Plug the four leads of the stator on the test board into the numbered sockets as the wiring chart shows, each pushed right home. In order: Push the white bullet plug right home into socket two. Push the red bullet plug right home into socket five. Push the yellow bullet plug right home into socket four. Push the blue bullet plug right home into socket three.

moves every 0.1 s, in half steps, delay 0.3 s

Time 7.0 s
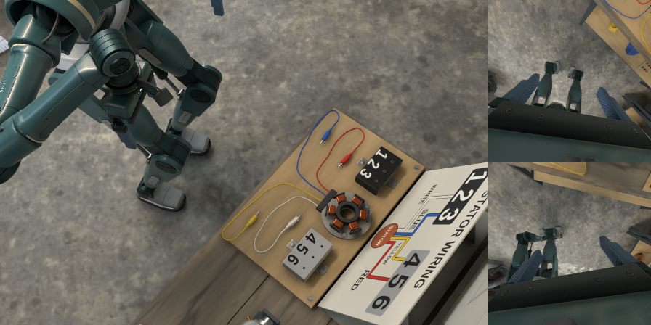C563 R433742397499600500472500404110e372718368 L474738475500600500471500404110e492691548

hold
B504499495
B514496483
B528491468
B541487453
B550483441
B555481434
B557481432
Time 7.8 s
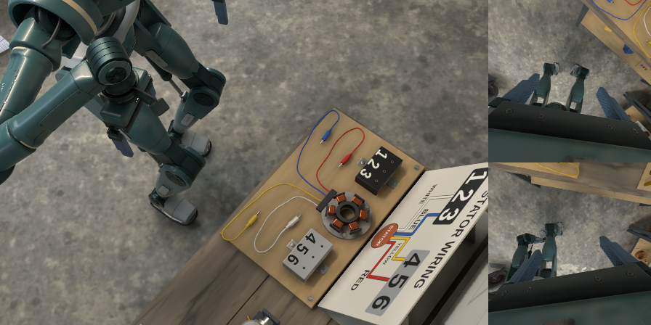C563 R433741390499600500465500406110e370718366 L479738465500600500464500407110e499691539

B555482435
B549483442
B540486452
B528491466
B514496483
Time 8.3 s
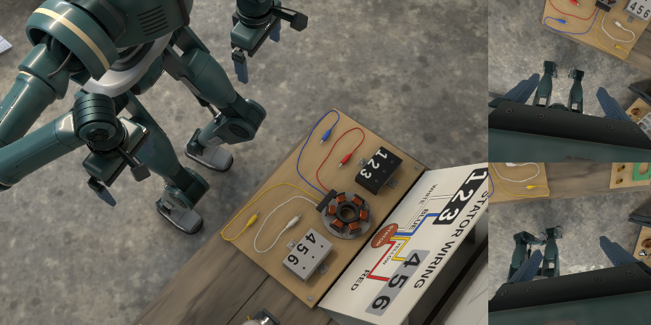C563 R429742364499600501444500417110e362718356 L492738425500600500443500418110e529691494

hold
hold
hold
hold
hold
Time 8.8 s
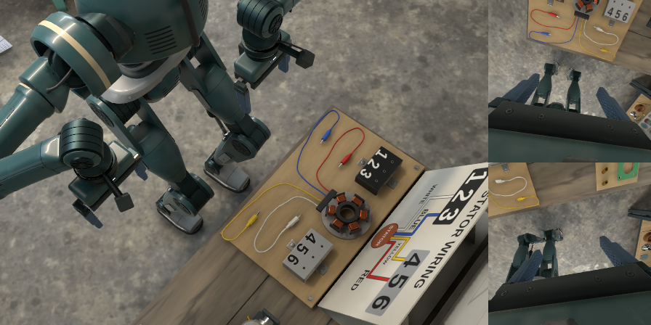C563 R426742355499600501437500422110e358718351 L493738411500600500436500423110e538691471

hold
R502502501500500500460 L503502503500498500460
R518514499502504501460e519520486 L517512511500494504460
R536526497504508500460e540536477 L534522523499486508460
R557540498509514499460e554542473 L555534535498474516460
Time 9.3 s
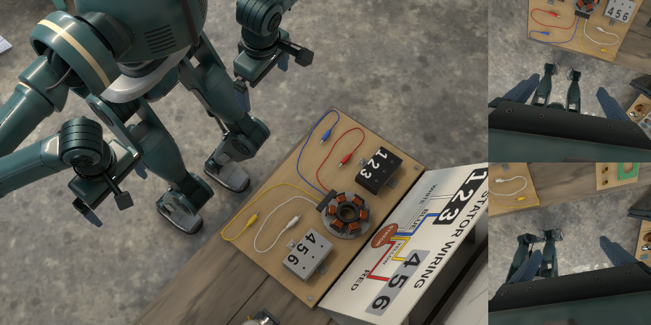C563 R426742355499600501437500422110e358718352 L493738411500600500436500423109e538691472

R572554499513522501460e563540472 L566544544499462523460
R584562500515530500460e562528476 L575548550499452528460
R591566500518536499460e562526480 L578550553498446532460
R592568501522542500460 L576550553497444533462
R592570501526548500467 L573548549496442535500
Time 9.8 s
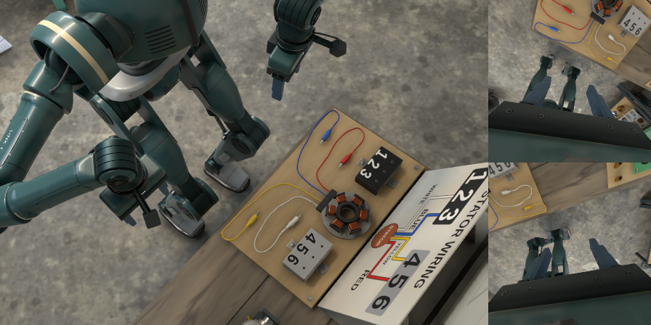C563 R439752355499600509427505432069e369726346 L506746419486599498457492410064e546699485

R588568502529552499500 L572544547497442533500
R584564502529556499500 L570542546499442534500
R579560502529556499500 L572544547499442534500
R575556503529556499500 L575546548497444533500
R569552505530556500500 L578548552497444533500e472518579
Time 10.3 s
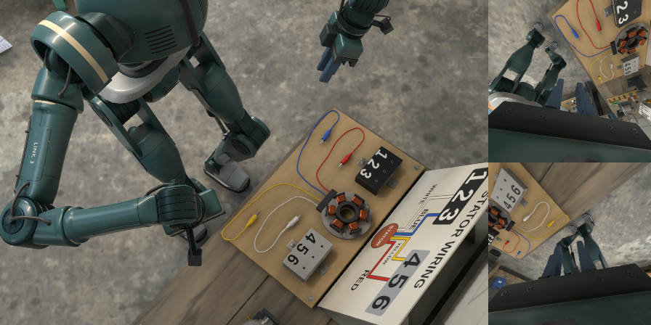C563 R463770355507595529406516471024e386737342 L526759432461590480513484402022e550714516

R566550503531558498500 L580550552498446532500
R561548504529558497500 L573546547498456525500
R557546504529558499500 L561538540499468519500
R554544505530556500500 L544528529497480512500
R552544506529556499500 L530520521500488506500
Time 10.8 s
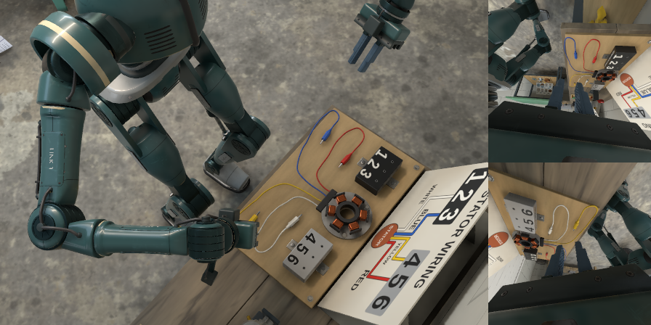C563 R482785356527585546405516526022e395747345 L547772445451575456563495422022e544721537

R545540507524550499500 L515510511
R536534508520540498500 L505502504500498500500
R527526509513526499500
R520520510507514499500
R512512507
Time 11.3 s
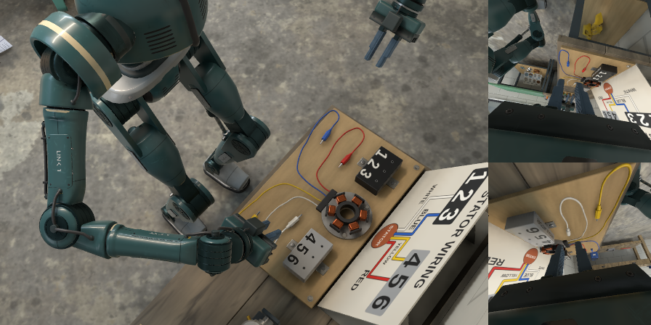C563 R496797358549573547429503570022e396757349 L556777451452571448573500432022e541724542

hold
R498500499500500500500
hold
hold
hold
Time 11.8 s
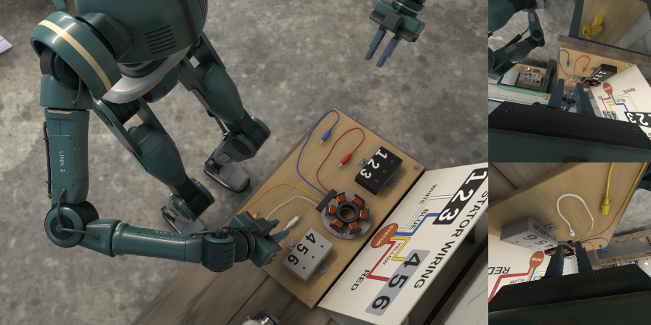C563 R499800360554571546435500576022e397760351 L556777451452571448574500432022e541724542

R506510507
R514520514
R519528523
R521530524
R521532524
R519532523499500502500
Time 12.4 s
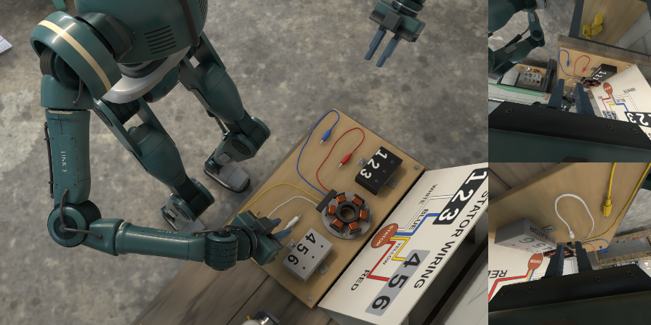C563 R501803362554570546435500576022e397761352 L556777451452571448574500432022e541724542

R516528519
R514520514500500500500
R510516508
R507512505
R503506503
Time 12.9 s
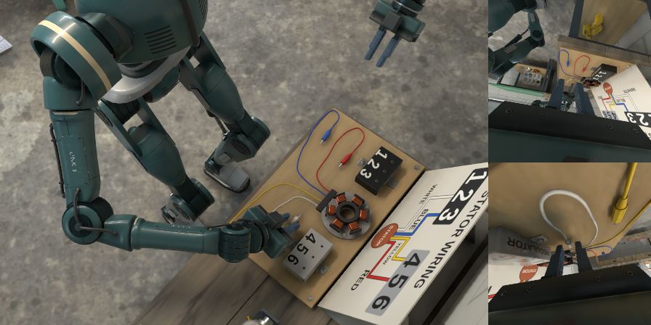C563 R506811368554571546435500576022e403765355 L556777451452571448574500432022e541724542

hold
R501504503500500500478
hold
hold
hold
hold
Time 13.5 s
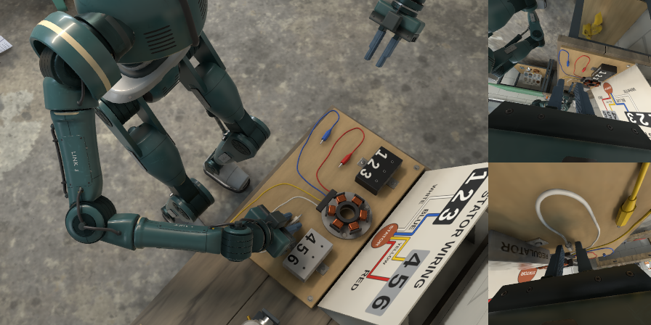C563 R507813369554571546435500576022e404766356 L556777451452571448574500432022e541724542

hold
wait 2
R504482502498498499500
R508460506494496500500
R515442515479484498500
R521440524465470496500
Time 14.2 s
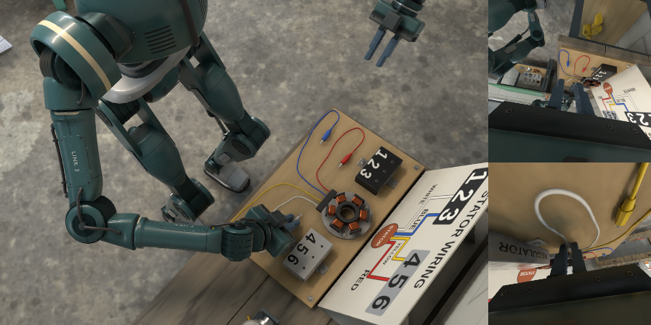C563 R507812369554571546435500576010e404766356 L556777451452571448574500432022e541724542

R531444530457462495500
R536454532452460495500
R539464536450460495500
R541470536450458495500
R542476535451458493500
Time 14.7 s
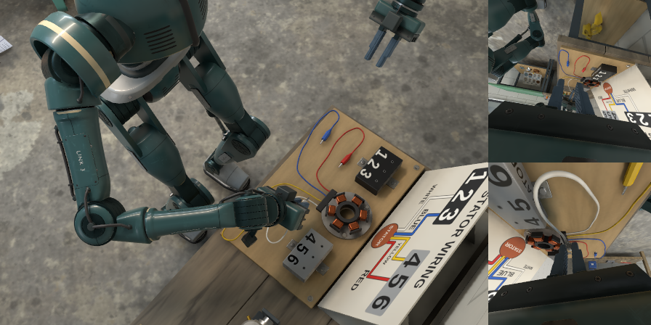C563 R513798374546581537420521556010e411760352 L556777451452571448574500432022e541724542

R543482533451460493500
R545486533450460495500
R546488534450458495500
R547492532450458495500
R548496531451460493500
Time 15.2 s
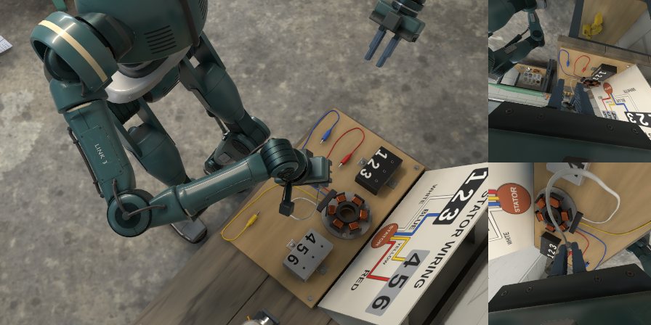C563 R524792384541590513409541507010e429753353 L556777451452571448574500432022e541724542

R549498529451460493500
R551500528451458493500
R554502526451458493500
R556506523450460495500
R559510520450460495500
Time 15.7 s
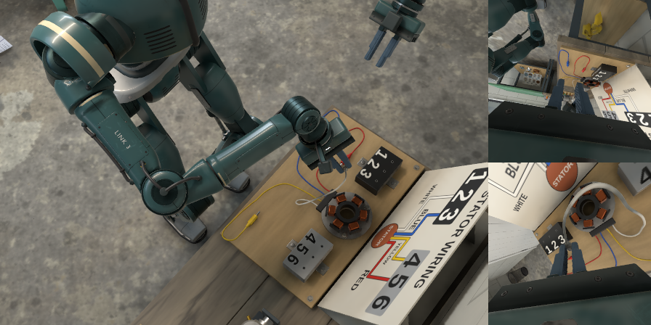C563 R537790392546588488419536454010e446746359 L556777451452571448574500432022e541724542

R560516516451460493500
R559520509457464493500
R553522502467472495500
R543520496482484497500
R529518492
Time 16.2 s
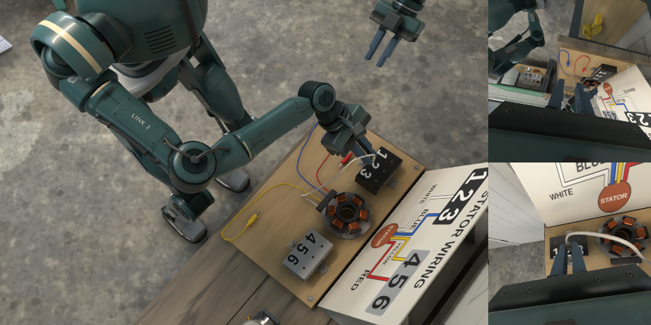C563 R553793397559575470446509416010e459740370 L556777451452571448574500432022e541724542

R515512495
hold
hold
hold
hold
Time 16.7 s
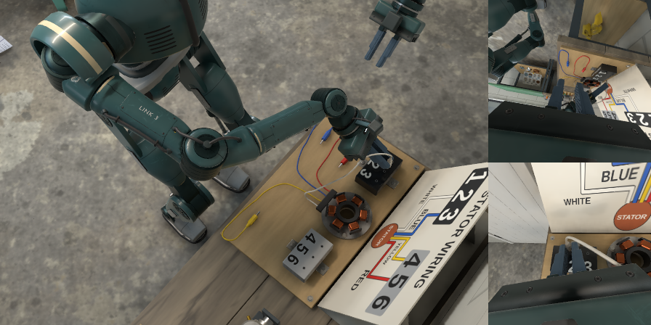C563 R562798396563571468455500411010e464741377 L556777451452571448574500432022e541724542

hold
R496504498
R494508498
R493510497
R494508498
R498508499
R500508500
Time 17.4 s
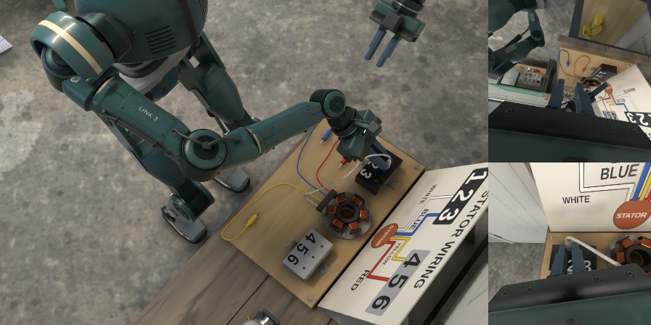C563 R561799396563571468455500411010e463741376 L556777451452571448574500432022e541724542

R500508500
R500508500
R500510500
R500510500
R501514498
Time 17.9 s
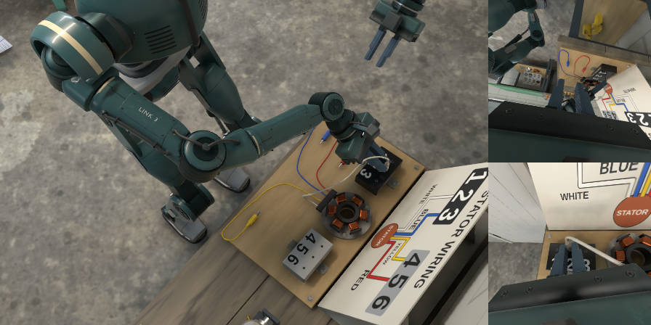C563 R560801396563571468455500411010e463742376 L556777451452571448574500432022e541724542

R501516498
R501518498
R501516498
R501520498
R501522498
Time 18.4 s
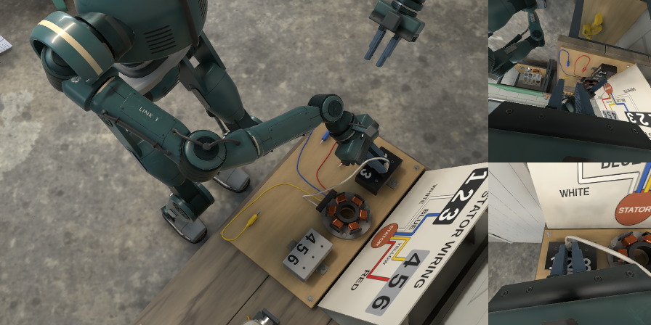C563 R560803396563570468455500411010e463744377 L556777451453571448574499432022e541724542

R501526498
hold
hold
R501514498e503496503
R501510498e504488502
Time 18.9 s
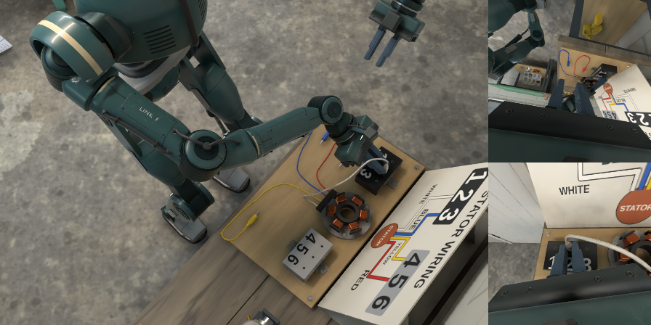C563 R560804396564570467455500411010e463744378 L556777451453571448574499432022e541724542

R501506498e503488499
R501500498
R500498500
hold
hold
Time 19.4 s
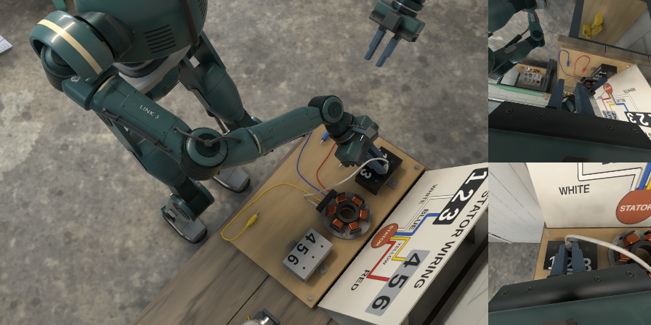C563 R560804396563570468455500411010e464742378 L556777451452571448574500432022e541723542

R500498500500500500510
R500498500500500500508
hold
hold
R490492503
R477474510
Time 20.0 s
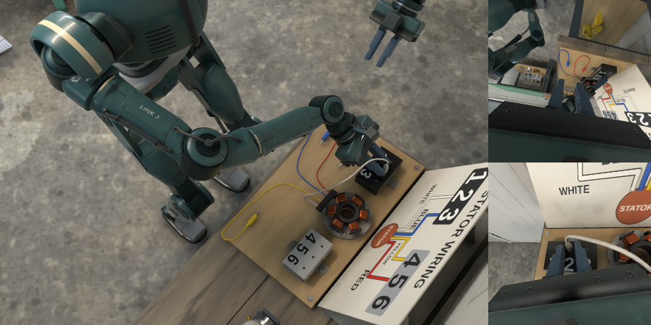C563 R560804396563571468455500411018e464742378 L556777451452571448574500432022e541723542

R457456515
R439440518
R419430512506504502504
R407426505517514505500
R399430493532526507500
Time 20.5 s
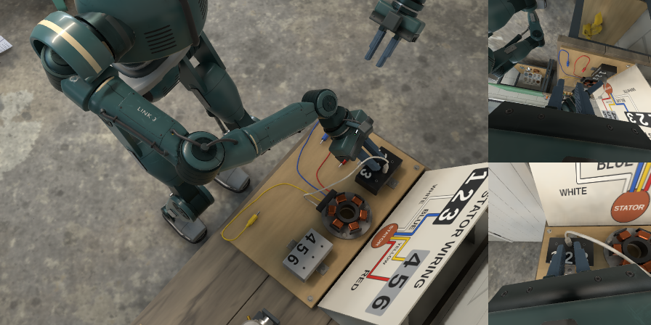C563 R555799398563571468455500411018e462739373 L556777451452571448574500432022e541723542

R395438481544536509500
R397450466551542512500
R403462458554544511500e413512443
R408472451556544512500e405514448
R411480444556544512500
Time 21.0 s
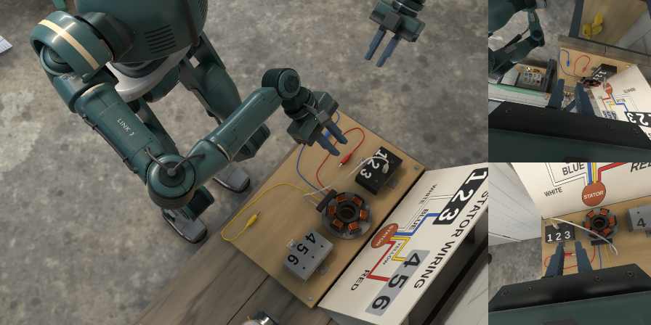C563 R530780398555579474440516422022e449732357 L556777451452571448574500432022e541723542

R411486438556544512500 L499506491
R411492431556542512500 L498514473
R410496424554542511500 L495526450
R409502422554542511500 L492536434
R410506420549540512500 L491546423
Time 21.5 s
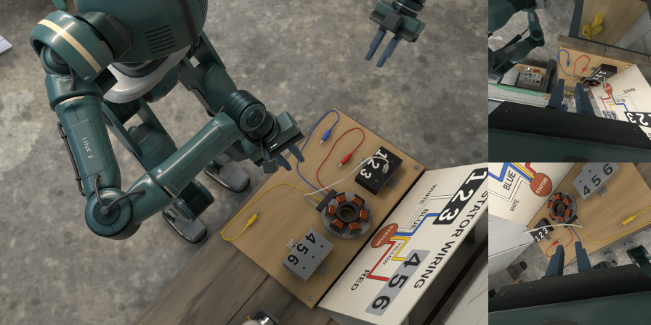C563 R506772385540591499414538466022e422734344 L556778451452571448574500432022e541723542

R411508416546536510500 L487552415
R411510416540530508500 L482556413
R411514416536526508500 L477558415500500500500
R419516424528522505500 L474558427
R431516435522518505500 L476552443
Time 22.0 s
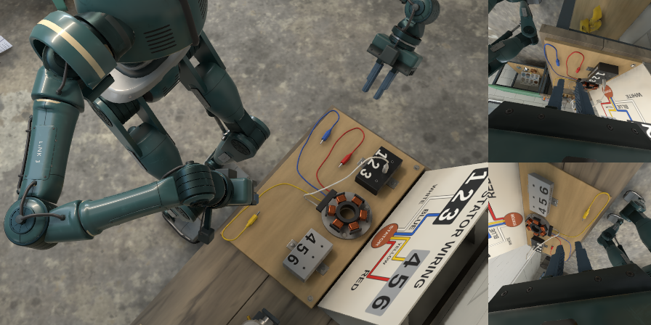C563 R481773364536589527407532518022e387733341 L553788433452571448573500432022e547729527

R447512450514512503500 L478542459
R463508463509508504500 L483532473
R477506478 L489520485
L496508494
R498502499500500500500
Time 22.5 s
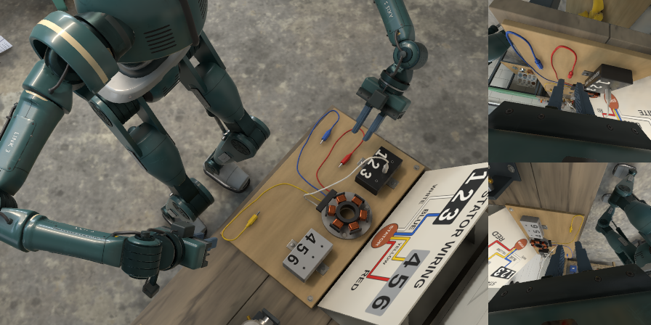C563 R461776345539582541412521542022e369728346 L547802415452571448573500432022e548738510

R500500500
hold
L496502494
L488508487e502498486
L481516479
L478520474
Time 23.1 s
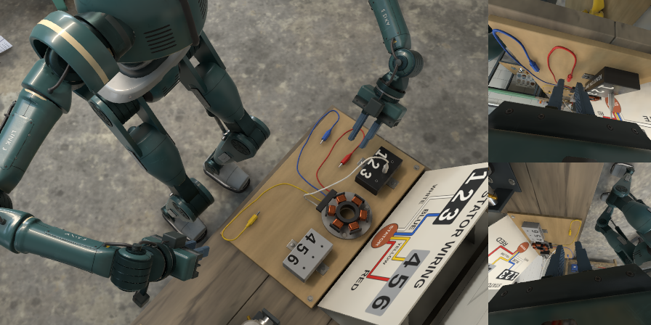C563 R458777342539582542412519544022e367727347 L545804413452571448573500432022e548739508

L479524476
L484522481
L488516487
L493512491
L495508496502500501500
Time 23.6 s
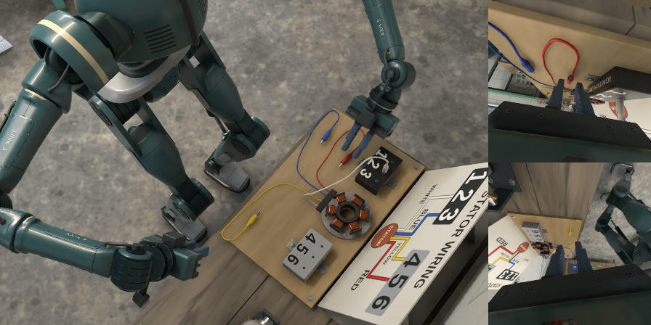C563 R458777342539582542412519544022e367727347 L541809408452571448573500432022e547741503

hold
hold
L498502499500500500478
hold
hold
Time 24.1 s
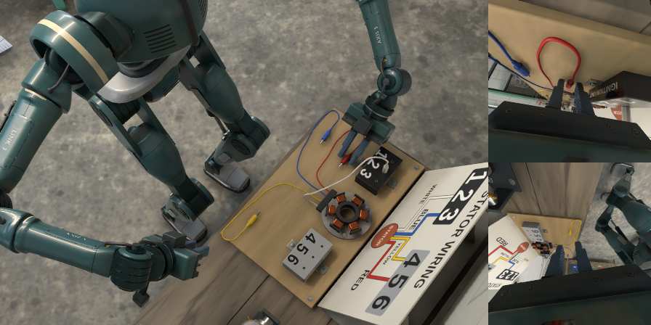C563 R458777342539582542412520544022e367727347 L539811406452571448573500432022e547742501

hold
hold
hold
L496480498
L495454496501502498500
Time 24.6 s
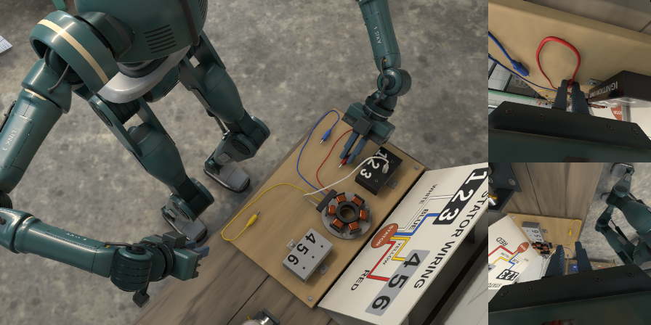C563 R458777342539582542412519544022e367727347 L539811405452571448574500432010e547742501

L496424490498508488500
L488410482498518480500
L478406469497528466500
L470412457497536455500e509420456
L466426451497540449500e502426442
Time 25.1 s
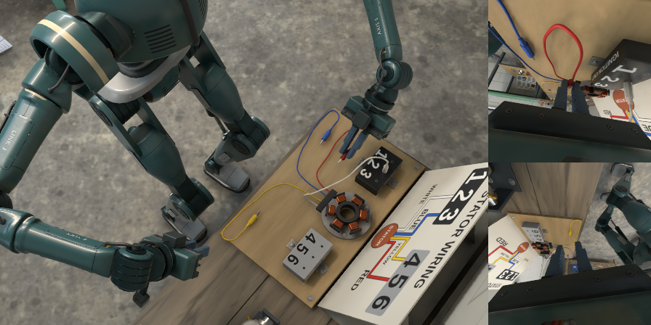C563 R458777342539582542412519544022e367727347 L538800404454573450570496429010e548737502

L465442449498542447500e494436435
L466458445495542448500e487444427
Re500498500 L467468443495542448500e479450424
L467476443495542448500
L467482443496540446500
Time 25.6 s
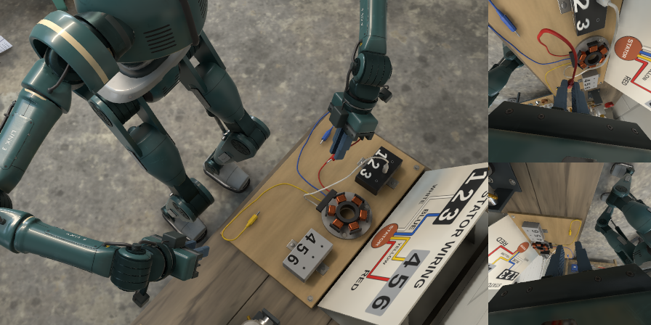C563 R458777342539582542412519544022e367727347 L529780392474588460534470411010e549719490

L468492441496540446500
L471498438495542448500
L474504437495542448500
L475510436495540448500
L475518434495540448500
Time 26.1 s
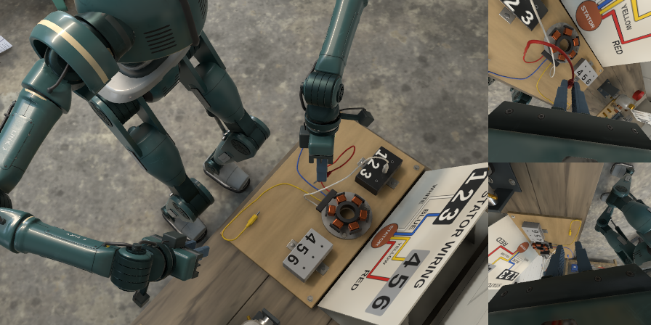C563 R458777342539582542412519544022e367727347 L520776377503592461480462410010e542707470

L478526433495542448500
L484538429496542446500
L491550427495540448500
L498556436495532459500e455560456
Re500502500 L506558448496522472500e471578475
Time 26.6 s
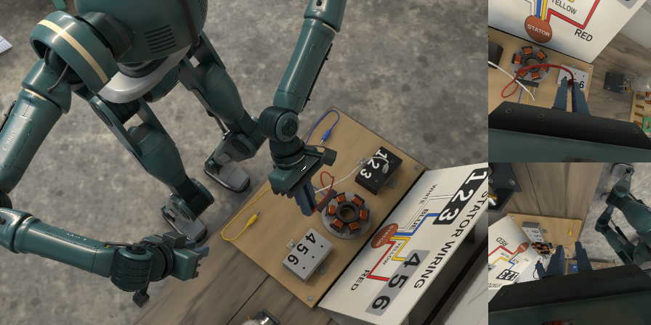C563 R458777342539582542412519544022e367727347 L514781359529582451433481429010e528706452

L512550466499510487500e485574489
L513538479
L508520490500500500500
hold
L501502503
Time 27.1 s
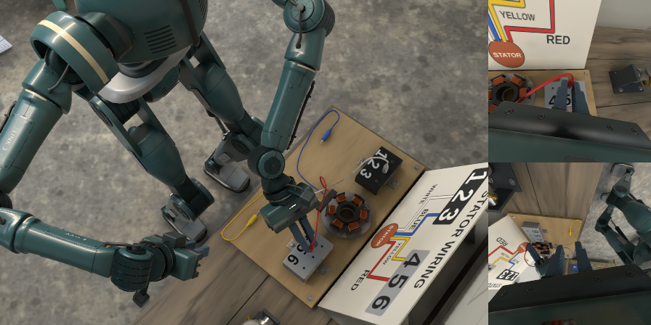C563 R458777342539582542412519544022e367727347 L514794345538571441416500445010e517721441

hold
hold
L500506500
L502510501
L501512503
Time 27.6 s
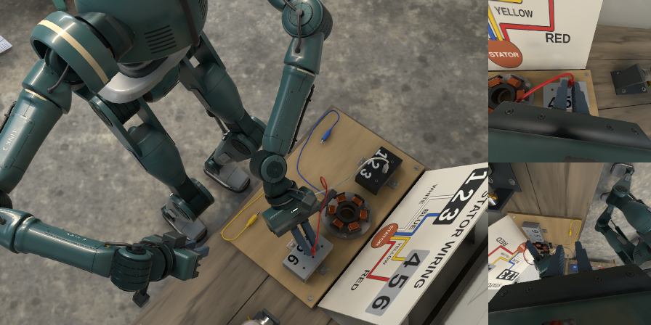C563 R458777342539582542412519544022e367727347 L515796344538571441416500446010e517724441

L501512503
L501510503
L500508500
L500510500
L500512500
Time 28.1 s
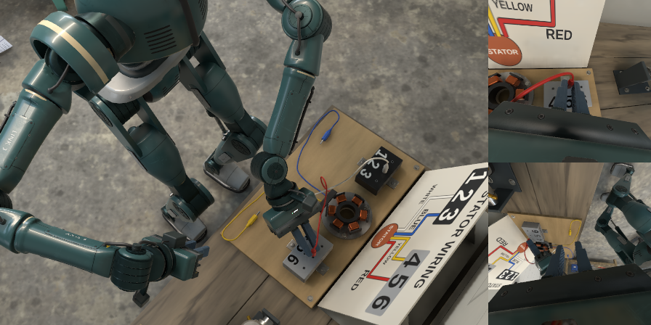C563 R458777342539582542412519544022e367727347 L515798345538571441416500445010e516725441

L500512500
L499514502
L499516502
L499520502
L499518502
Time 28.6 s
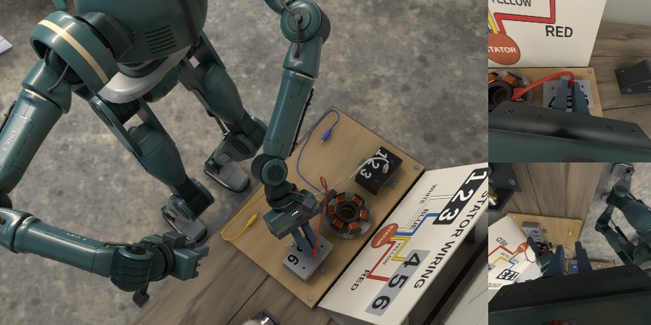C563 R458777342539582542412520544022e367727347 L515800344539570440416500445010e516727441

L499520502
L499524502
L499526502
L499520502
hold
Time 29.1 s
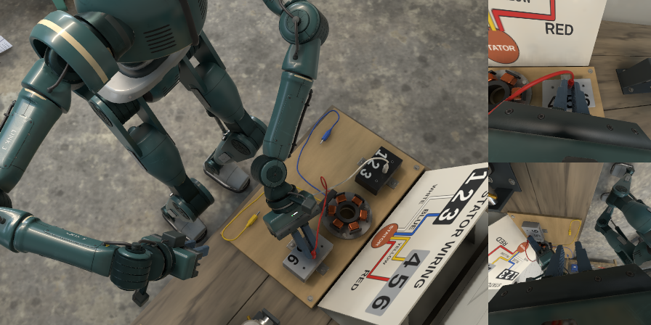C563 R458777342539582542412520544022e367727347 L515802345539570440416500446010e515728441

L499518502
L499514502
L499508502
L499504502
L499500502
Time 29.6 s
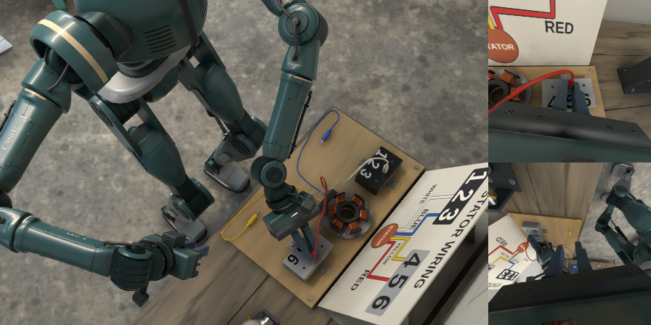C563 R458777342539582542412520544022e367727347 L515803344539570440416500445010e515729440

hold
hold
L499500502502500501510
L499500502500500500508
L499498502500500500500
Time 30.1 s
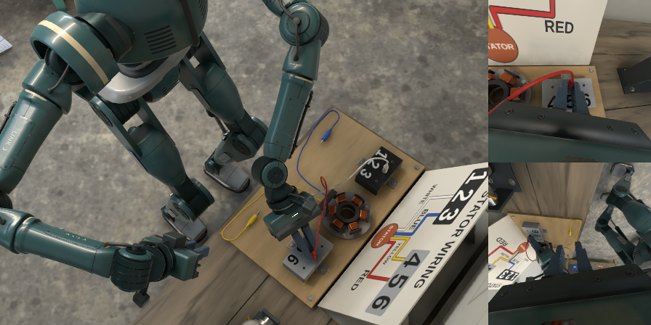C563 R458777342539582542412519544022e367727347 L515803344538571441416500446010e515729441

hold
L498494506
L488478519
L481458535
L475442555
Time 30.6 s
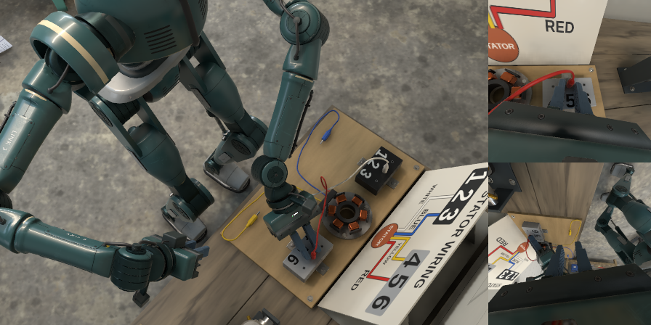C563 R458777342539582542412519544022e367727347 L515802345538571441416500446018e515728441

L475432572500496504504
L481426587500486515500
L492428598501476529500
L503436603500466541500
L515448606501458550500
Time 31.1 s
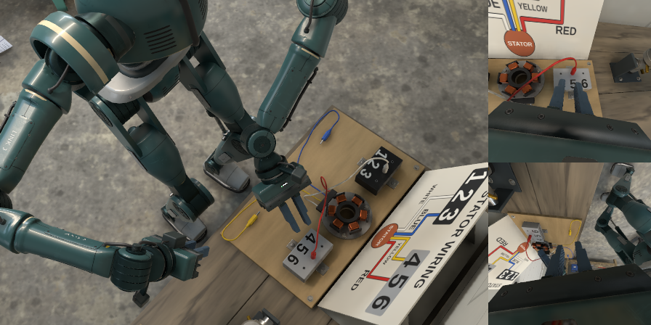C563 R458777342539582542412519544022e367727347 L509789359538572442417498444022e524717446

L527460602501456555500
L536470597501456555500
L541480595501454555500
L546486594501454555500
L553492597501454555500
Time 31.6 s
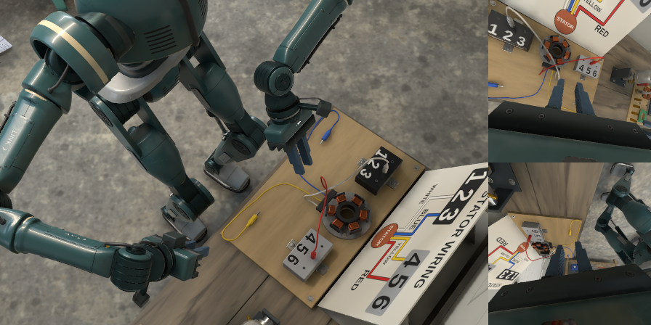C563 R458777342539582542412520544022e367727347 L513774386523585453448470420022e541707469

R504506506 L559498600501456555500
R515518517504502502500 L564504602501456555500e502524637
R528534533508506501500 L569508602501458550500e490520636
R539552546514510502500 L569510600501462546500
R549564555518516503500 L569514600500466541500
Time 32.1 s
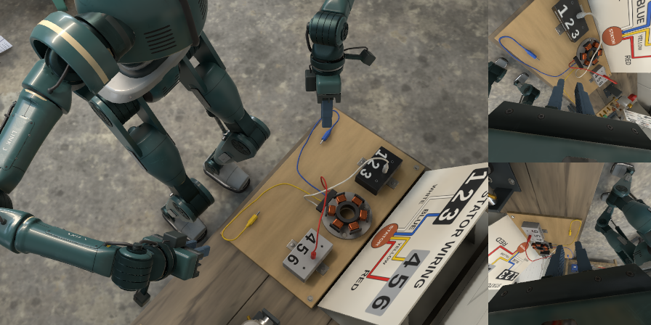C563 R459778343539582542412519544022e367727347 L527771412497591458504458409022e551712503

R556572560524520505500 L569518600502470538500
R553572561526520506500 L565518594500474530500
R545564553522518505500 L555518581501482524500
R537550541516514502500e528528501 L545516564502488516500
R527536528509508499500 L531512545501492509500
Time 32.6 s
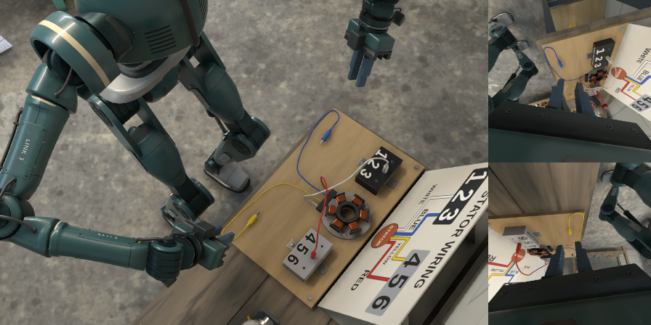C563 R471794357543575550419508558022e375736345 L546774438476586454547469418022e545718535

R517522518504504500500 L520508530500494504500
R505512509 L509504515501498503500
hold
hold
hold
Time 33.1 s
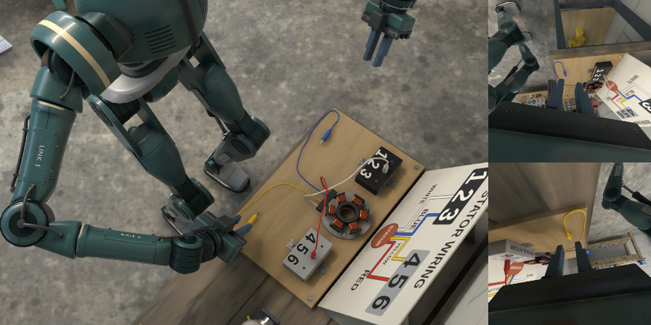C563 R478804365546570554424499565022e382744345 L555777452471583452558475423022e539720546

R504508506
R511518511498498499500
R515526517
R515528517
R513524516500498500500
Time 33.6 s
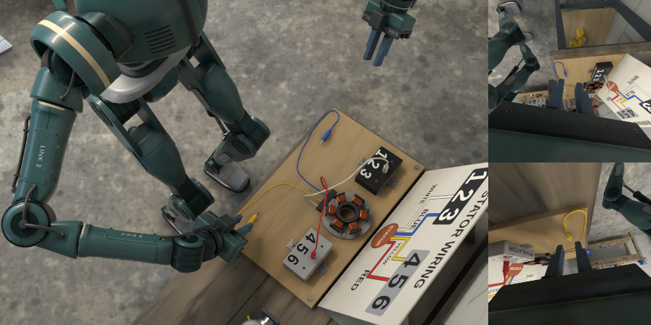C563 R479806366546570554424500565022e382744346 L555777452470583452558476422022e539720546

R508520512
R505516509
R504510506
hold
R504502502
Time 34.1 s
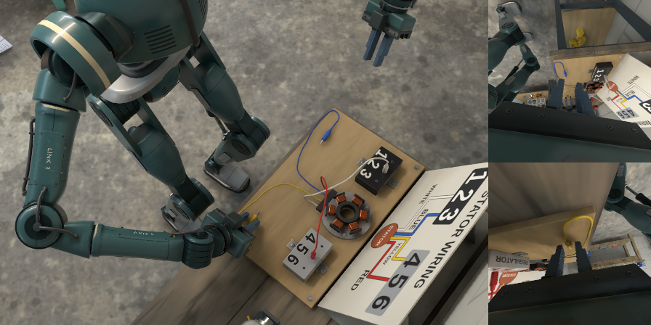C563 R482812370545571554423500564022e387748346 L555777452470583452558476422022e539720546

R502502501500500500478
hold
hold
R504502500
hold
hold
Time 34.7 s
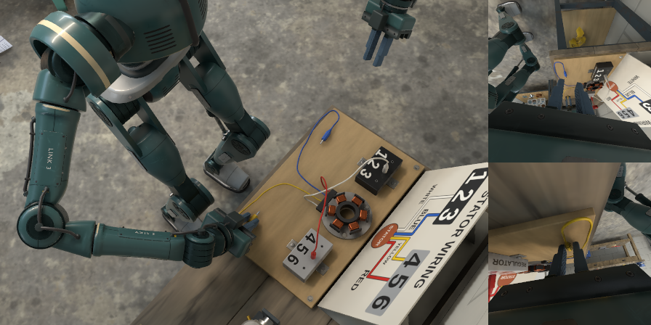C563 R482812371545571555423500563011e387749346 L555777452470583452558476422022e539720545

hold
R502478501498498499500
R504454500492494499500
R510438497476482495500
R515436495462470493500
R518444492454464492500
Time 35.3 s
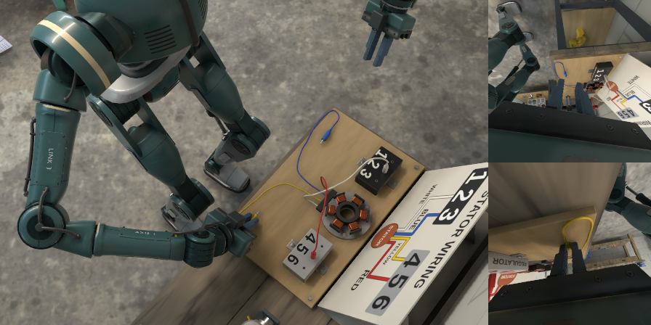C563 R483811371545571554423501563010e387748346 L555777452470583452558476422022e539720546

R523454490450460490500
R526464489446458489500
R529472488446458489500
R529478486446458489500
R530482484446458489500
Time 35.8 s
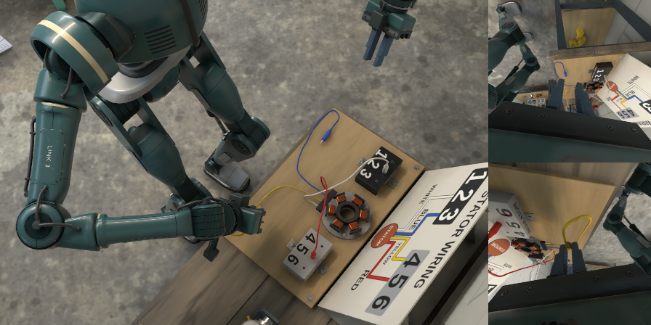C563 R487796369538584539410524536010e392741343 L555777452470583452558476422022e539720545

R532486485446458489500
R535492484448458490500
R535496482448460490500
R539498479446460489500
R541500478446458489500
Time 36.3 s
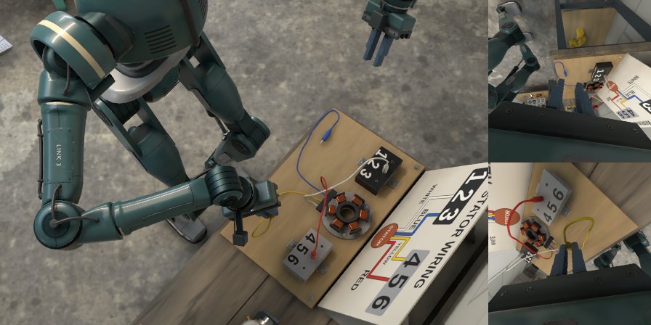C563 R495790365538592508410538482010e402738341 L555777452470583452558476422022e539720545

R544504477446458489500
R547510474446458489500
R550514473448460490500
R550520473454466490500
R547524474464472492500
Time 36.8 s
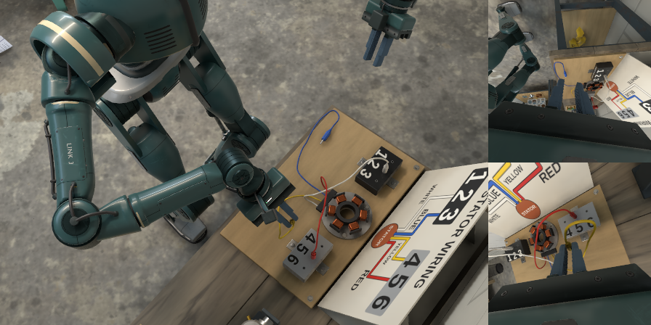C563 R506790359549585480430525433010e410738342 L555777452470583452558476422022e539720545

R539522479481484494500
R528520484493494497500
R516512492
R505504498
hold
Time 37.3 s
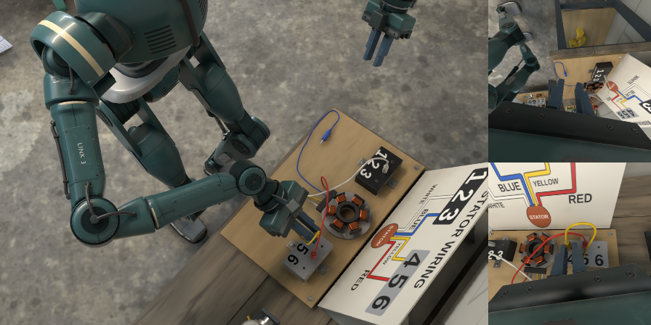C563 R519795353563571468454500411010e416741344 L555777452470583452558476422022e539720545

hold
hold
R500504500
R500510500
R500512500
R500512500
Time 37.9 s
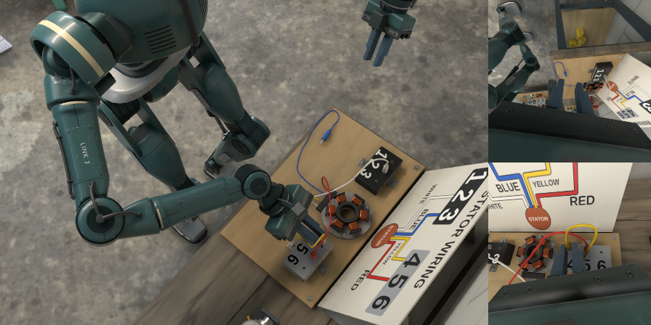C563 R521797352563571468455500411010e417741344 L555777452470583452558476422022e539720545

R500510500
R500510500
R498512499
R498512499
R500512500
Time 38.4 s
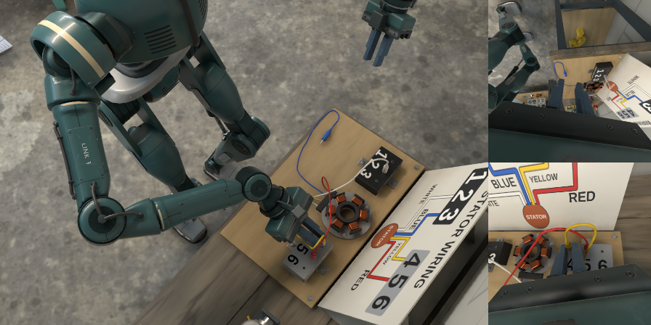C563 R521800352563571468455500411010e418743345 L555777452470583452558476422022e539720545

R500514500
R500518500
R500520500
R500518500
R500522500
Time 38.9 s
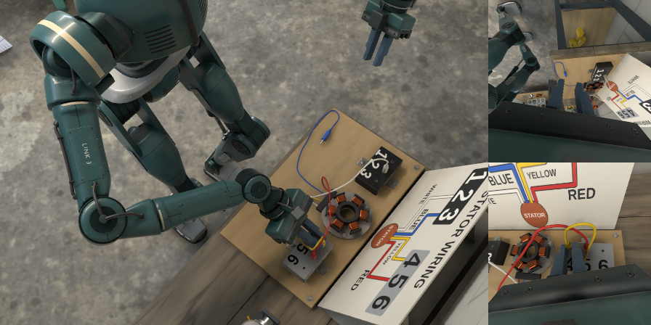C563 R521802351564570468455500411010e418744345 L555777452471583452558476422022e539720545

R500524500
R500526500
hold
R498516499
R498510499
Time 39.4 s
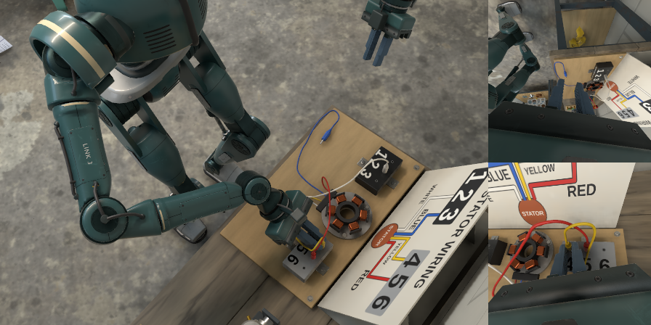C563 R521804351564569467455500411010e418745346 L555777452471583452558476422022e539720545

R499506502
R499500502
R499498502
R499496502
hold
hold
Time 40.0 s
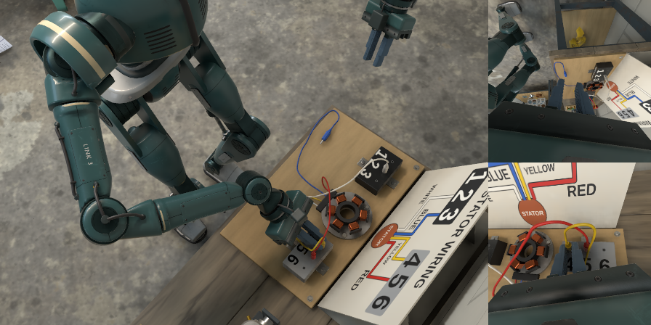C563 R521804351564570468455500411010e418745345 L555777452470583452558476422022e539720545

R497496501500500500510
R497496501500500500508
hold
hold
R497496501 L497504497499498502500
R484480508 L484514487500496504500
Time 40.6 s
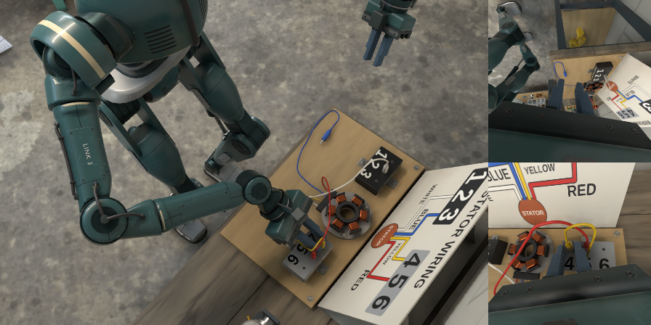C563 R521803352563570468455500411018e418745345 L555777452470583452558476422022e539720546

R470462516 L468530474501494509500
R457440521e466464482 L453544457498488514500
R449422524500500500532 L444556447500480522500
R446408527 L440566441499476528500e520524456
R451402525 L441568439500474532500e519528454
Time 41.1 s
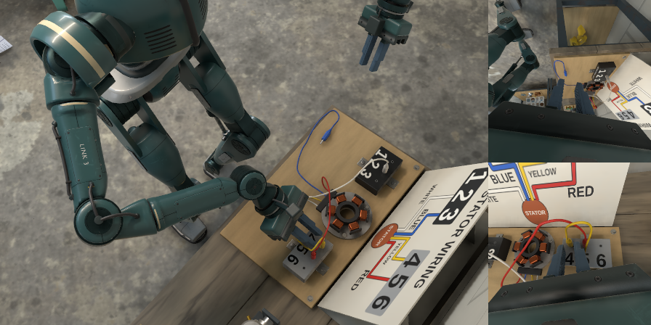C563 R517799353563570468455500411018e415743344 L552780449469582452561478424022e540721544

R462412519 L451562445499476528500e516528457
R472428515 L464552457499482519500e511528463
R481446509 L477536467500488511500e507522473
R489462506 L485524479500494506500
L494512489
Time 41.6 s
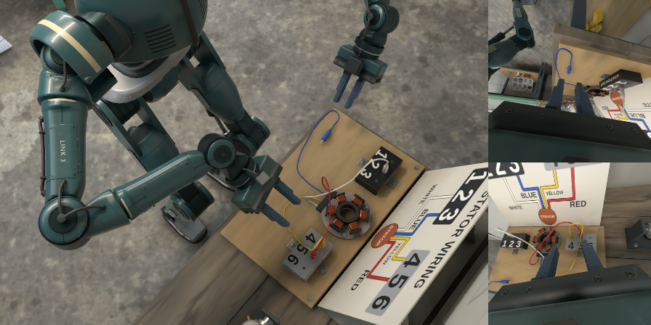C563 R505778359564570468455500411044e405731340 L538795435461574445577494437022e545727533

R500496500 L499504497
hold
hold
hold
L494508493
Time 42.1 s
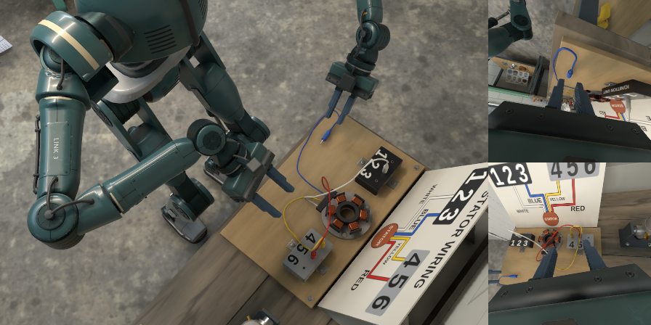C563 R502767361563571468455500411050e403727339 L533803429459570442582500443022e546731528

L489518485
L485528479
L485530479501502498500
L486526481
L489520485
L493516491
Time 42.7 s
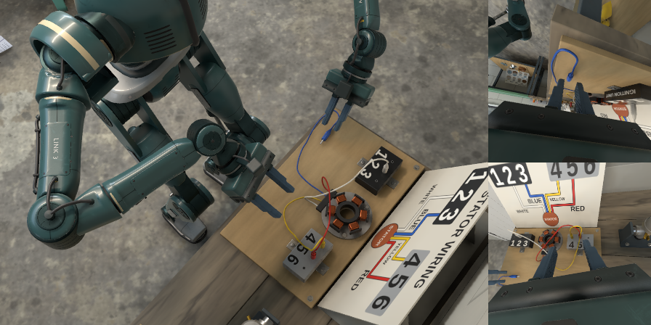C563 R502767361563570468455500411050e403727339 L530807426459571442582500442022e546733525

L496512494
hold
hold
L499504497500500500478
R500500500
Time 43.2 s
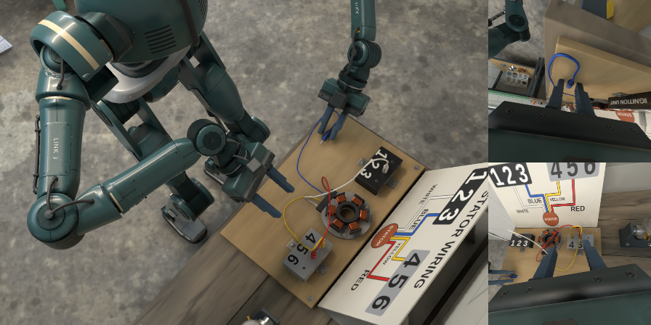C563 R502767361563570468455500411050e403727339 L528811423459571443581500442022e547736521

hold
hold
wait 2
L501482498501502498500
L502458496500506494500
L504440491499516480500
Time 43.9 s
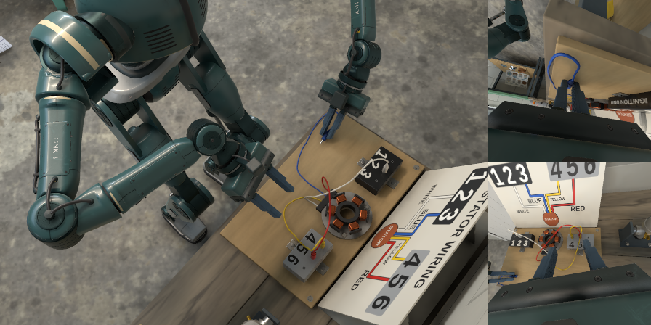C563 R502767361563570468455500411050e403727339 L528811423459571443581500442010e547736521

L507440488499528465500
L511446483499536456500
L514454482500540452500e511450468
L515464480501540451500e510450461
L515470478501540451500
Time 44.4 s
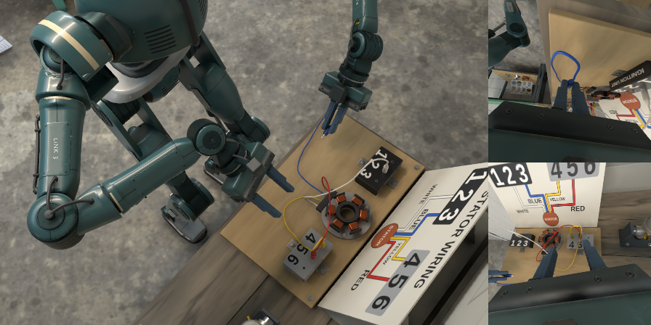C563 R502767361563570468455500411050e403727339 L529801421463576447573488433010e549729520

L518478477501542451500
L519482475499542450500
L521484474499540450500
L521488474501540451500
L521492474501540451500
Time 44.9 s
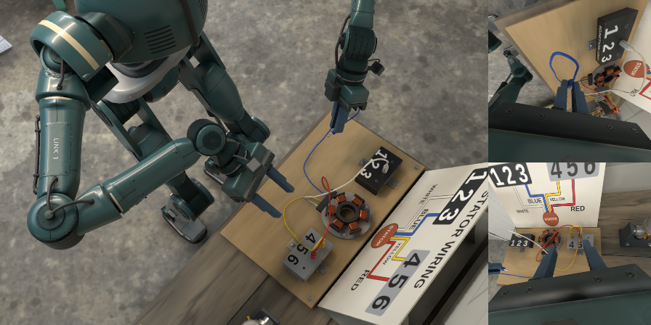C563 R502767361563570468455500411050e403727339 L533791416483589457531463412010e551717510

L524494473499540450500
L525498471499540450500
L526500468499540450500
L529504466501540451500
L530506465501540451500
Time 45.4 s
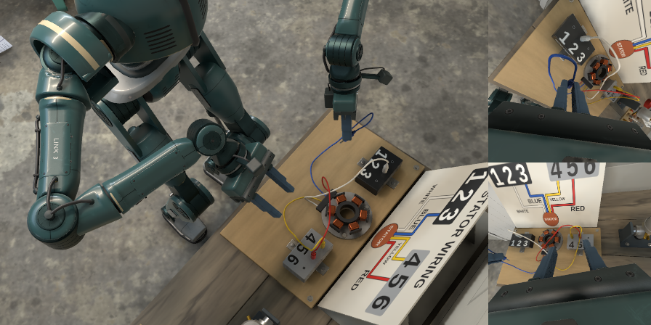C563 R502767361563570468455500411050e403727339 L539789409509590458477460411010e551712501

L533512462499540450500
L534516460498540452500
L532520459500536459500e495512470
L531522461500528468500e493514465
L524522467499514480500
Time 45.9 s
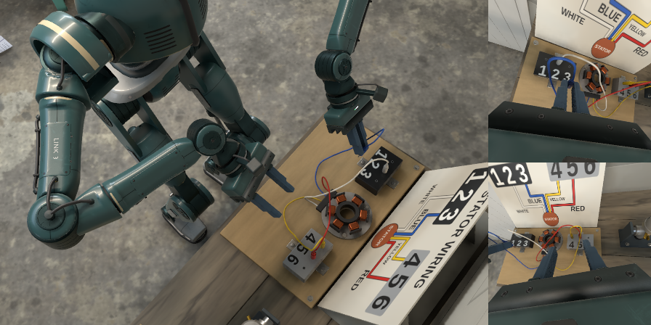C563 R502767361563570468455500411050e403727339 L547790399532580449432482429010e549712492

L517518475
L510510487
L504502495500500500500
hold
hold
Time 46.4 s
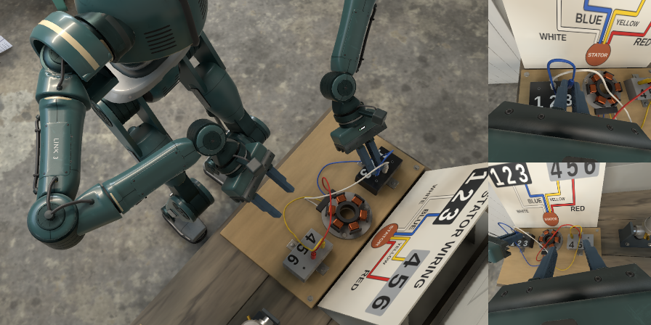C563 R502767361563570468455500411050e403727339 L554796390539571441416500445010e548716484

hold
hold
L499500502
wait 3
L502502501
L502508501
L500512500
L500512500
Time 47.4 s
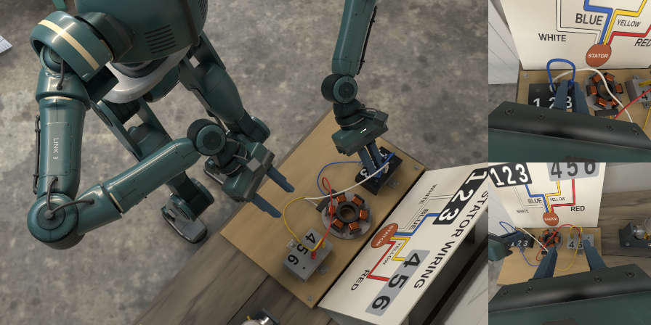C563 R502767361563570468455500411050e403727339 L554796389539571441416500445010e548716483

L500510500
L499510502
L500510500
L500510500
L500512500
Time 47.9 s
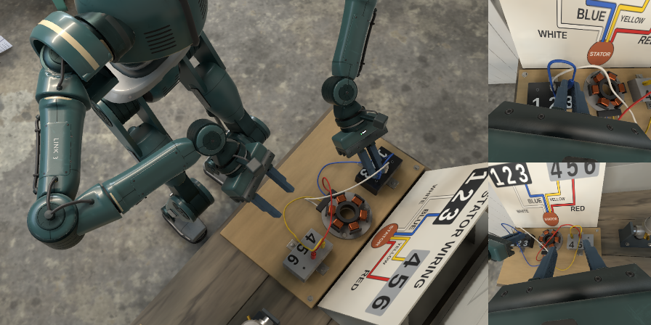C563 R502767361563570468455500411050e403727339 L554799389539571441416500445010e548718483

L499514502
L499516502
L499518502
L499518502
L499520502
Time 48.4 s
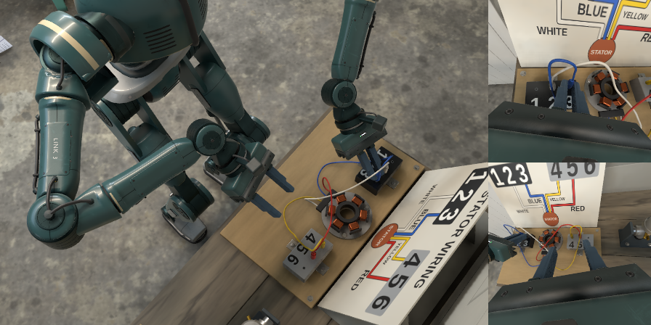C563 R502767361563570468455500411050e403727339 L554801389539570440416500445010e548720483

L499522502
L499526502
hold
L499518502
L499514502
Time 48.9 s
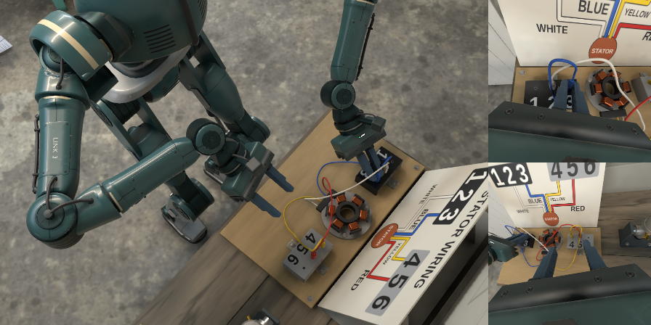C563 R502767361563570468455500411050e403727339 L554802389540569440416500445010e547722483

L499510502
L499506502
L499500502
L499498502
hold
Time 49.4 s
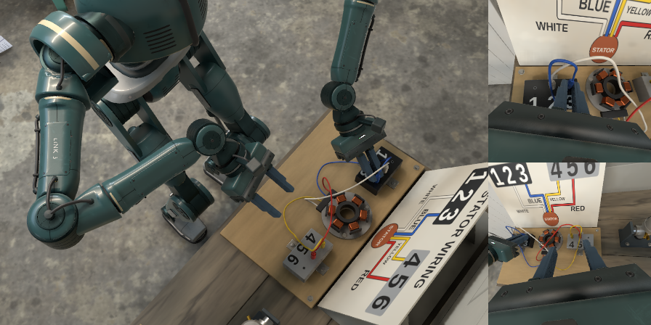C563 R502767361563570468455500411050e403727339 L554803389540570440416500445010e547722483

hold
L500500500500500500500
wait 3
L499500502500500500510
L499500502500500500508
hold
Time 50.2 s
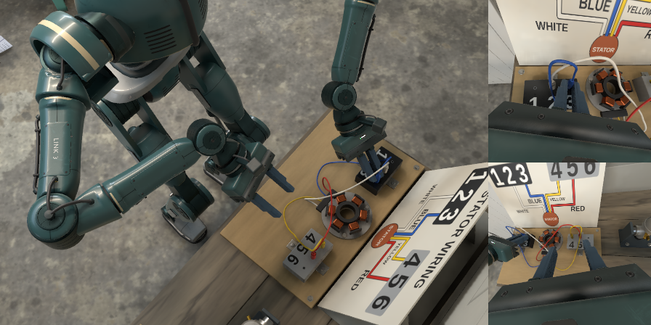C563 R502767361563570468455500411050e403727339 L554803389539570441416500445010e547722483

hold
L498494504
L490482513
L483466525
L477452534
L476440538500500500532
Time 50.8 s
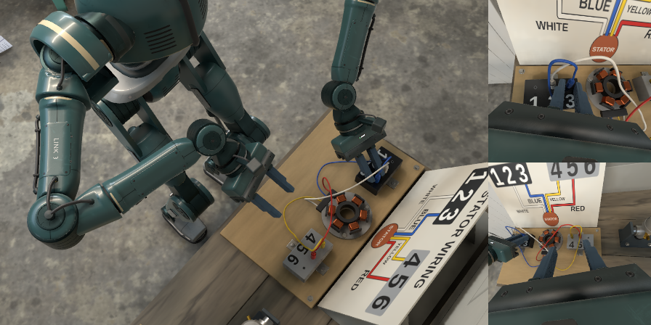C563 R502767361563570468455500411050e403727339 L554802390539570441416500445018e548722483

L473430539
L473422539
L475420535e499440540
L479422530
L484432524
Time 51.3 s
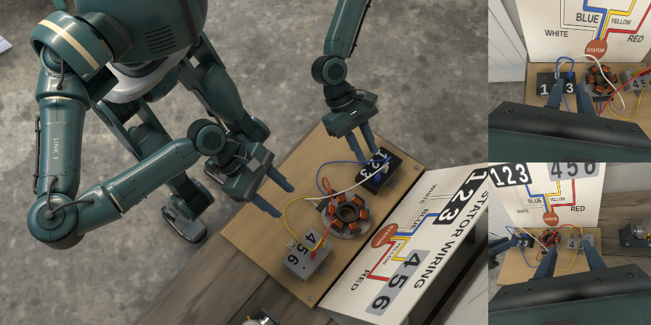C563 R502767361563570468455500411050e403727339 L548789399539570441416500445029e550712493

L487446516
L491462511
L495474507
hold
hold
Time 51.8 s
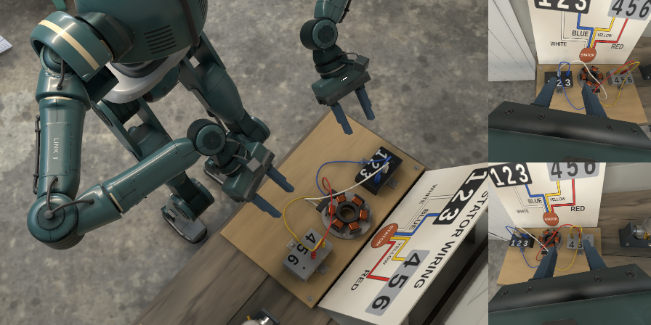C563 R502767361563570468455500411050e403727339 L543770406539570441416500445050e549700502

L500500500
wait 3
L501500498
hold
L501500498
hold
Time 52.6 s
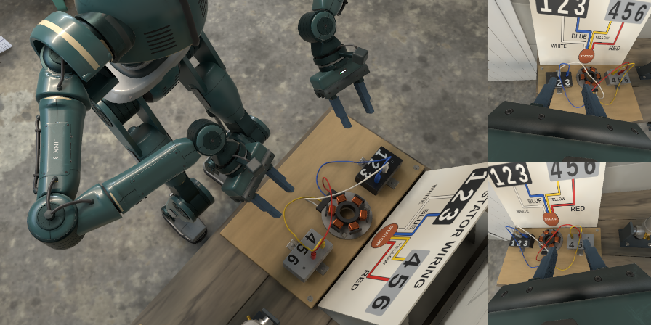C563 R502767361563570468455500411050e403727339 L542766407539570441416500445050e548698504

hold
hold
hold
hold
hold
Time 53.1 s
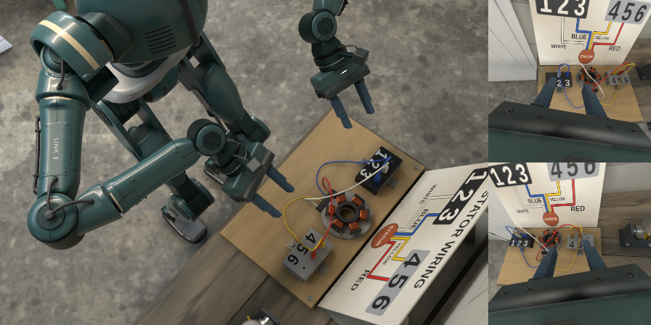C563 R502767361563570468455500411050e403727339 L543766407539570441416500445050e548698503

hold
hold
hold
hold
hold
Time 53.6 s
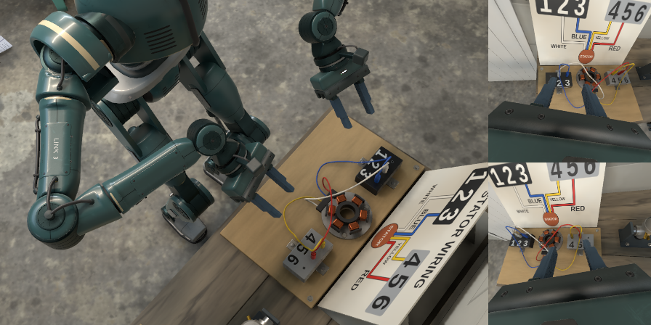C563 R502767361563570468455500411050e403727339 L543766407539570441416500445050e548698503

done
